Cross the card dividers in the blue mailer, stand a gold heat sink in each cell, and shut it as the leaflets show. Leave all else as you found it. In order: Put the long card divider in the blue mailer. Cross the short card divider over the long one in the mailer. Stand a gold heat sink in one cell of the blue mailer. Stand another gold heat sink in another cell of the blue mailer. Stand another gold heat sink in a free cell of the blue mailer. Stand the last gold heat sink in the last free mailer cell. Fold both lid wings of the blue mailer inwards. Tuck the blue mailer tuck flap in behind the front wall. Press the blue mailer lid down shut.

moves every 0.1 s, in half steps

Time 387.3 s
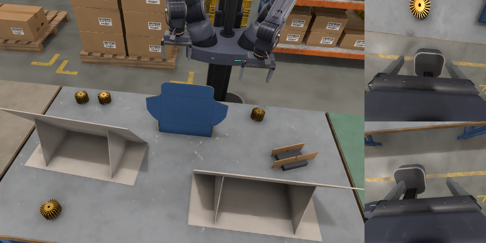C548 R502679515500600500400500509110e494575578 L590682480500600500400500509110e628582535

R500498502 L500498502500500500460
L506500497500504500460
L515502492500510500460
L526504484500518500460
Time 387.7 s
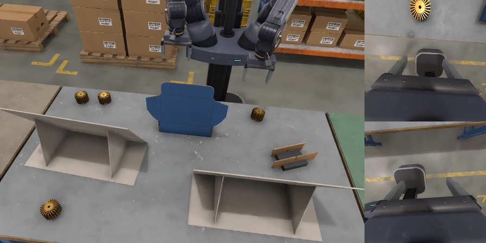C548 R502679515500600500400500509110e494575578 L592682479500600500401500514085e629582534

L535504477500526500460
L542506469500532500460
L547508465500534500462
L549508464500536500500
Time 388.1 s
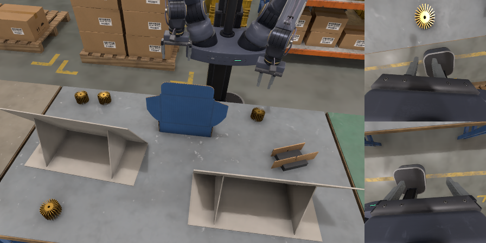C548 R502679515500600500400500509110e494575578 L601684472500600500407500538028e633585531

L548508467498536500500
L546508467498534500500
L548508467500536500500
L547506465500536500500
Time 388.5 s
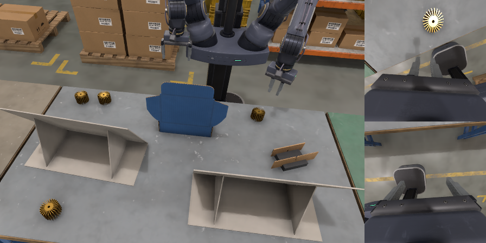C548 R502679515500600500400500509110e494575579 L611686464500600500421500561026e639588527

L547506465500536500500
L548508467500536500500
L546508467498534500500
L547508465498536500500
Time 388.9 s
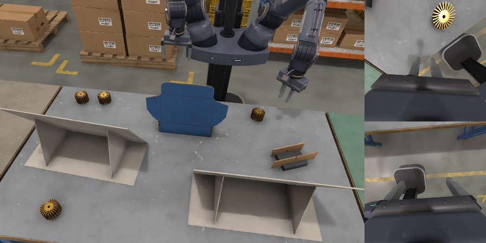C548 R502679515500600500400500509110e494575579 L621688456500600500440500580026e643593523

L547506465500536500500
L548508467500536500500
L546508467498536500500
L546508467498534500500
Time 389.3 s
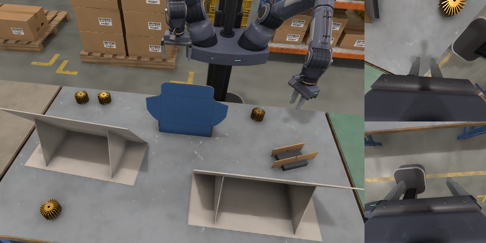C548 R502679515500600500400500509110e494575579 L632690448499600500464500593026e648599519

L547506465500534498500
L547508465500536498500
L548508467500536500500
L546506467498534500500
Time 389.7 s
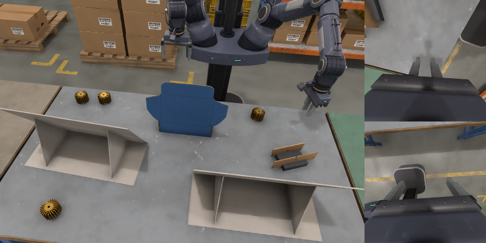C548 R502679515500600500400500509110e494575579 L642692440500600501490499599026e652607514

L542506469498532500500
R500500502 L535506475500526500500
L524504482500518500500
L513500492500510498500
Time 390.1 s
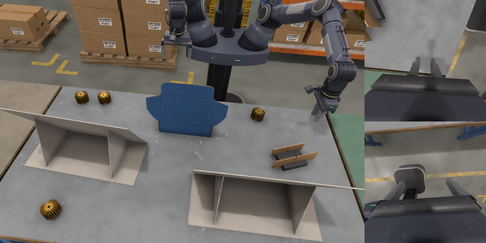C548 R502679515500600500400500509110e494575578 L649693435500600501507499600026e654613511

hold
L500498500498502500500
hold
L500498502500500500500
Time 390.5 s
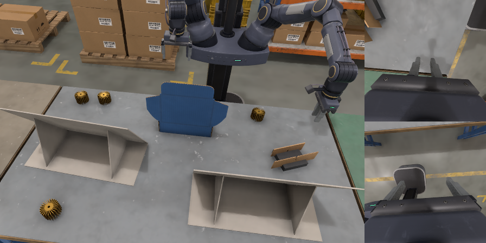C548 R502679515500600500400500509110e494575578 L649693435500600500509500600026e654614511

hold
hold
R500494502 L500494502
R500482502e500484498 L500482502e502486500
R500466502e499466496 L500466502e502468498
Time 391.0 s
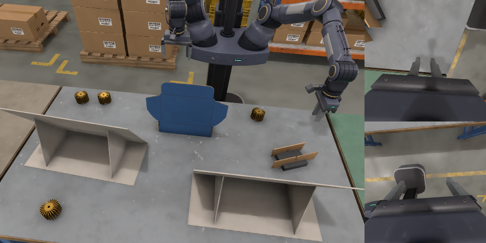C548 R503677515500600500400500509110e494574579 L649691435500600500509500600026e654612511

R500454502e500456498 L500454502e500458498
R500448502e500458502 L498446502e498456500
R498450502e500458502 L498448502e498458500
R498454502e500458500 L498452502e500458498
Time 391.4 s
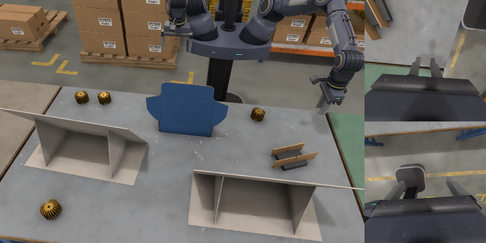C548 R502667515500600500400500509110e494564580 L649681435500600500509500600026e654602511

R500458502e499458496 L500458502e500460498
R500458502e499458496 L500458502e500460498
R500458502e499458496 L500458502e500460498
R500464502e501460494 L500464502e500462498
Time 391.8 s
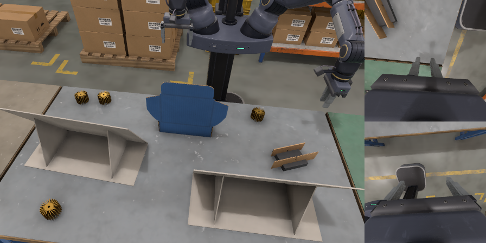C548 R503657515500600500400500509110e494555580 L649671435500600500509500600026e654593511

R498476502e501466490 L500476502e499472496
hold
hold
R500500502
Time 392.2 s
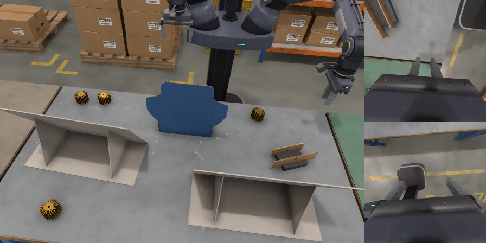C548 R502655515500600500400500509110e494550578 L649669435500600500509500600026e654589510

hold
hold
B501499501
B504495503
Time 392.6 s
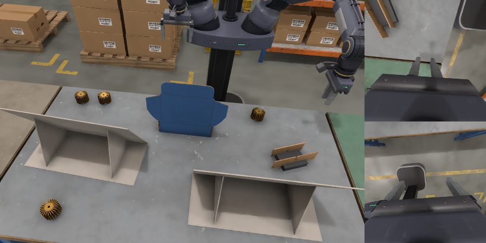C548 R502655515500600500400500509110e494550578 L649669435500600500508500600026e654589510

B509489506
B515482510
B521474514
B526469517
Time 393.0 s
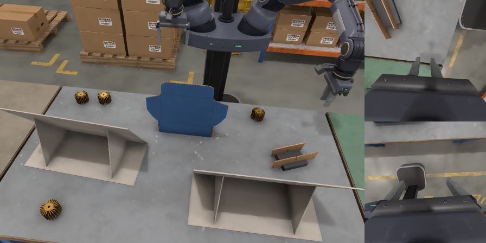C548 R497655507500600500400500506110e487550570 L646669432500600500506500600026e648590507

B531464520
B535460522
B538455525
B542451528
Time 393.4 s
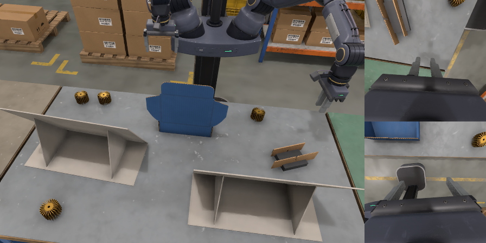C548 R485654489500600500400500499110e471550551 L639669423500600500499500600026e636589499

B544449529
B545448529
B546446530
B546447530
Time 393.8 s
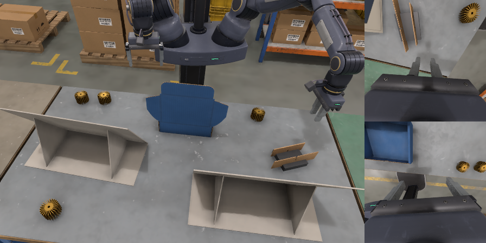C548 R471655463500600500400500491110e451550524 L630669412500600500490500599026e621589487

B545448529
B543450528
B540453526
B537457524
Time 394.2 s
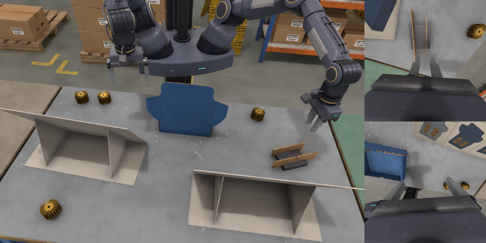C548 R460655437500600500402500482110e435550497 L622669400500600500482500598026e607589474

L501498504 B533461522
B529466519
B524472516
B519478513
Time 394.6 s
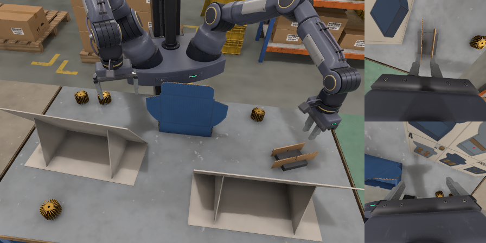C548 R454655421500600500403500477110e425550477 L618669392500600500476500597026e598589465

B513484509
B507490505
hold
hold
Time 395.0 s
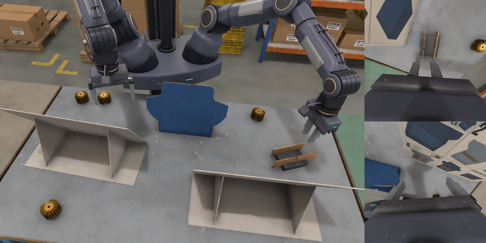C548 R451655414500600500403500474110e422550471 L616669389500600500474500597026e596589462

hold
hold
hold
hold
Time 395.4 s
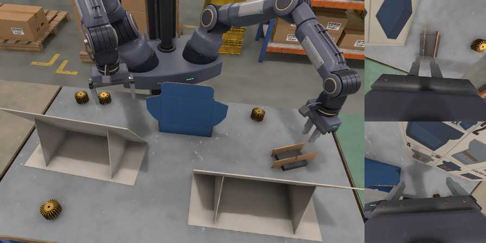C548 R452655414500600500403500475110e422550471 L617669389500600500474500597026e596589462

hold
L498514500
L498534500
L500556498
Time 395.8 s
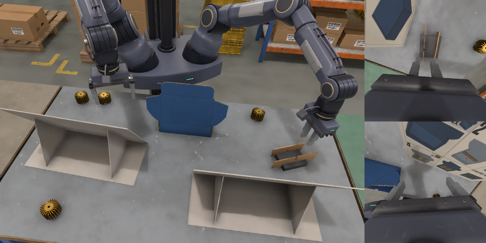C548 R452655414500600500403500475110e422550471 L616674388500600500474500597026e596591461

L499570496
L499578496
L500576498
L498570500
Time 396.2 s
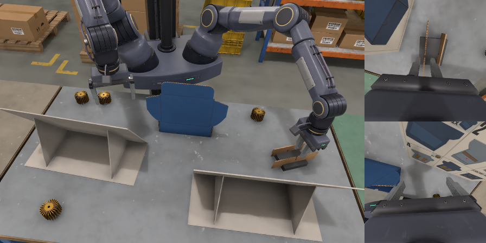C548 R452655414500600500403500475110e422550471 L616691387500600501474499597026e597599457

L498560500
L498548500
L500534502
L500516502
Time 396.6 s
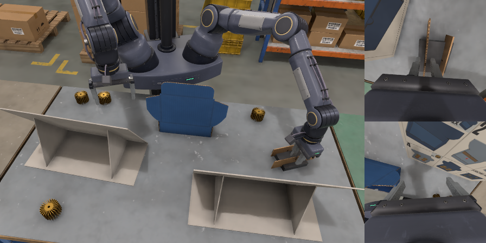C548 R452655414500600500403500475110e422550471 L616700387500600500474500597026e598606455

hold
hold
L498498502498500500474
hold
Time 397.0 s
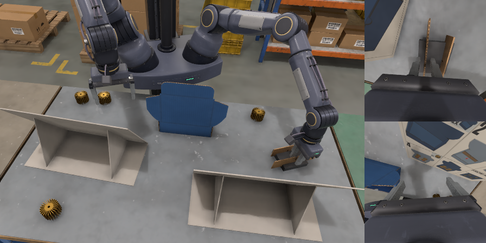C548 R452655414500600500403500475110e422550471 L616701387500600500474500597026e598606455

L500498502500500500500
hold
hold
hold
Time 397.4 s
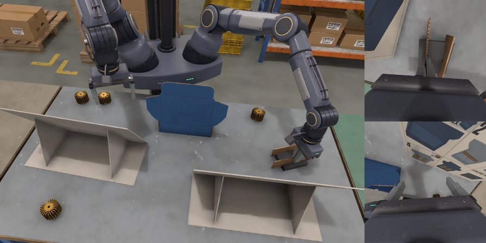C548 R452655414500600500403500475110e422550471 L616701387500600500474500597002e598606455

L498496502
L498480502
L499460504
L490448514500502500500
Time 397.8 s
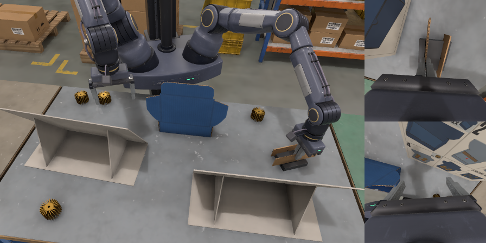C548 R452655414500600500403500475110e422550471 L616695388500600500474500597002e598603456

L480442525500504500500
L464438544500506500500
L450436560500508500500
L443434567500508500500
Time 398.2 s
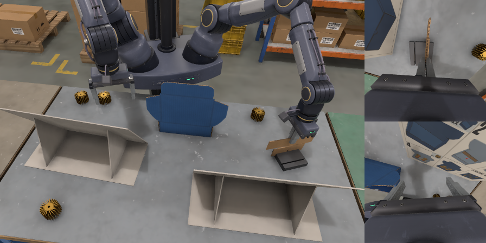C548 R452655414500600500403500475110e422550471 L608682398500600499479501598002e597587464

L440432572502508500500
L440434572502510502500
L440434572500510502500
L442436569500510502500
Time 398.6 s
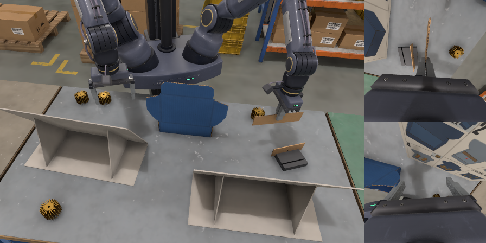C548 R452655414500600500403500475110e422550471 L595668413500600499486501599002e592570479

L440438570502510500500
L432442571502510500500
L426450572502510502500
L422464570500510502500
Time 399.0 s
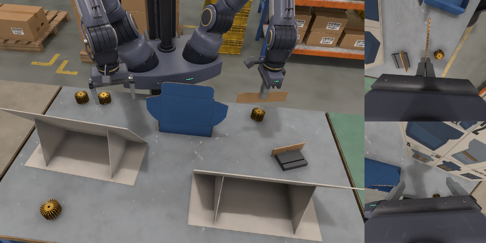C548 R452655414500600500403500475110e422550471 L580657428500600500493500600002e586558494

L417478567500510502500
L410490564502508500500
L408500560502508500500
L409514556500508502500
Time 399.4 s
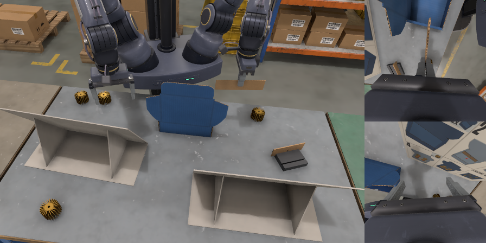C548 R452655414500600500403500475110e422550471 L561655441501600500500500600002e580553503

L407524552500508502500
L404530551500508502500
L404534547500510500500
L405540538500510500500
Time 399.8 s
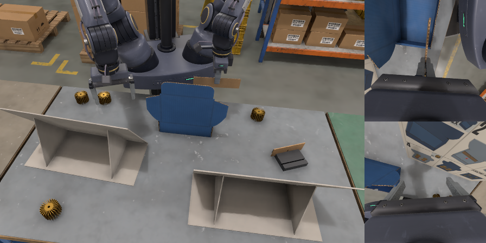C548 R452655414500600500403500475110e422550471 L540663452501600500507500600002e577552500

L405544526500508502500
L411550501500506502500
L420556476
L432558451500502500500
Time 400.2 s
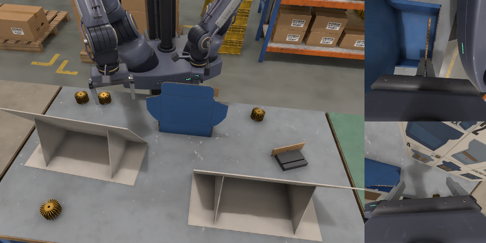C548 R452655414500600500403500475110e422550471 L522674450501600500510500599002e568557479

L449552441
L466538448
L483524464
L493510483
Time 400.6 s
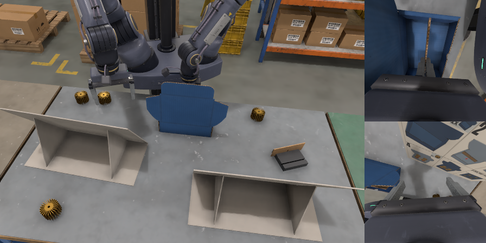C548 R451655414500600500403500475110e422550471 L515682440501600500511500599002e561564464

L499502494
hold
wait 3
L503498504
hold
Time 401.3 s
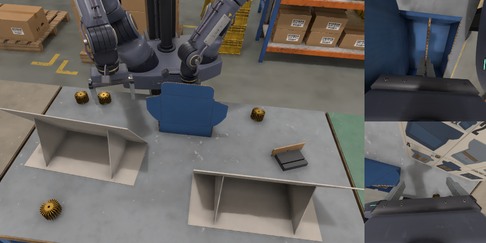C548 R451655414500600500403500475110e422550471 L515682439501600500511500599002e560564464

hold
hold
L501512504e502510488
L501530504e496518476
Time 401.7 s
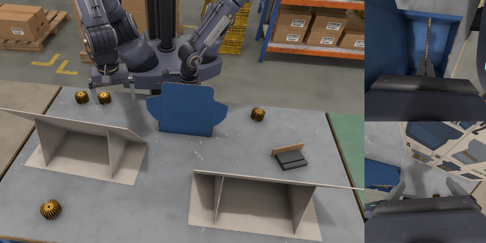C548 R451655414500600500403500475110e422550471 L515684440501600500511500599002e561565463

L500548502e483524468
L498558502
L498554502
L500546502
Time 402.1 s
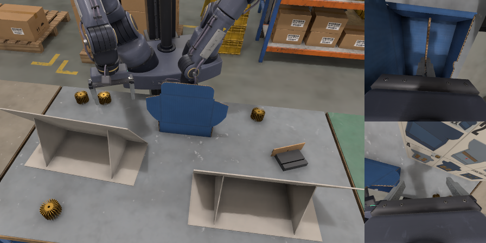C548 R451655414500600500403500475110e422550471 L515696439501600500511500599002e556571455

L500536502
L500526502500500502518
L500512502
hold
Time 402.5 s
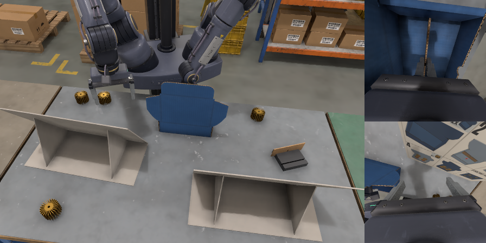C548 R451655414500600500403500475110e422550471 L515701440500600501511500599013e553575452

hold
hold
hold
hold
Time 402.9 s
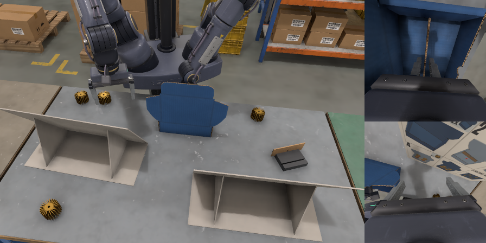C548 R451655414500600500403500475110e422550471 L515701440500600500511500599020e553575452

hold
L502482502
L502462502
L500444502
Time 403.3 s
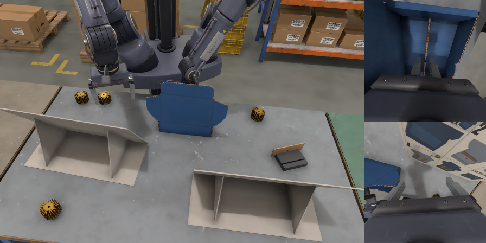C548 R451655414500600500403500475110e422550471 L515695440500600500511500599020e555572454

L503432508
L524440527498494502500
L547456544499488504506
L571480544499486506500
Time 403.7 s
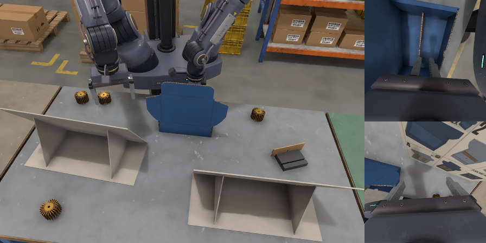C548 R451655414500600500403500475110e422550471 L522684445498600499505501600020e564564466

L587496529501484506500
L595498502501484506500
L598496479501484506500
L596494467499484504500
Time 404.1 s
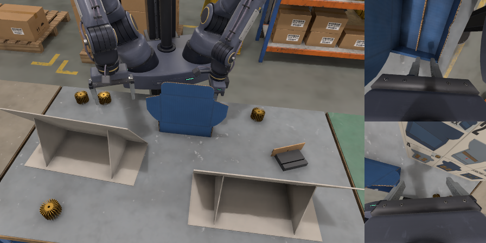C548 R452655414500600500403500475110e422550471 L543684444493600499493500600026e578562477

L591496460499486504500
L590496452501490504500
L589498448500492502500
L585500443498494500500
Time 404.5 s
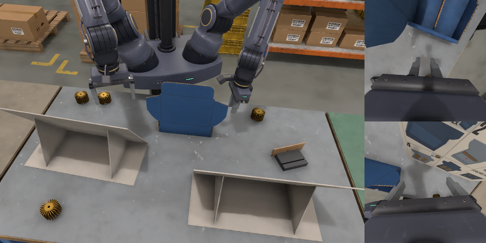C548 R452655414500600500403500475110e422550471 L562683434490600498485500599026e589566482

L582500441498494500500
L582500439500494502500
L582500437500494502500
L580500438498494502500
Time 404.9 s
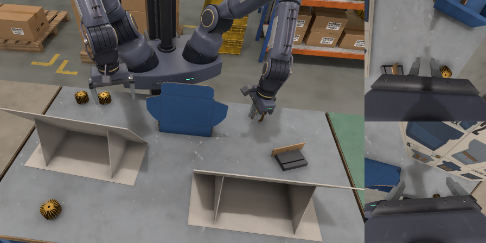C548 R452655414500600500403500475110e422550471 L580684420489599498481500598026e596573480

L578500440498494502500
L580500440498494500500
L580502440500494500500
L574502442500494502500
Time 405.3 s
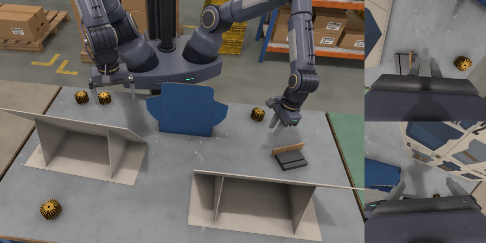C548 R452655414500600500403500475110e422550471 L598684406487599497477500597026e601582475

L569500447
L553498460498496500500
L535498475
L517500489
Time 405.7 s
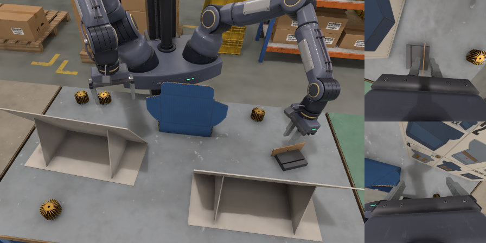C548 R452655414500600500403500475110e422550471 L608684398486599497475500597026e604590470

L504500497
hold
hold
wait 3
L496496501
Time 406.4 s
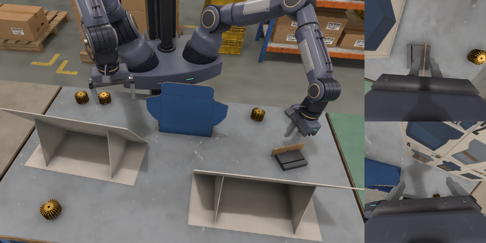C548 R452655414500600500403500475110e422550471 L608684398487599496475500597026e604591469

hold
L498498502
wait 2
L498516502
L498536502
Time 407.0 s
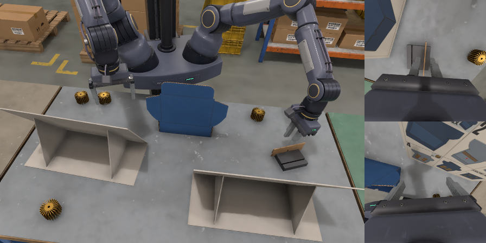C548 R452655414500600500403500475110e422550471 L608685398487599496475500597026e604591469

L498552502
L498558502
L498552502
L500538502
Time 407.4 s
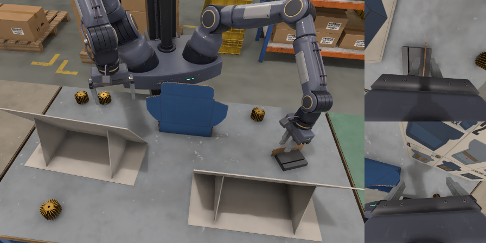C548 R452655414500600500403500475110e422550471 L608697398486599497475500597026e605597466

L500518502
hold
L498498502
L498498502500500500474
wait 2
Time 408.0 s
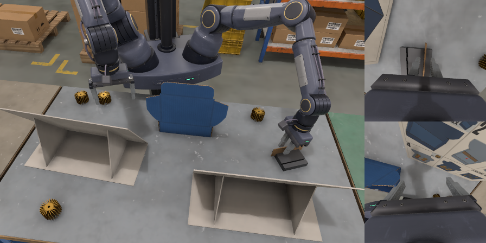C548 R452655414500600500403500475110e422550471 L608700398486599497475500597026e605599466

hold
hold
hold
R498498500 L500496502
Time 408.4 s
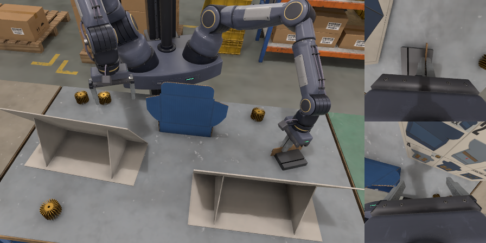C548 R452655414500600500403500475110e422550471 L608700398486599497475500597002e605599466

R489488492500504500500 L500480502
R478476477498508500500 L496462503
R464460461496514501500 L487452510500494500500
R454450448496518501500 L477454522500486500500
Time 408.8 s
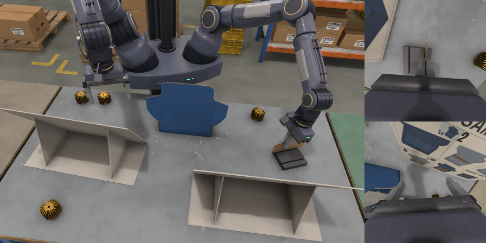C548 R447650409500600499402499480110e422550472 L607693399487599496473500596001e605594468

R447442441496522501500 L459460538500476500500
R444440436496524503500 L441466553500468500500
R441444430496524503500 L432468561500464500500
R442456426494524503475 L434468560500464502500e474438540
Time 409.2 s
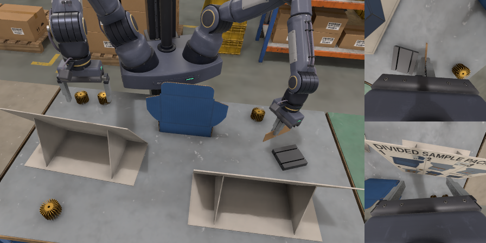C548 R436637395498600497400498497110e422551469 L596686409488599493452501588001e600580475

R445474419494528503500 L434468560500464502500e470442541
R451492416494532501500 L434470560502464500500e465444536
R454512412492532503500 L434470560502462500500e459444534
R456530411492532503500 L434470560500462502500
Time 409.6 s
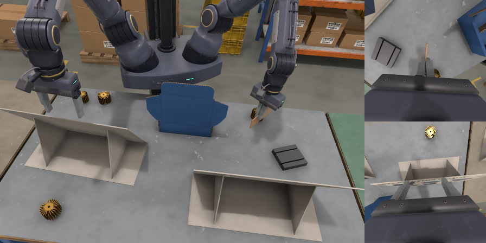C548 R424635376496600493402497521085e424555455 L581679422491599490429501571001e592566484

R461546417492534503500 L434472560500464502500
R464558420492534503500 L430474561500464500500
R465568430492532503500 L426478562500472500500
R469576440492530501500 L424478562500480502500
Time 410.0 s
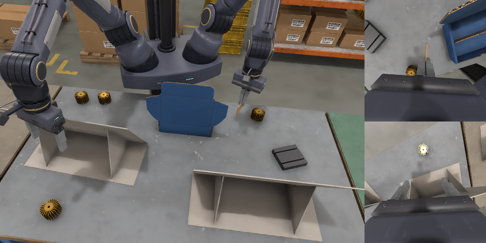C548 R416647358492599491410497544085e426566439 L566674435493599487414501551001e582557493

R473586452492530501500 L421480564502488502500
R473592457492530503500 L415484567502494500500
R476592459492528503500 L410488564
R476592461492528503500 L407492554500498502500
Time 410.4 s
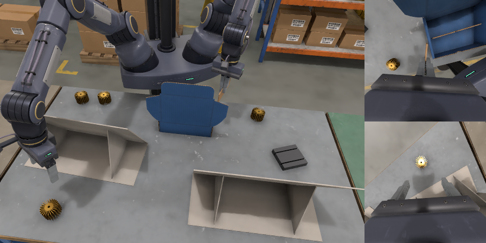C548 R410667348488599489423498563085e427578426 L547670449495599487411501545001e574551500

R477588465492526501500 L404502535500494502500
R479580467494524501500 L405512512500488502500
R484562474496520501500 L414522482500476502500
R491540483496512503500 L427530456500468502500
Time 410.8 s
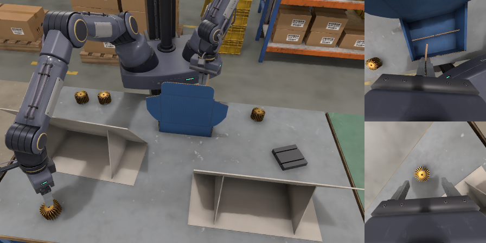C548 R405684340485598488435500576085e428592417 L527672451495599487407500536001e564551490

R495518495 L439536440500466500500
R500504502498502500500 L448538435498468500500
L463530445498476500500
L478518463498484500500
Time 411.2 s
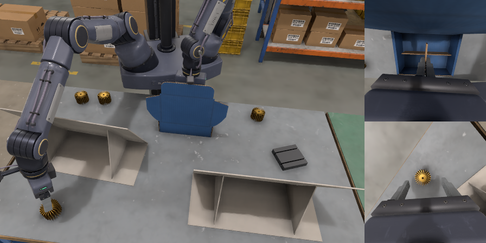C548 R404687339484598487438500578085e428594416 L516680438499599486401501514001e549556474

L491508481
hold
hold
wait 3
R503496504 L503498504
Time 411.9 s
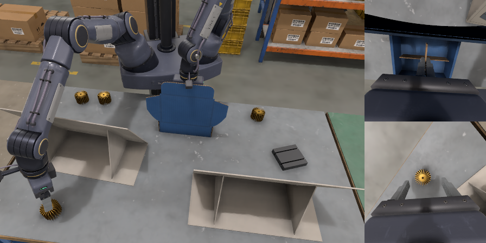C548 R405687339484598487437500578085e428594416 L514681436499599486401501511001e547557472

L505500503
hold
hold
L500498502
R500498502 L500500502
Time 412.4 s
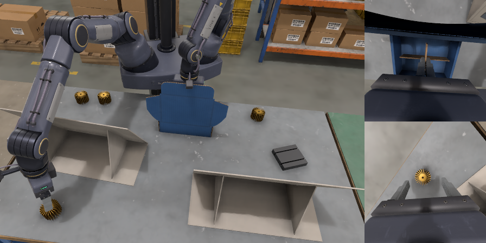C548 R405687339484598487437500578085e428594416 L515681436499599486401501511001e547557472

R503510495 L506510497
R508524487 L509522493
R506548489 L507528493
R502562498 L504526499
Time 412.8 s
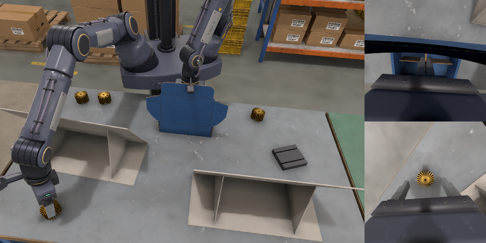C548 R406695337484598487438500578085e428599414 L516686434499599486401500511001e545559468

R501558504 L500524502
R503538504 L501520504
R503520504 L502518502
L500518502
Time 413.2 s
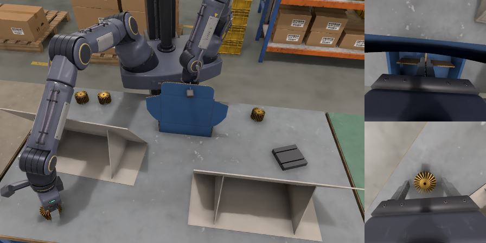C548 R406702337484598487437500578085e428605412 L516691434499599486401501511001e541561465

L496516503
L492516503
L494520503
L498522502
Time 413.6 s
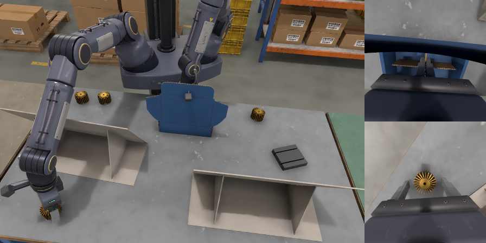C548 R406702337484598487437500578085e428605412 L514696434499599486401501511001e536564463

L500522502
L502522502
L501518504
L501514504
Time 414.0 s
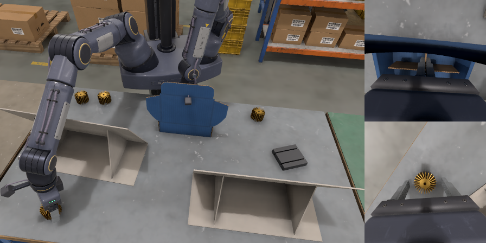C548 R406702337484598487437500578085e428605412 L514700434499599486401501511001e531567460

hold
hold
L502500502
R500498502500500500460 L502500502500500500518
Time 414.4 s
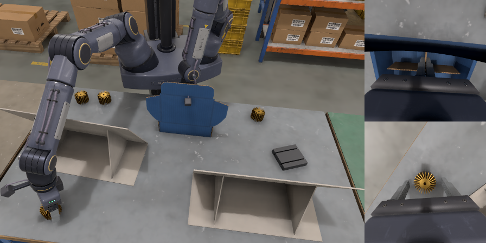C548 R406702337484598487437500578085e428605412 L514701435499599486401500511001e530567460

hold
hold
hold
hold
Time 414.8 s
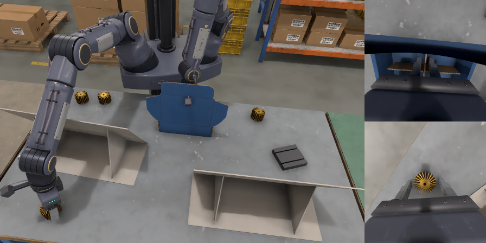C548 R405702337484598487437500578065e428605412 L514701434499599486401500511019e530568460

hold
hold
hold
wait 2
R503478504 L500482502
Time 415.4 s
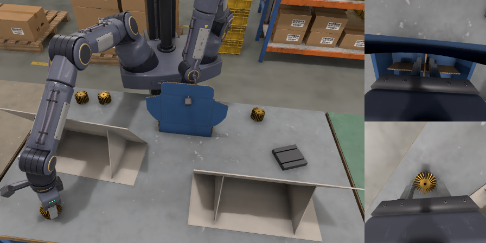C548 R406702337484598487437500578054e428605412 L514700434499599486401501511019e530568460

R503456504 L500460502
R509432507500496500500 L503440504e569468526
R516418514500492500500 L509430505500500500540e578466535
R527404518500488500500 L535438507500500500540e577468541
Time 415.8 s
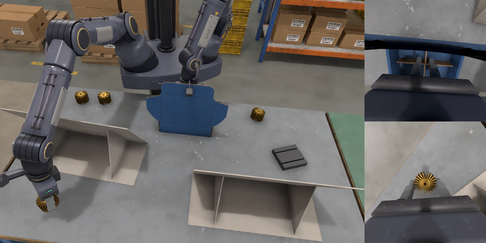C548 R408687339485598486434501575054e429596415 L516687435499599486401500511019e542561466

R530398524500484500500 L567456514498500502540
R532394524500482500500 L590478519498500502540
R532394524500484500500 L600496519498500500540
R532398524502484500500 L602504517498500498540
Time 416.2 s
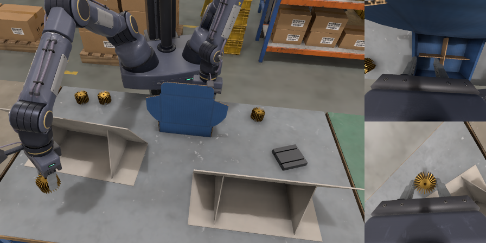C548 R415665343487598484425501567054e430580424 L535684438498599484401500511052e558556475

R532394524500484500500 L606504519498500498540
R534396525500484500500 L606504521496500501500
R534394527500484500500 L606504521
R538404535502482500500 L602504519
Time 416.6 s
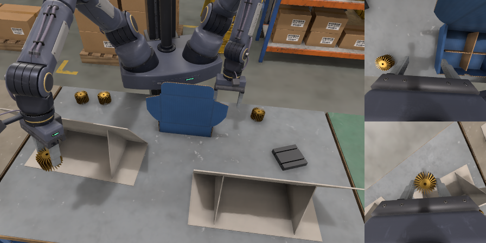C548 R422643349489598483418501557054e431568434 L558685442498598482401500512085e572556482

R543408544500482500500 L604504519498498498500
R549424559500484500500 L604504519496500499500
R553438573500486500500 L604504519
R557460583500490500500 L600504518498500500500
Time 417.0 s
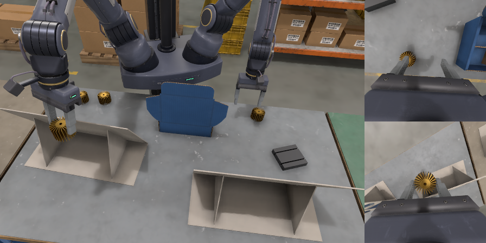C548 R433628362490598481412501547054e431557448 L580686445498598481401500511085e586559493

R556480589502494500500 L589502517
R556498593 L569502514498500500500
R555510595500498500500 L546502509
R550518594500498500500 L521500505
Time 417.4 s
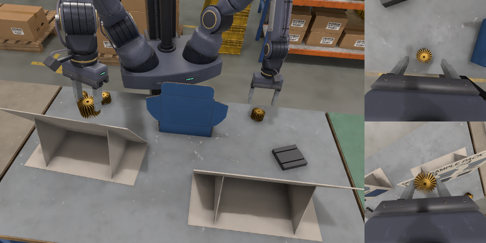C548 R445628382491598481410500544054e429551464 L593687448497598480401499511085e593562500

R550522594
R550522592502498500500
R552520591
R553520595500498500500
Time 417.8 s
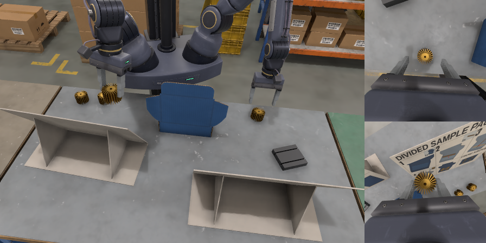C548 R456633402491598481410500543054e424549475 L594686448497598480401500511085e594562500

R553522595500496500500
R553522595
R553522595502498498500
R550522594502498498500
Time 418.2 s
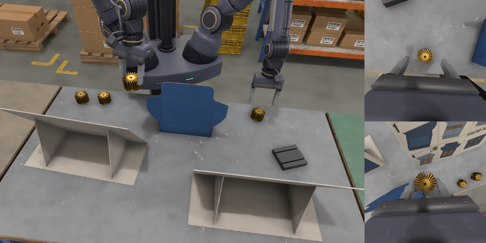C548 R468638422491598480409500541054e420549482 L594687448497598480401500511085e594562500

R550522594502498500500
R552524591502498500500
R555528587502498500500
R560542578502496500500
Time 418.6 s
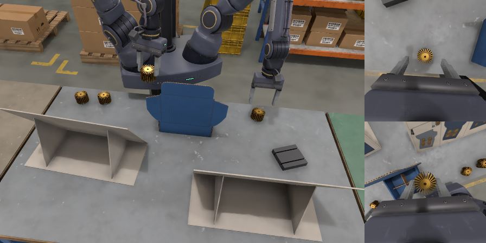C548 R480645441491598481408500540054e421549481 L594686448497598480401500511085e594562500

R562556564500494500500
R562572537500486498500
R560582509502478498500
R552588482502476498500
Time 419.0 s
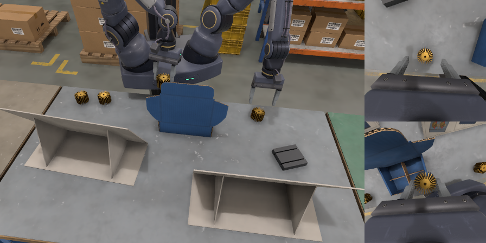C548 R493661447493598480404499528054e439547469 L594687448497598480401500511085e594562500

R545586461502478498500e600524422
R537584450500478498500e592532424
R529576449500480500500
R520558459500486500500
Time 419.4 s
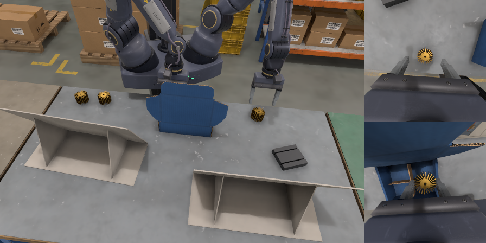C548 R500679437496598480401499514054e459554454 L594687448497598480401500511085e594562500

R514536472498492498500
R506516485498496498500
R501504494
hold
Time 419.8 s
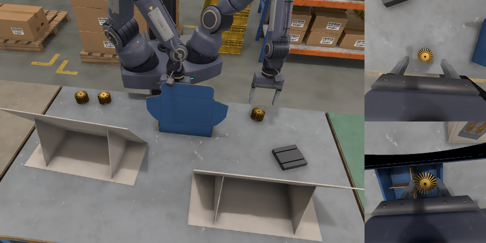C548 R502682434498598479401500511054e465556450 L594687448497598480401500511085e594562500

hold
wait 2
R496500501 L496498501
R494500501
L496498501
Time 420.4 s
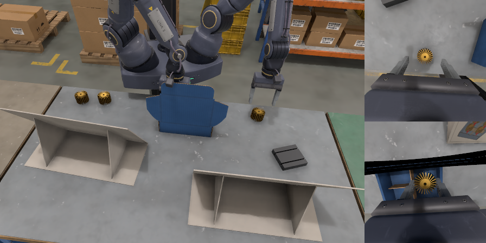C548 R501682434498598479401500511054e465557450 L593687448497598480401500511085e594562500

hold
hold
R498514498 L498516502
R497532494 L499536504
R499550494 L498550502
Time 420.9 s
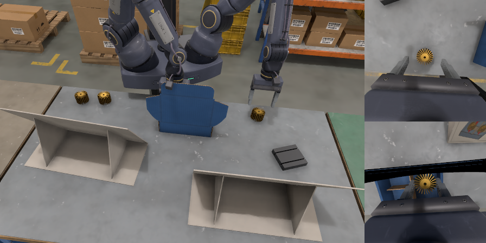C548 R501686433497598479401500511054e468558449 L593690448497598480401500511085e595564496

R499560496 L498558502
R498556498 L498552502
R496544501 L498536502
R496534503 L498518502
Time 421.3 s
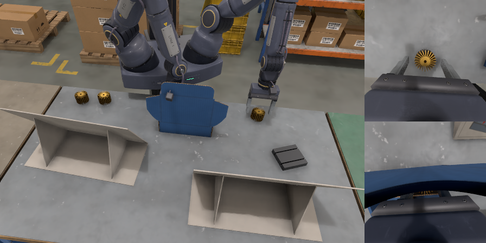C548 R501698432498598479401500511054e482565447 L594701448497598480401499511085e597570485

R498524502e530520498
R498512502e512512496
Re504504497
hold
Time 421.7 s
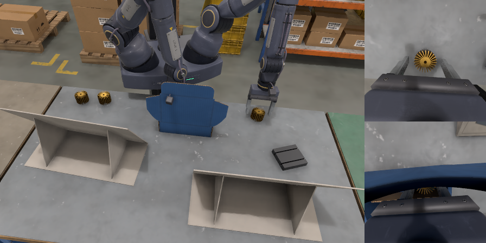C548 R501701432498598479401500511054e486567447 L594702448497598480401500511085e597570484

R498500500500500500510 L498498500500500498460
R498500500
hold
hold
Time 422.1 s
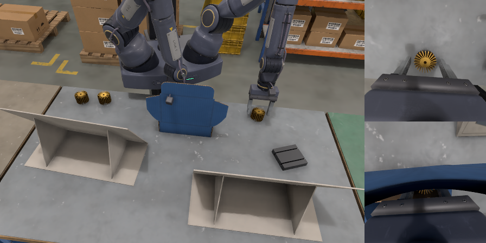C548 R501701432497598479401500511055e486568447 L593702448498598480401500511067e596570483

hold
hold
hold
hold
R498480502 L496480503500500500490
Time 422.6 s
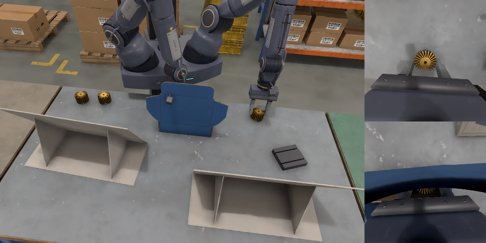C548 R501701432497598479401500511064e486567447 L594702448498598480401500511053e596570483

R498458502 L490460499
R496436501 L467448493e479468535
R493422505500498500500 L439448487
R481414521500496500500 L416454482
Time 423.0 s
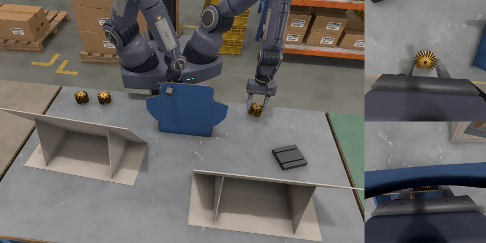C548 R501689433498598479401500510064e471560448 L587693446498598480401500511053e591563490

R469410539500492500500 L403458484
R459418553500490500500 L396464497
R453422562500488500500 L395466512
R442426561500488500500 L394468524
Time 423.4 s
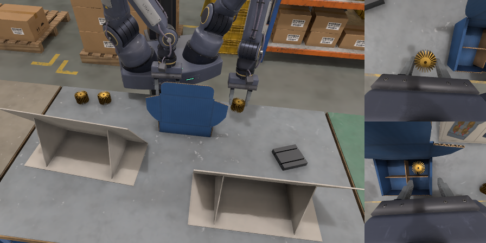C548 R493670443500598479400500503064e447550461 L565685445498598480401500511053e575555487

R433434550500488500521 L397470529
R416446535500488500500 L395472528
R401460517500492502500 L393476518
R396480495500494502500 L400486491
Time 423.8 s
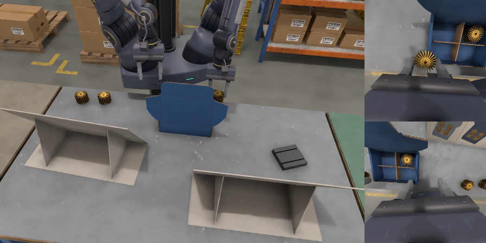C548 R476658451502598478400501495071e419549483 L543679450498598479401501511053e559550490

R413494487 L410496467
R454500491 L445500472
L482500490498500502500
hold
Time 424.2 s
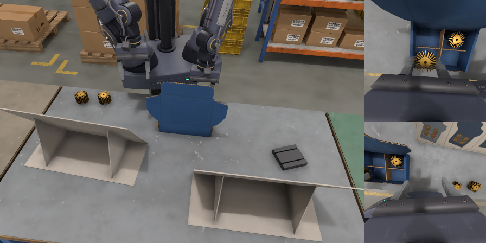C548 R464658449502598479400501493085e411553495 L530679445498598480401500511053e551551485

hold
hold
hold
L502498500
L504498499
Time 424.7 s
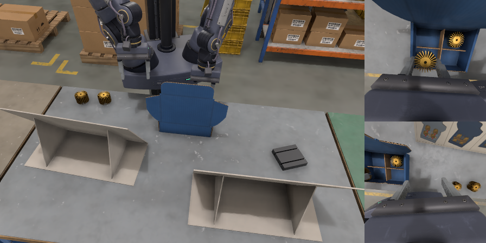C548 R464658449501598478400500494085e411553495 L531678445498598479401500511053e551550485

hold
hold
hold
L496504488
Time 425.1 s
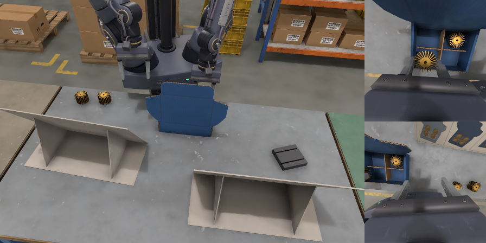C548 R464658449501598478400500494085e411553495 L531679445498598479401500511053e552551485

L492508471
L485512454
L484514444
L487512451
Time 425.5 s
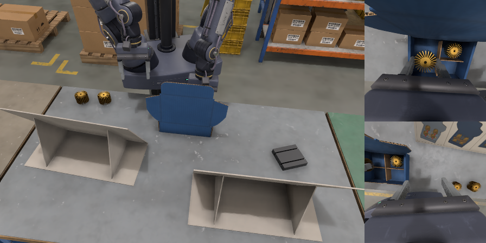C548 R464658448501598478400500494085e411553495 L528682434498598479401500511053e550554477

L491508467
R503498504 L494502485
hold
hold
hold
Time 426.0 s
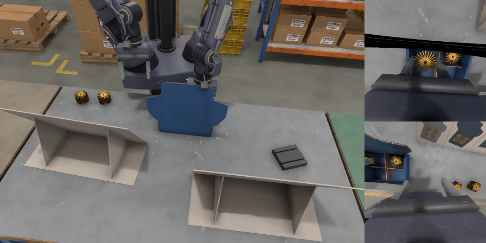C548 R464657449501598478400500494085e411553494 L527682431498598479401500511053e549556474

hold
L502514500500498500500
L501534496
L499550492
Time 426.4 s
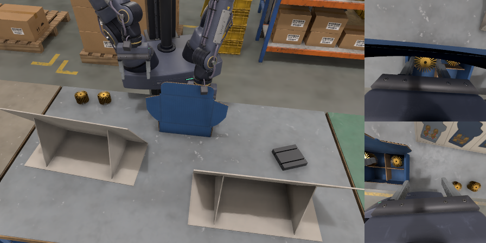C548 R464657449501598478400500494085e411553494 L527688430498598479401500510053e546558470

L499558494
L500554498
L500544502
L500532502
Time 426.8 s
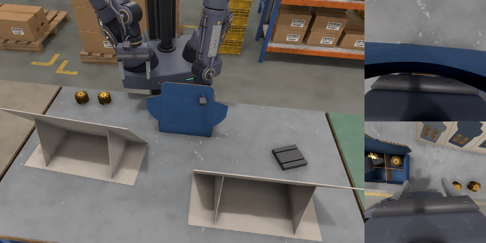C548 R464657449501598478400500494085e411553494 L527699429498598479401500510053e535565461

L500524502500500500511
L501514504
hold
hold
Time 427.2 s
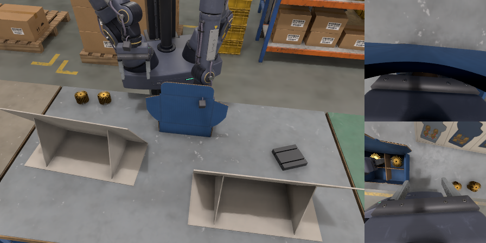C548 R464657449501598478400500494085e411553494 L526701429498598479401500511053e531568459

R500500502
hold
hold
hold
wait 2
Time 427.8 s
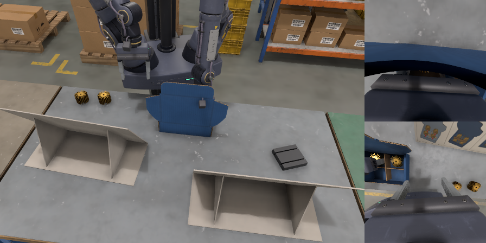C548 R464658449501598478400500494085e411553494 L527702429498598479401500511064e531568459

hold
R494502489 L500480502
R485506470 L500458502
R475512451 L500436502
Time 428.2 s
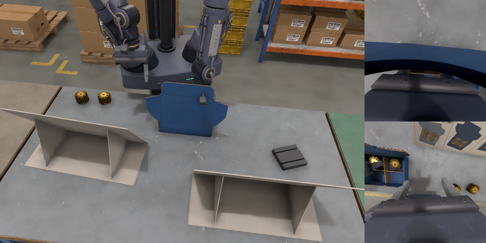C548 R462659444502598479400500494085e412552493 L527696430498598479401500511064e536565462

R464516437 L503420504
R449522431500498500500 L514410514498508500500
R438528436 L526406526498516502500
R426532450504496501500 L534404535498520502500
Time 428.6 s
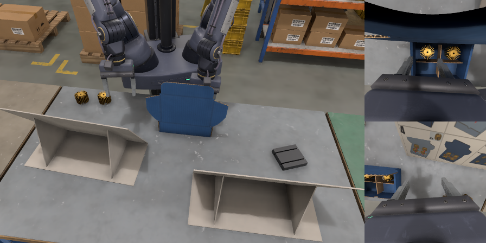C548 R450665429502598480400501492085e418550486 L530676433495598478402499518064e555554478

R420534463509492503500 L538408541496524503462
R414536476509492503500 L537420531497526505500
R411536485508492501500 L533430515497530505500
R411534489508492501500 L526444500497534505500
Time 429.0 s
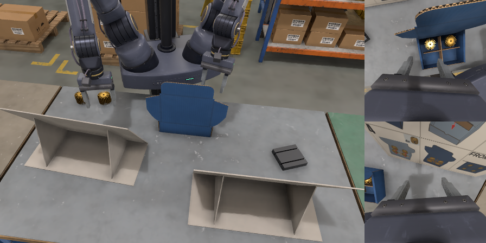C548 R432673424503599487401501486085e421550476 L538659438488597477408497538057e571550502

R422530491507494503500 L519460489497536505500
R439524495505494503500 L517466479495536505500
R461516496504496501500 L519470475495536505500
R482506499 L528474472495536505500
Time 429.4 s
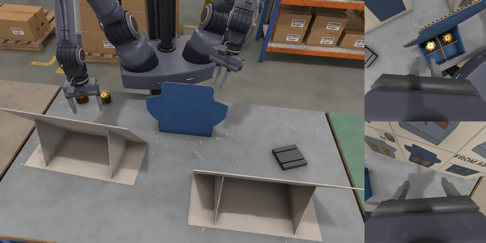C548 R420678422502600491402501483085e420552469 L542652433478595479422496562026e575551507

L541478464495538505500
L560484453494538503500
L572492443494536503500
L578496440495536505500
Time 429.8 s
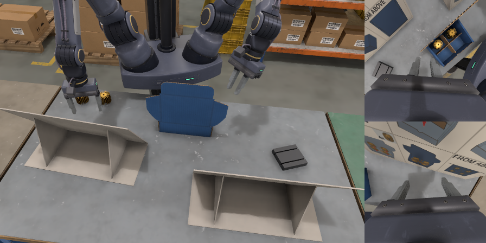C548 R420678423502600491402501483085e420552468 L555649422470594482442496581026e580554501

L582496439495538505500
L582496439495536505500
L580494440495536505500
L576496442494536503500
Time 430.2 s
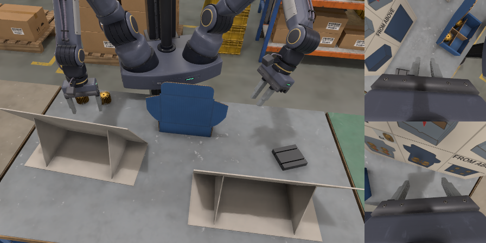C548 R420677423502600491401500483085e420552468 L573648408462592489467497594026e589562489

L573496447494532503500
L555496460494524503500
L537498474496516503500
L517498489498508500500
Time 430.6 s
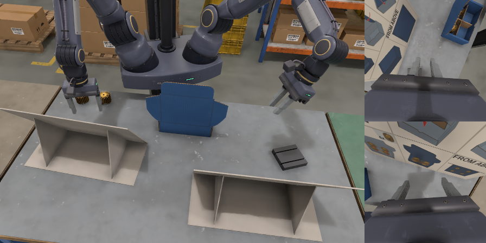C548 R420677423502600491401500483085e420552468 L584648400458590493483499598026e595572479

hold
hold
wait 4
L498498502
hold
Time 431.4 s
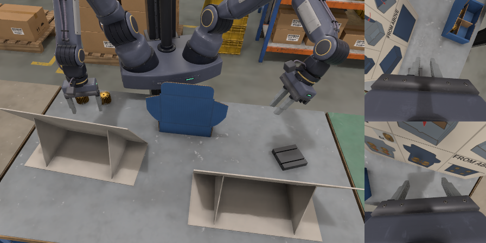C548 R420677423502600491401500483085e420552468 L584648400458591493483500599026e595572478

hold
hold
B498502498
B490507492
B479514484
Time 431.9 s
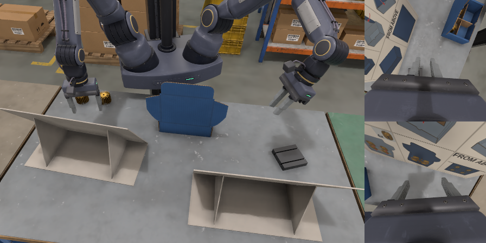C548 R420678425502600492401501484085e421552471 L583648400458591494484499599026e595572479

B469521476
B461528470
B456532465
B452535462
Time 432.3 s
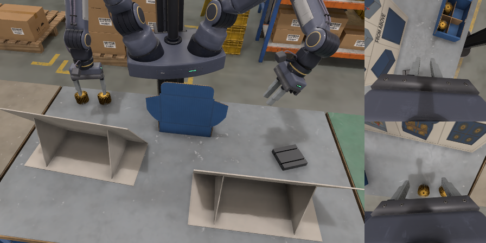C548 R419677450501600491400501492085e424552496 L580647412458591497492500600026e599572489

B449537460
B449537460
B454534463
B459530467
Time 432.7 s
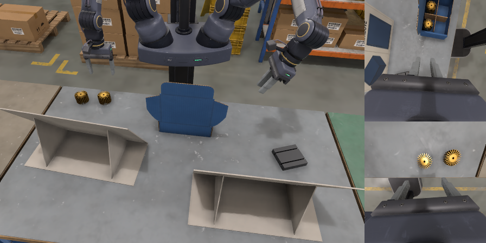C548 R422677484500600491400501504085e432552529 L577647427458591502504500600026e605572501

R500500500 B468523475
B476517481
B488509490
hold
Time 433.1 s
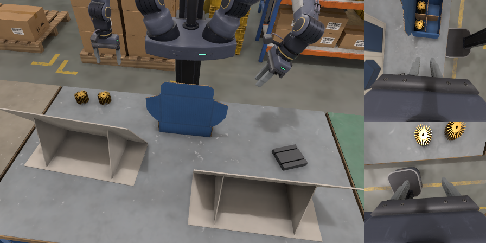C548 R425677501499600491401500510085e438552544 L577647435458591504510500599026e608572506

hold
hold
hold
hold
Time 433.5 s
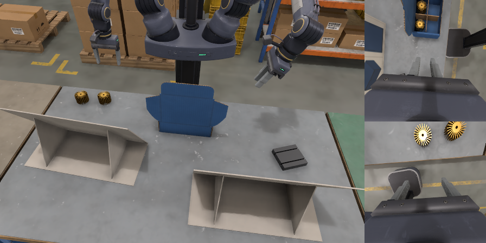C548 R425678500500600491401500510085e438552544 L576648434458591505510500599026e608572506

R499502490500504500500
R496508472500508500500
R495514450500512500500
R493518436500516500500
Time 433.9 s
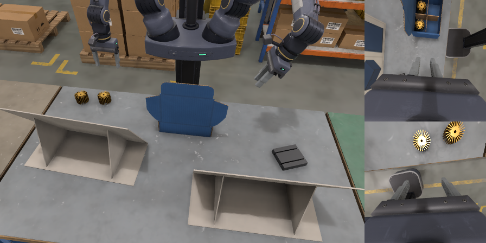C548 R424679494499600491401500516085e437554538 L576648434458591504510500599026e608572506

R491520425500518500500
R490522423498520500500
R493520424498520500500
R492518434500518500500
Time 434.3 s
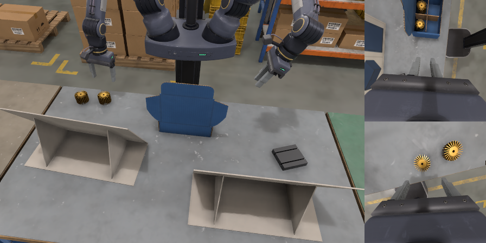C548 R422684479498600492404500528085e437560522 L576648434458591504510500599026e608572506

R495512450500512502500
R497508468498508502500
R498502486498504500500
hold
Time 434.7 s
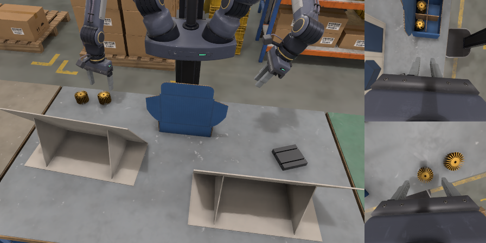C548 R421686469497600492407500536085e438563516 L576648434458591504510500599026e608572507

hold
hold
hold
R500500502
R500508502
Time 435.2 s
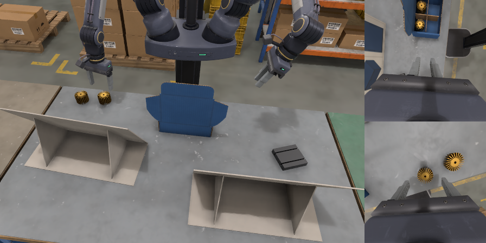C548 R421687469497600492407500536085e438563516 L576648434458591505510500599026e608572506

R500526502
R502544502
R500556500
R500556502
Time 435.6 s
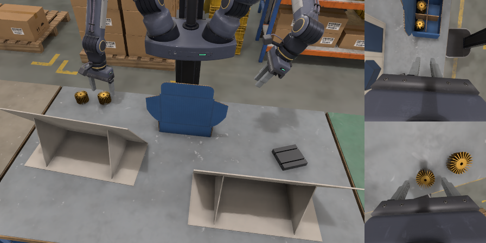C548 R421697469497600492407500536085e436568510 L576648434458591504510500599026e608572506

R500546502
R500528502
hold
R500500502
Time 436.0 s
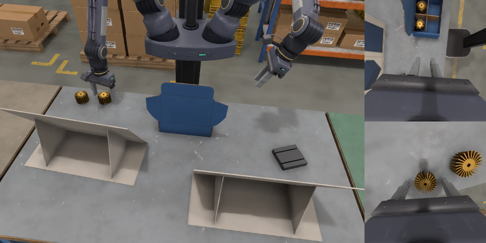C548 R421702469497600492407500536085e435573505 L576648434458591504510500599026e608572507

hold
R500498502500500500460
hold
hold
hold
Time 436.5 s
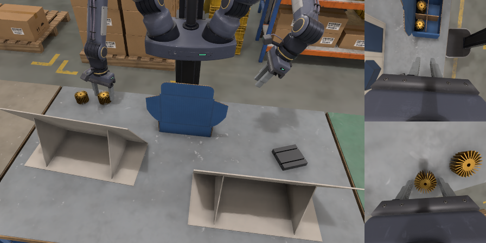C548 R421702469497600492407500536062e435573505 L576648434458591505510500599026e608572507

hold
hold
R500490502
R502474500
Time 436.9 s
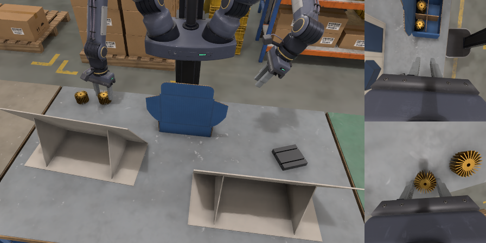C548 R421702469497600492407500536056e435572506 L576648434458591505510500599026e608572506

R516462496
R543458492500498500500
R570464483500494500500
R588478479500494500500
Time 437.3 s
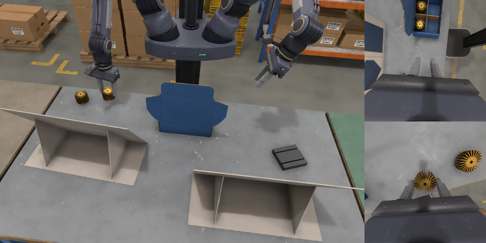C548 R430694467497600492406500534056e442566508 L576648434458591504510500599026e608572507

R595486476500494500500
R597486475500494500500
R601484475500492500500
R600482477500492500500
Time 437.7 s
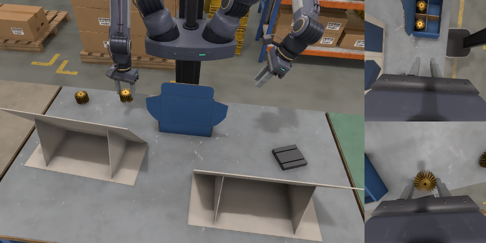C548 R451691461497600492405500530056e455564505 L576648434458591505510500599026e608572507

R598474481500494498500
R595462486500494498500
R594456490500494500500
R592456494500492500500
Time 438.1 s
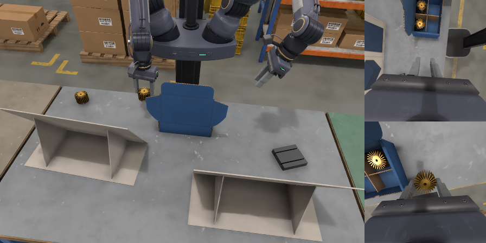C548 R472684457498600492403500525056e468561508 L577648434458591505510500599026e608572507

R596464494500492500500
R599480487500492500500
R601496483500492500500
R599504483500494498500
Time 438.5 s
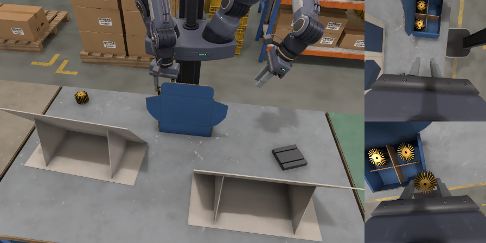C548 R494679454497600492402499519056e479561508 L577648434458591505510500599026e608572507

R601506483500494498500
R599508483498492500500 L498498502
R596506482498492500500
R595506484500492498500
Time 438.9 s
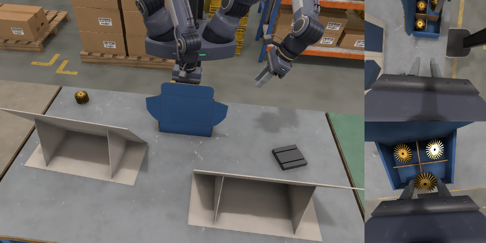C548 R516681450498600491401499514056e492567505 L577648434458591504510500599026e608572506

R577506487500494498500
R553504490
R530500496500498498500
R510498501
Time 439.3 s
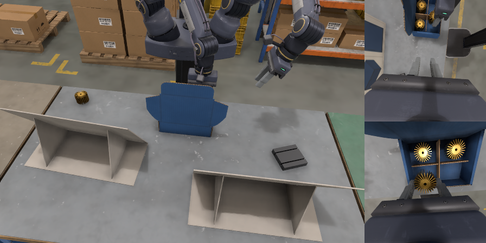C548 R529682448499600492401500511056e499572504 L577648434458591504510500599026e608572506

hold
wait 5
R496498503
hold
hold
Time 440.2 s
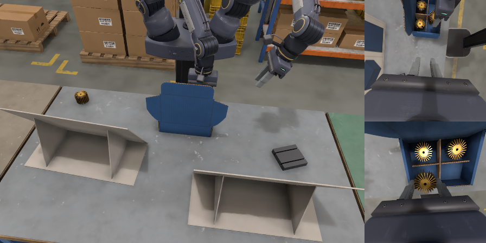C548 R529682448499600492401500511056e499571504 L577648434458591505510500599026e608572506

hold
R498514500
R498532500
R498550502
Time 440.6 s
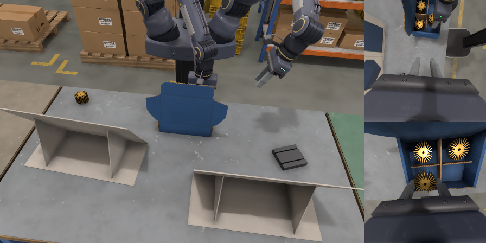C548 R529687447499600492401500511056e500573502 L577648434458591505510500599026e608572506

R498560502
R498556502
R498544502498500500500
R498532502
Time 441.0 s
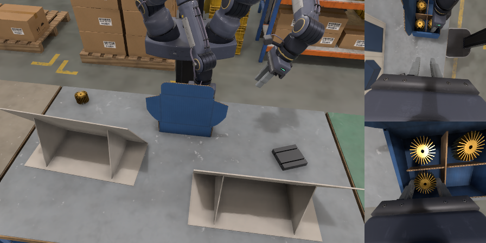C548 R529699448499600491401500511056e503580498 L577648434458591505510500599026e608572507

R496524503500500500510
R498514500500500500508
R498502502
hold
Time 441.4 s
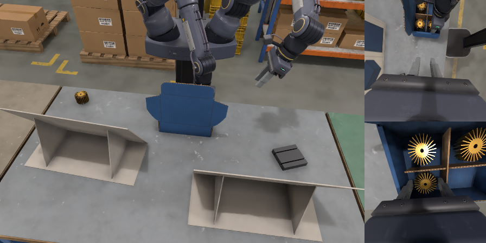C548 R528701448499600491401500511064e504582497 L577648434458591505510500599026e608572507

hold
hold
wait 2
R498480502
R498458502
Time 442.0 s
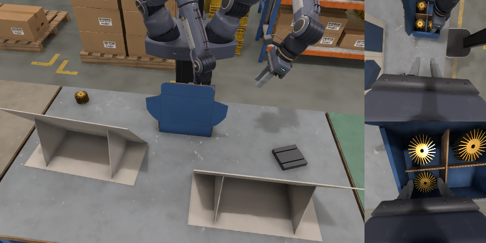C548 R528699448499600491401500511064e504581497 L577648434458591505510500599026e608572506

R498434502
R490424501
R456436506
R423456511
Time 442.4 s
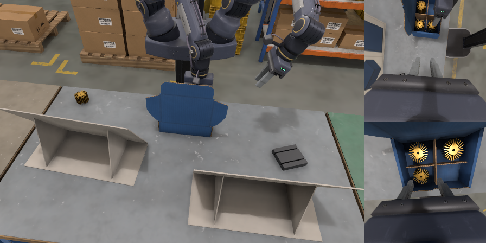C548 R523685448499600491401500511064e498572502 L577648434458591505510500599026e608572506

R401480515
R391492514
R389498515
R391498514
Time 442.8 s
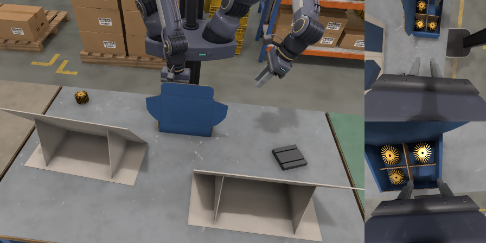C548 R499683451499600491401500511064e484565504 L577648434458591505510500599026e608572506

R391498516
R399500515500500500521
R429502511
R460502506
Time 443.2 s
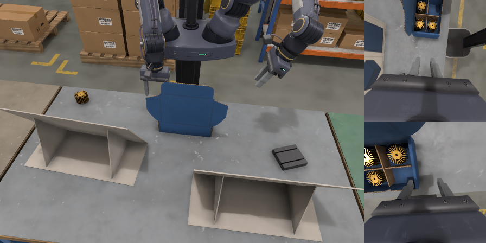C548 R481684453499600491401500511064e471563505 L576648434458591505510500599026e608572506

R445502510
R412502517
R392504522
R392502522
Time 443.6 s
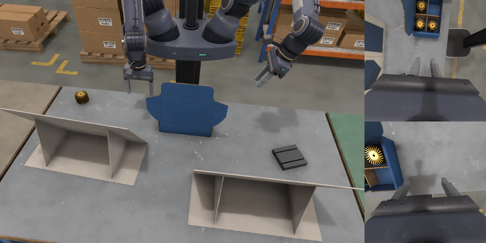C548 R462684457499600491401500511085e460562507 L576648434458591505510500599026e608572506

R394502522
R392502522
R392502522
R394502522
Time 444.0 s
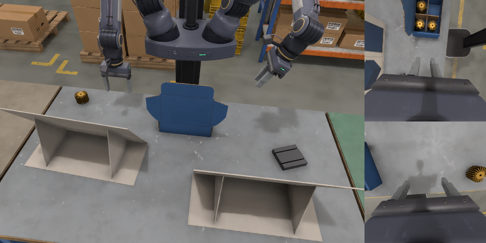C548 R439685461499600491401500511085e446562511 L576648434458591505510500599026e608572506

R392502522
R390502522
R394502522
R394502522
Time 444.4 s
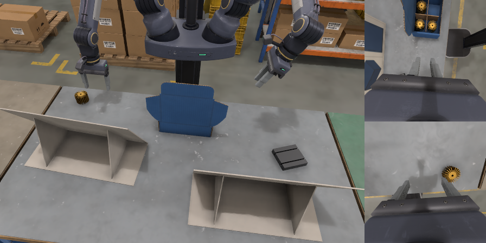C548 R415686466499600491401500511085e434565516 L576648434458591505510500599026e608572506

R398502521
R406500518
R427500515
R453500511
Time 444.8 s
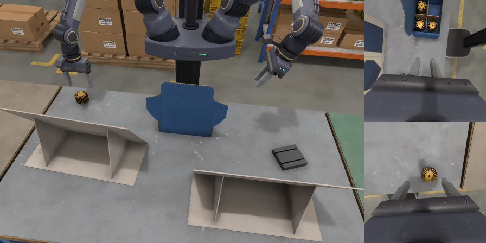C548 R397686469499600491401500511085e425569519 L576648434458591504510500599026e608572506

R477500506
R492498503
hold
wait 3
R502498502
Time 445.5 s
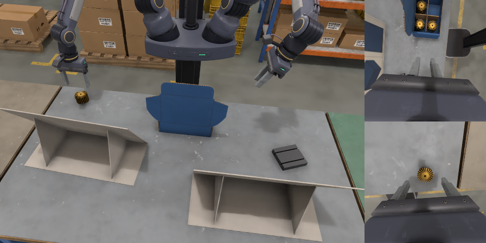C548 R395686470499600491401500511085e424569519 L576648434458591505510500599026e608572506

R504498501
hold
hold
hold
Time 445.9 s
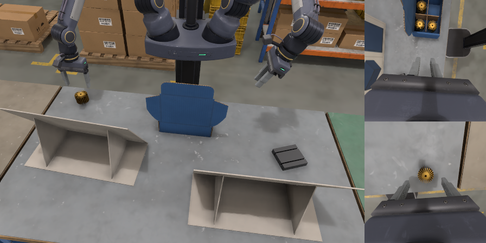C548 R396686470499600491401500511085e424569519 L576648434458591505510500599026e608572506

R500516502
R500536500
R500552500
R500558502
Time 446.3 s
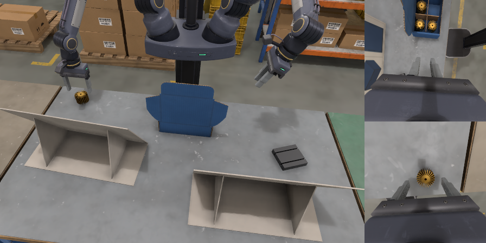C548 R396695469499600491401500511085e422573516 L576648434458591505510500599026e608572506

R501552504
R500538502
R500520502
hold
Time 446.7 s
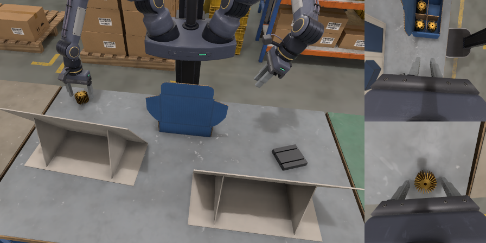C548 R395702469499600491401500511085e420579512 L576648434458591504510500599026e608572506

hold
R500498502500500500460
hold
hold
hold
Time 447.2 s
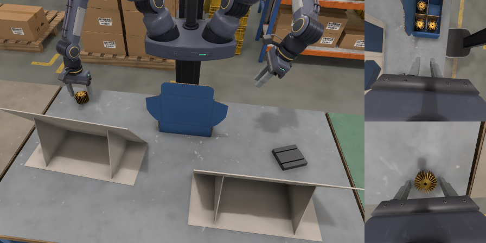C548 R395702469499600491401500511069e419579512 L576648434458591505510500599026e608572506

hold
hold
hold
hold
R502494500
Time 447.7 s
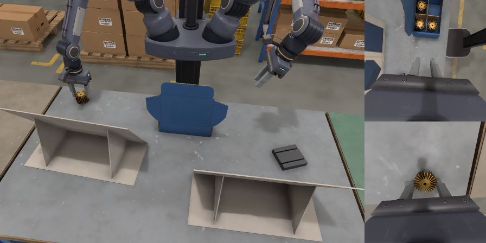C548 R395702469499600491401500511055e419579512 L576648434458591505510500599026e608572506

R502480502
R506464501
R530458498
R558460493
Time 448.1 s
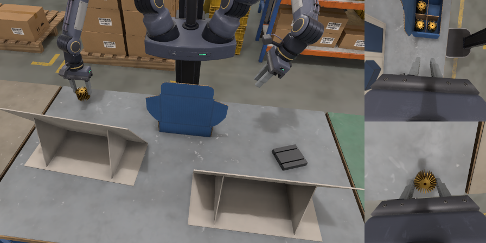C548 R400695469499600491401500511055e422574514 L576648434458591505510500599026e608572506

R581468490
R595478488
R603482487
R601480487
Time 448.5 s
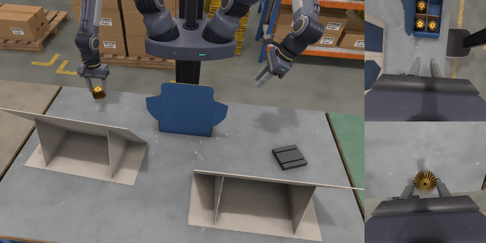C548 R421691466499600491401500511055e433568513 L576648434458591505510500599026e608572506

R603478487
R599478489
R599478489
R601476487
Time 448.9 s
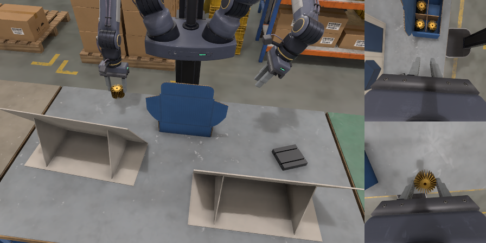C548 R440687463499600491401500511055e446563511 L576648434458591505510500599026e608572506

R601476487
R599476487
R599476487
R597476488
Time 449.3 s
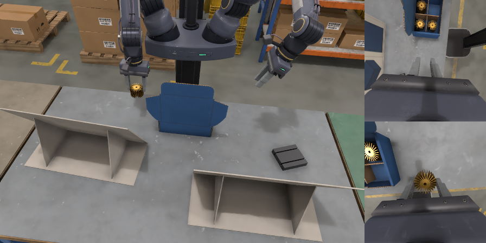C548 R464681459499600491401500511055e459560511 L577648434458591505510500599026e608572506

R601476487
R603480485
R601488483
R598498481
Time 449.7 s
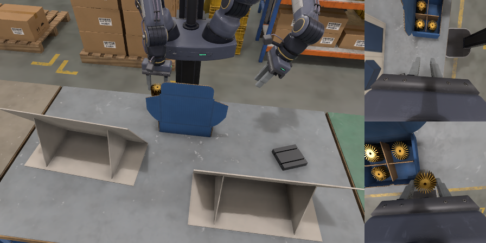C548 R487678456499600491401500511055e472559510 L577648434458591505510500599026e608572506

R590510479
R582516478
R562516483
R537512490
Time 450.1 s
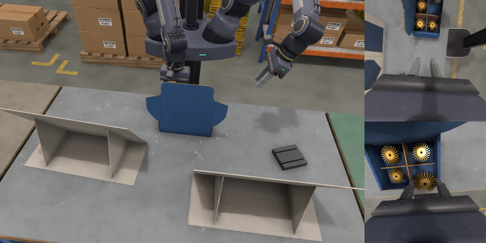C548 R503682451499600492401500511055e483564505 L577648434458591505510500599026e608572506

R516506496
hold
R498498502
R498498502
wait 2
R496498503
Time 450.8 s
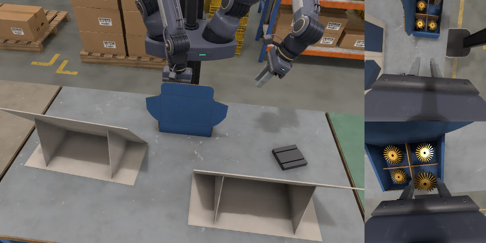C548 R504682450499600491401500511055e485565505 L577648434458591505510500599026e608572506

R494498501
hold
hold
hold
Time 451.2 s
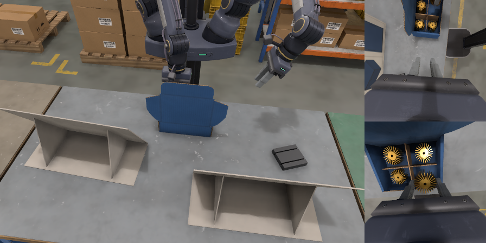C548 R503682450499600491401500511055e484565504 L577648434458591505510500599026e608572506

R499514504
R499534504
R498552502
R498560502
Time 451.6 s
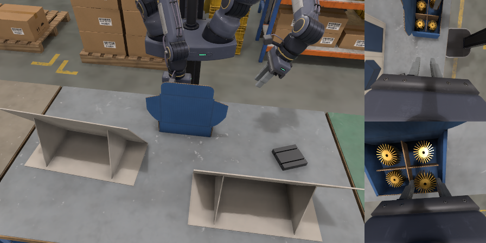C548 R503691451499600492401500511055e486569501 L577648434458591504510500599026e608572506

R496556503
R498544502
R498532502
R498524502500500500510
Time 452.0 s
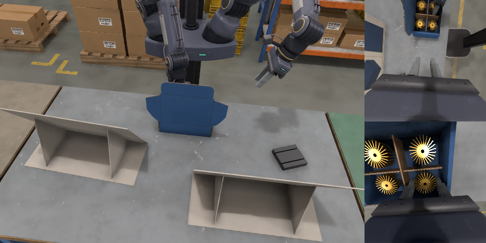C548 R503700451499600492401500511055e489575496 L577648434458591504510500599026e608572506

R498514502500500500509
hold
hold
hold
hold
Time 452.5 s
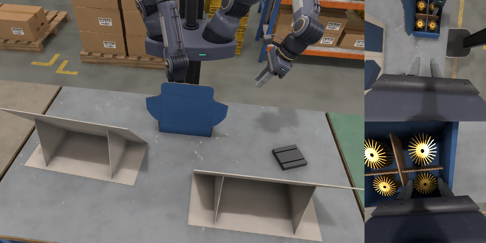C548 R503702451499600491401500511064e489576495 L577648434458591505510500599026e608572506

R498478500 L485504492
R498456500 L469510480
R498436502 L448516465
R496426503500498500500 L434520453
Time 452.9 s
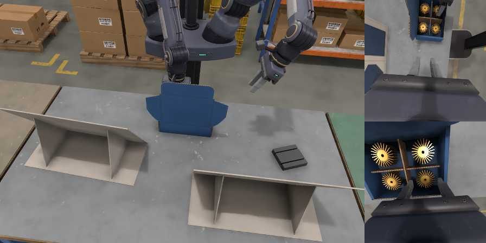C548 R503691451499600491401500511064e487571499 L569651428458591505510500599026e606575502

R490438503500488500500 L430524448498502500500
R482464505500476500500 L434524451
R479486505500468500500 L446518462
R479496505498464500462 L464510475
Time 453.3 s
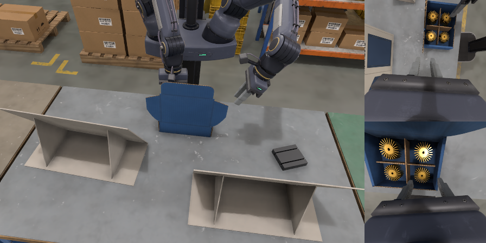C548 R500685451501600491400500492064e480566503 L556655418458591505511500599026e597583491

R479496507500464498500 L484504490
R477486506500464498500 L494500499
R472472504500462500500
R474456504498462500500
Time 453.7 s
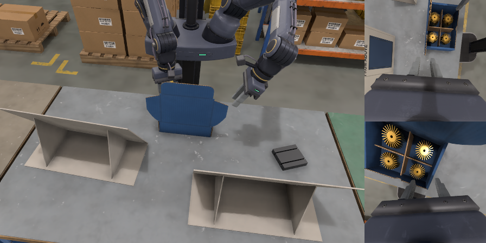C548 R494680452504600491407500464044e471564504 L555656417458591504511500599026e596584489

R474450502498462500500
R476450500500464500500
R477450493500464500500
R478452487500464498500
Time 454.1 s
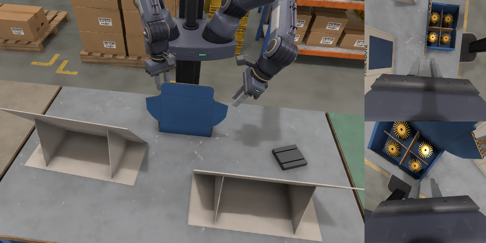C548 R490671451506599492418500442026e461560509 L555656417458591504511500599026e596584489

R481454481500464498500
R484454474500462500500
R487456468500464500500
R488458461498464500500
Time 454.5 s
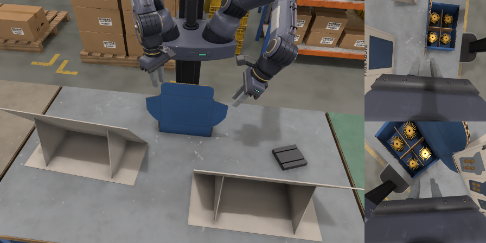C548 R486660444509599494440501420026e455561510 L555656417458591504511500599026e596584489

R490460457498462500500
R491460455500462498500
R491460455500464498500
R489460455498464500500
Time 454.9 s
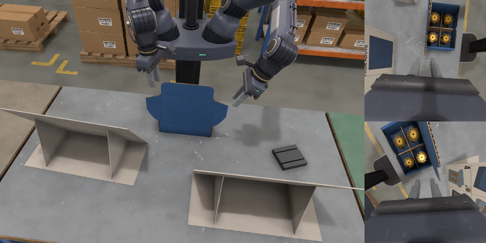C548 R484651434511599496465500406026e453564506 L555656417458591504511500599026e596584489

R490460459498464500500
R490462461500466500500
R494472471500474500500
R495482482498484500500
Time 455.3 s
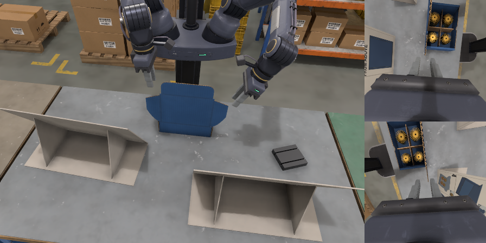C548 R482644426512599499487500401026e453569501 L555656417458591504511500599026e596584489

R497490492498492500500
hold
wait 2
R500498502
R502504502 L498504502
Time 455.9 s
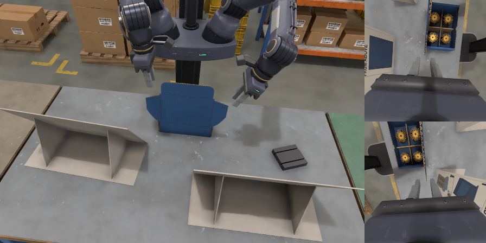C548 R482644425512599498489500401026e453569500 L555656417458591504511500599026e596584489

R504516499 L494516503
R506530499 L491528505
R508542501500502500500 L484538504
R508544501 L482542505
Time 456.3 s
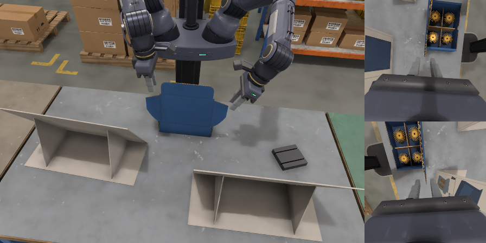C548 R483650425512599499488500401026e453571498 L553662417458591504511500599026e596586488

R506544501 L481538505
R504540501 L482534505
R502530502 L486528504
R502520502 L490518503
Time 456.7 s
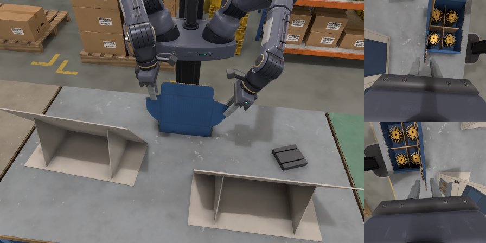C548 R484659424512599498488500401026e454574496 L549670418458591505511500599026e595589486

hold
hold
R498498502500500498474 L501498504500500500474
hold
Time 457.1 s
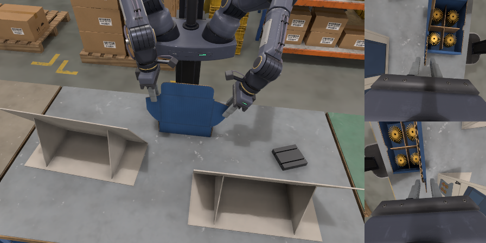C548 R485660424512599498488500401026e454574496 L549671418458591504511500599026e595589486

R500498502500500500500 L500498502
hold
hold
hold
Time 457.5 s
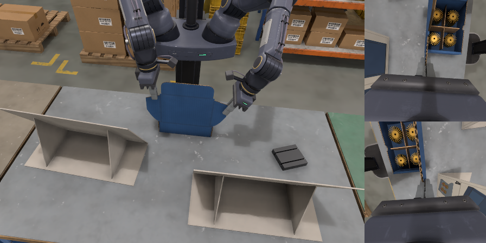C548 R485660424512599499488500401002e454574496 L549670418458591504511500599002e595589486

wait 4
R503498504
hold
hold
R503498504500510500500 L499500506500490500500
R503498506500520500500 L499500510500478500500
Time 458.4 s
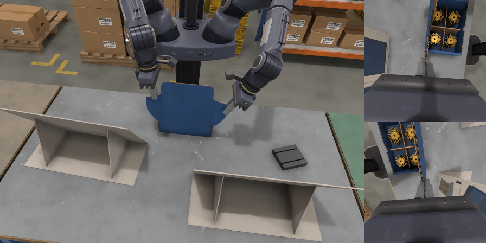C548 R485660425512599498483500401002e454574496 L549670418458591502506500600002e595588486

R503498508500526500500 L500500514500472500500
R503498508500530500500 L498500514500472500500
R503498508500532500500 L498498514502470500500
R503498508500532500500 L498498514502468500500
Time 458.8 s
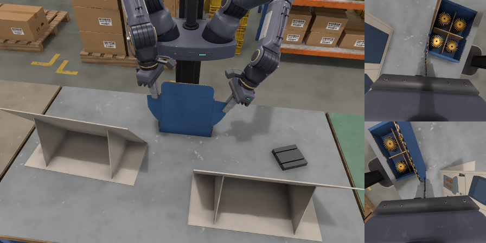C548 R485660426511599495462499408002e455572498 L549670421458590492483501599002e596582491

R503498508500534500500 L496498515500466500500
R505498507500534500500 L494498517500466500500
R505498507502536500500 L494498515502466500500
R505498507502536500500 L494498515502466500500
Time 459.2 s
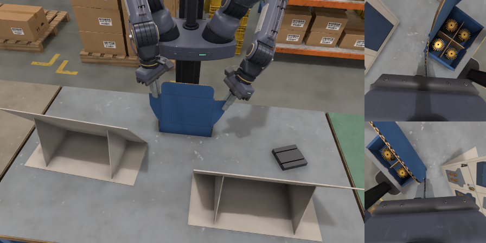C548 R486660427510599492440500420002e457569499 L548671423461590482458500591002e595576496

R505498509498534500500 L492500515498466500500
R506498511496534501500 L492500517496466501500
R506498511496536501500 L490500518496466501500
R506500511496534499500 L490500518496466501500
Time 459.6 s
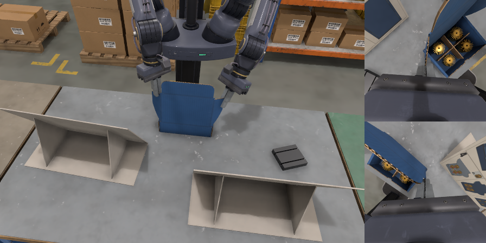C548 R487660429507599487421498439002e460566502 L547671427467589470436502577002e591569500

R506500511494534499500 L490502516496466501500
R506500511494534499500 L488502516494466503500
R506500511496534499500 L488502514496468503500
R506500511496532499500 L488502514496470503500
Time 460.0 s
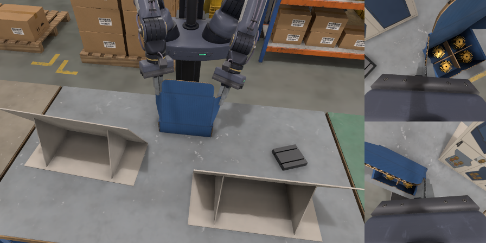C548 R488660430504598481408496460002e464563506 L544671430474587459418504558002e582564504

R506500511493532497500 L488504514494468503500
R506500513491534497500 L488504514492466503500
R506502515490534498500 L488506514493468505500
R506502515489530496500e532486522 L488506514491470505500
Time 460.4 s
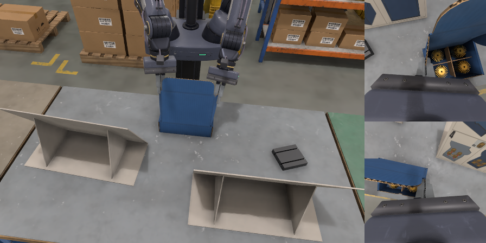C548 R489661433500596473401496484002e468560509 L542672432483583448407503536002e568560507

R507504517487530496500e532486524 L488508514489470506500
R507504519485530496500e532486522 L486508514487470506500
R507504519485530494500e534488521 L488508512487472508500
R507506517485528494500 L490510512487474508500
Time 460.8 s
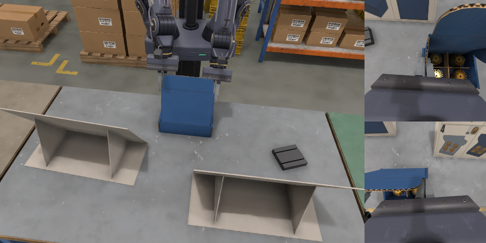C548 R490662436496593463400499507002e476556515 L540674435492577436401500514002e552560510

R505508519483516496500 L496512513485484506500
R503510522482506501500 L498512514482494503500
R504512524480502501500 L502514514480498501500
R504512526480500501500 L502514514480500501500
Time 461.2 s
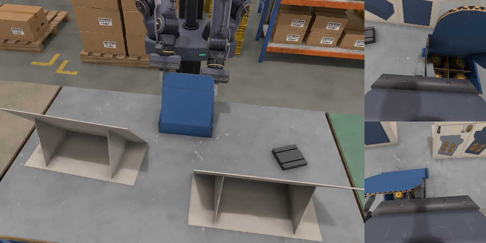C548 R491664440495586449401501512002e486555521 L539677437493565425400499509002e545564509

R504514526480500503500 L502514514480500501500
R504514524480500503500 L502514512480500501500
R503516522482500503500 L502514512480500501500
R503516522482500503500 L499514510480500503500
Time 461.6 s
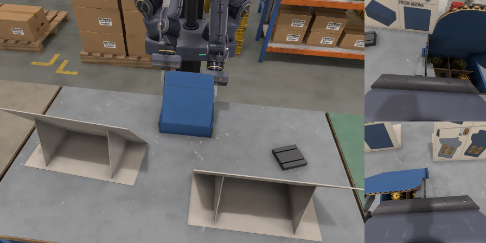C548 R492667445493576436401501512002e505559527 L540680440492552415400499509002e541571502

R501516520482500503500 L499514508482498503500
R503514518484500502500 L499512508484498500500
R502514516486500500500 L501512508486500500500
R502512514486500500500 L501512506486500500500
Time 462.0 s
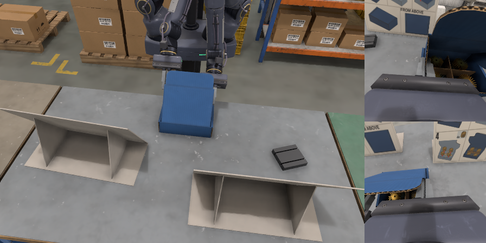C548 R492670448492567426401501511002e522568532 L540683441491541409400499509002e535580497

R499508510
L501502504
hold
L500500502500500500500
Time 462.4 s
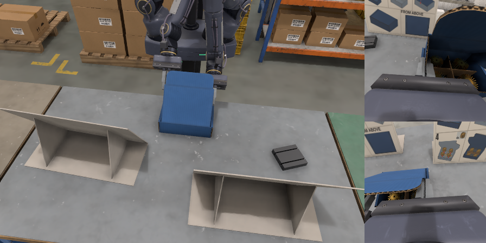C548 R492671448492565425401501511002e526572532 L540684441491539408400499509002e533583495

hold
hold
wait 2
R500500502500500500513
hold
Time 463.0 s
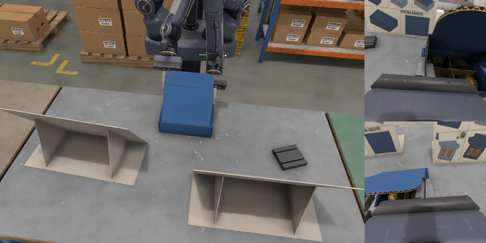C548 R492671448492565425401501511002e526572532 L540684441491538408400499510002e533584495

hold
hold
hold
hold
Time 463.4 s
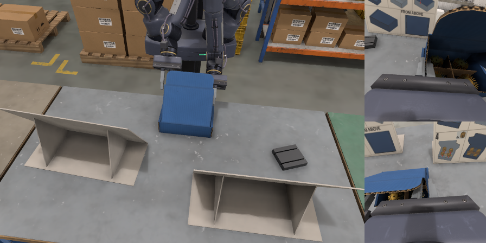C548 R492671448492566425401501511015e526572532 L540684441491539408400499510002e534584495

R499492510
R502480524
R499474533500496502500
R493478533505490507500
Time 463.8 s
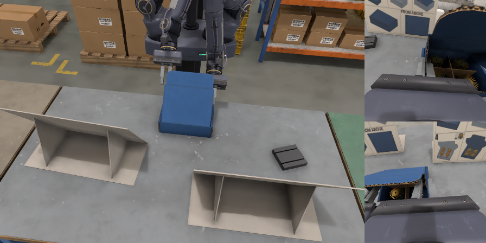C548 R492667453493566425400500509015e525568537 L540684441491539408400499510002e534583495

R486488528508482511500
R481494523510474515500
R482496517513472516540e456470488
R490492512513470518540e451468495
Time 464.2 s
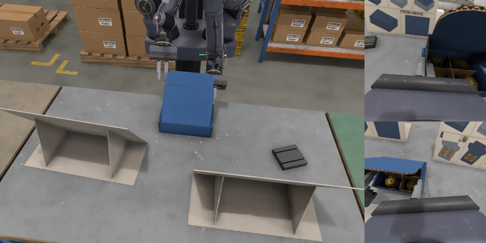C548 R489666458499572430401489490015e516561537 L540684441491539408400499510002e534583495

R499484510511470519540e438462503
R507478507513470518540e423454510
R515474504513470518530
R517472504513470518500
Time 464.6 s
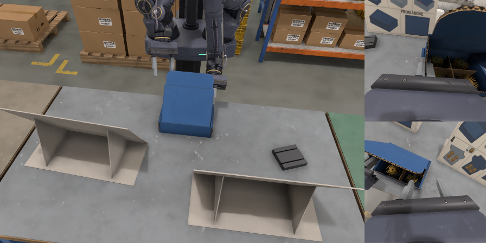C548 R491661459504578438409477465060e500552539 L540684441491539408400499510002e534584495

R515474506513470516500
R515474504513470516500
R514472502513470518500
R514468502511470519500
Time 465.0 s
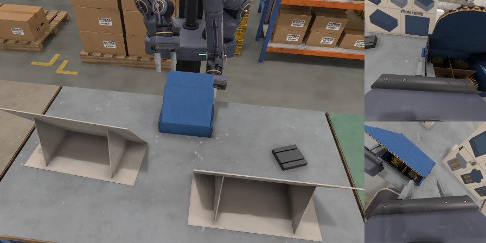C548 R493656459506584447423470444060e472547537 L540684441491539408400499510002e534584495

R515470504511470517500
R517474506513470516500
R517480504515470518500
R516482500513468518500
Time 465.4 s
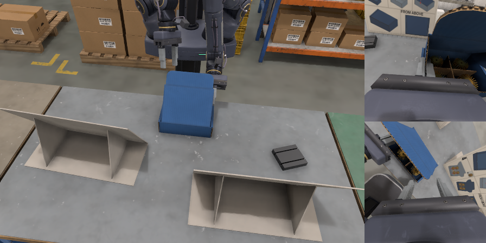C548 R497650459506590456442467425060e460548536 L540684441491539408400499509002e534583495

R518484495513468518500
R521484491513470518500
R527488478513470516500
R535492462513470516500
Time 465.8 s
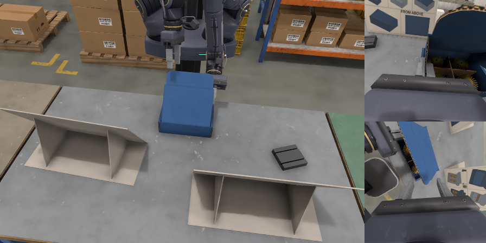C548 R501648456503594465463468413060e461550530 L540684441491539408400499509002e534583495

R539500452513470518500
R540508445511472517500
R532514455508476513500
R520518471505484509500
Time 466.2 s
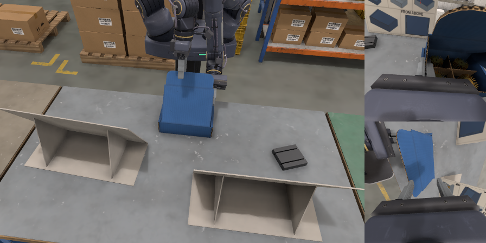C548 R509650445498597474487474404060e469555516 L540684441491539408400499510002e533583495

R510522499
R506528527
R506534540
R503540534500500500500
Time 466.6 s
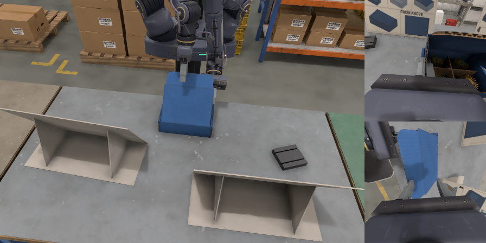C548 R510656449497596474488473404060e471556515 L540684441490538408401498510002e533584495

R501546522
R500546512
R498544502
R497540492
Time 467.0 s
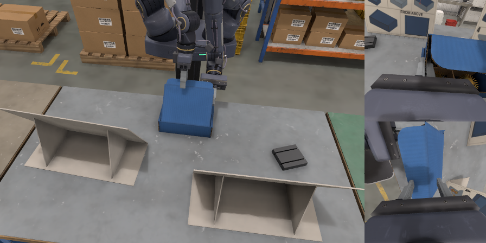C548 R511665450497597474489474404060e474558512 L540684441490538408401498510002e533584495

R496534486
R495528482
R496520484
R496514488
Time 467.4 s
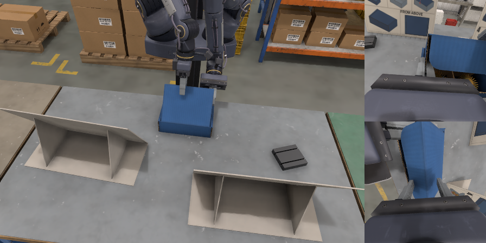C548 R510670447497597475489475404060e475561508 L540684441490538408401498510002e534584495

R499508492
hold
R499496506
R501484518
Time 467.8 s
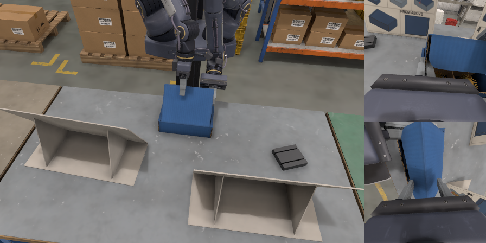C548 R510670447497597475489475404060e476562507 L540684441490539408401498510002e534584495

R502474524
R502468524
R501472518
R501482508
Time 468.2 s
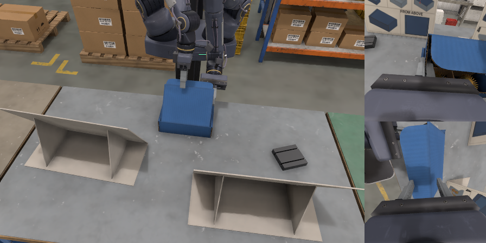C548 R511664451497597474489474404060e474558512 L540684441490539408401498510002e534584495

R501490504
hold
hold
R500498502
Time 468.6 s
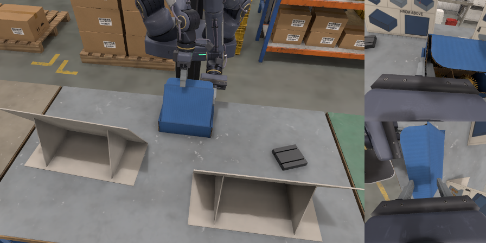C548 R511663451497597474489474404060e473557513 L540684441490539408401498510002e534583495

hold
L500500502500498498513
hold
hold
hold
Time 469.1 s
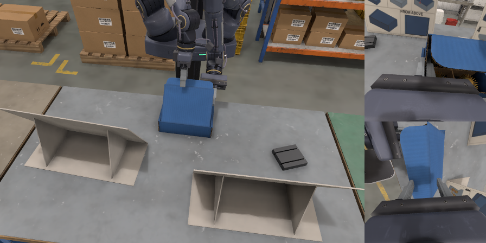C548 R511663451497597474489474404060e473557513 L540684441490539408400499510010e534584495

L500498502500498500500
L500498502
L502496512
L502492530
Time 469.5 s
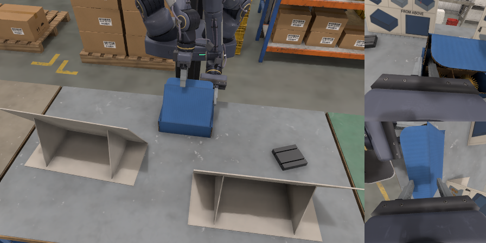C548 R511663451497597474489474404060e473557513 L540684442491539408400498509015e533583495

L507488545
L512486553502500500500
L532498536512500498500
L556518498524500496500
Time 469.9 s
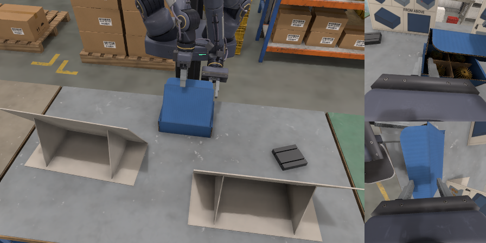C548 R510663451497597474489474404060e473557513 L543682451491543410400499509015e535580497

L574532471532502497500
L582536464536502497500
L581534462538502496500
L571528461538502494500
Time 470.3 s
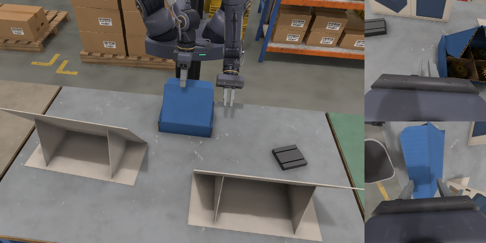C548 R511663451497597474489474404060e473557513 L559690443491564424401499510015e554575494

L558520453538500494540
L540508445536500497540
L522494432532502495540
L500478417526502496540
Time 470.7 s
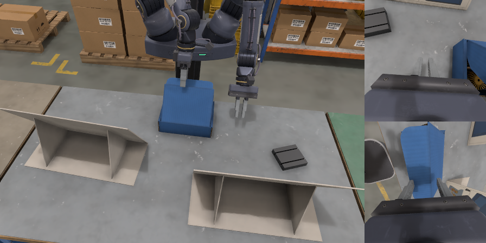C548 R511663451497597474489474404060e473557513 L569692431493582443401500511015e571572494

L473468413522500497540
L454464422520500497540
L434470437522500497540
L419482456528500498540
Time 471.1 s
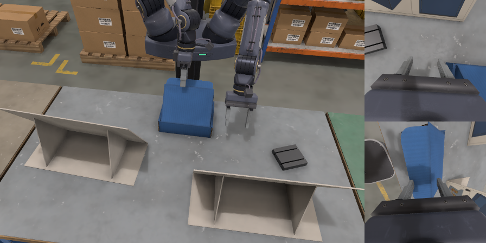C548 R511663451497597474489474404060e473557513 L560685413495590457401500511072e576575491

L406496480532502497538
L401506503534502495500
L397512517536500495500
L392516524536500497500
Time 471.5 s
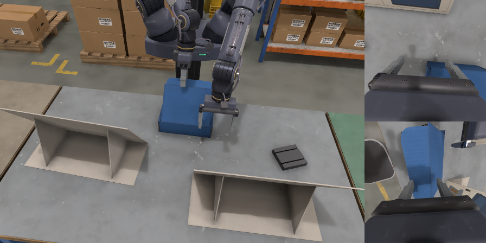C548 R511663451497597474489474404060e473557513 L539686411498598482401500512110e564586484

L409522526530502498500
L427530523524502496500
L456536517514500498500
L481538511
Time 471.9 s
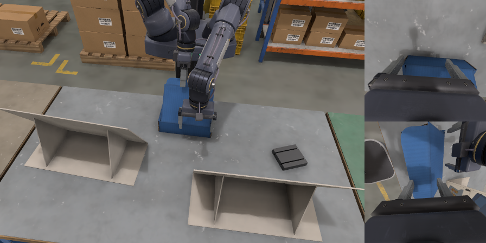C548 R511663451497597474488474404060e473557513 L523692415500600499401500512110e553598480

L497530509
L503514506500500500500
hold
hold
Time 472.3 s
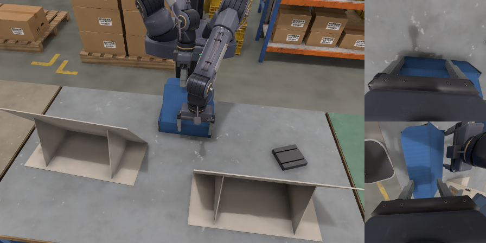C548 R511663451497597474488474404060e473557513 L523697416500600500401500512110e552600479

R501520510 L501498506
R500540516 L502498512
R499544510 L502498512
R500536498500502500500 L501498510
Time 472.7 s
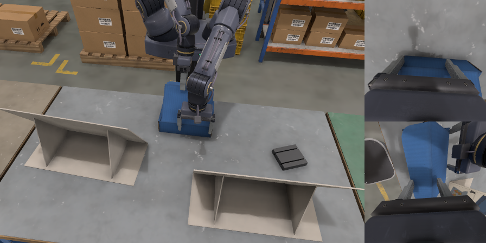C548 R511670452497597474489474404060e476559511 L523697418500600500401500512110e553599479

R499532490
R498530488
R499526490
R499526494
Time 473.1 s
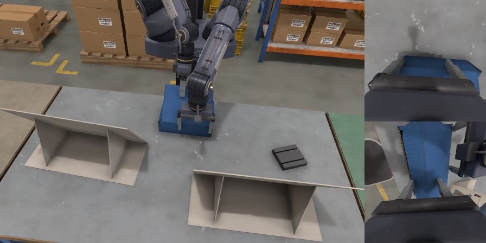C548 R510676450497597475488475404061e478562507 L523696418500600499401500512110e553598480

R500528498
R500530500
R500526502498500500497
R501526506500500500508
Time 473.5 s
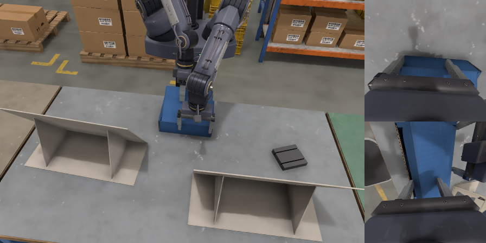C548 R510682450497596474488474404061e481565504 L523696418500600499401500512110e553598480

R501522508500500500500
R499520506
R499516506
R499512506502500500540
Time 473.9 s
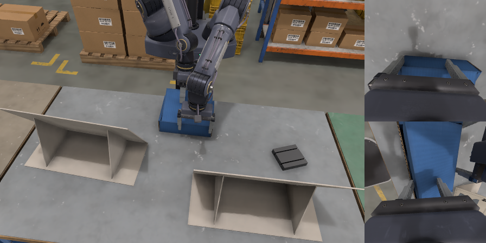C548 R511686451497596473488473404060e484566504 L523696418500600499401500512110e553598480

R501510508502500500540
R502504512500500500531
R503502518
R503502520500500500500
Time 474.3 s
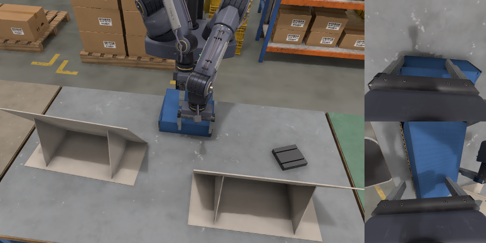C548 R511687453497596474488474404105e485566504 L523697418500600500401500512110e553598480

R503504518
R500506514
R501514510
R501522508
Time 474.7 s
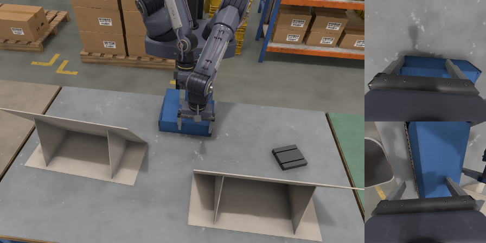C548 R511688455497596473488473405106e488566505 L523697418500600500401500512110e553598479

R499528506
R498526502
R498522502
R500518502
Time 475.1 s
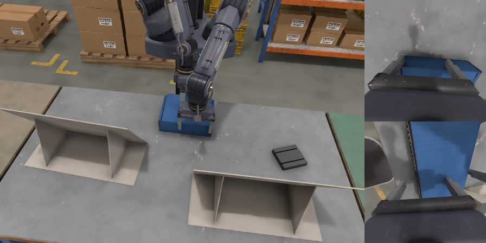C548 R511694456497596473488473404105e491568503 L523697418500600500401500512110e553598479

R500512500
R500508500
hold
hold
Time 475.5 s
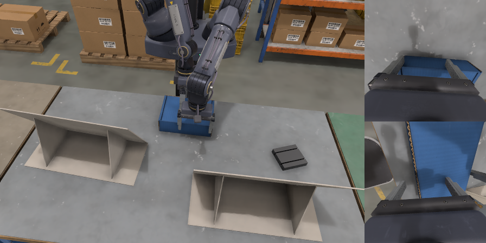C548 R511695456497596473488473404105e492569502 L523697418500600500401500512110e553598479

hold
R500486502 L500482500
R501466504502500500505 L500462498
R501440510 L498440498
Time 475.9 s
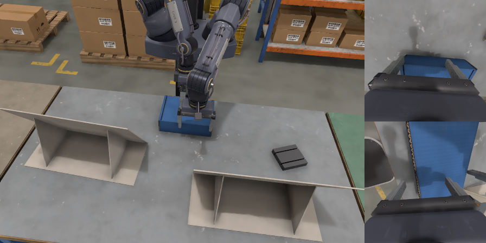C548 R511690456497597474488474404105e489567503 L523691418500600500401500512110e553596480

R500424514 L498426500
R501412520 L500410498
R502406524 L499404496
R504406524 L499404496
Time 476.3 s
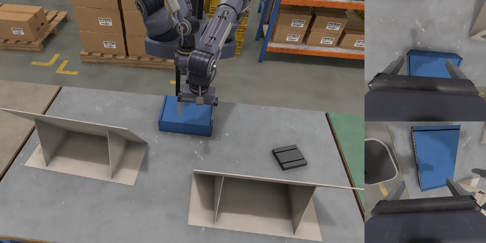C548 R512671460497597474488474404110e479558513 L523672417500600500401500512110e554589484

R503412522 L499410496
R503434518e478478540 L500434498
R502456512 L500458500
R503478506 L502478500
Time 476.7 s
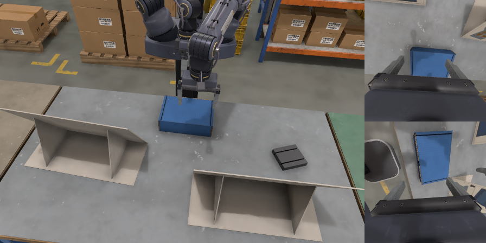C548 R512658463497597474488474404110e472552523 L523659416500600500401500512110e555585486

hold
hold
hold
hold
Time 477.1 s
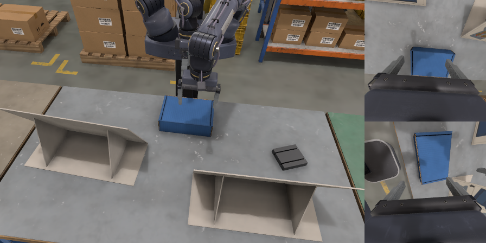C548 R512658463497597474488474404110e472552523 L523659416500600500401500512110e555585486

hold
hold
hold
hold
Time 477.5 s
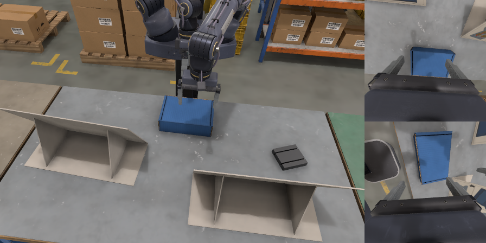C548 R512658463497597474488474404110e472552523 L523659416500600500401500512110e555585486

hold
hold
hold
hold
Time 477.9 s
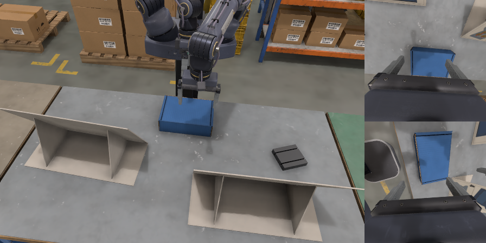C548 R512658463497597474488474404110e472552523 L523659416500600500401500512110e555585486

done
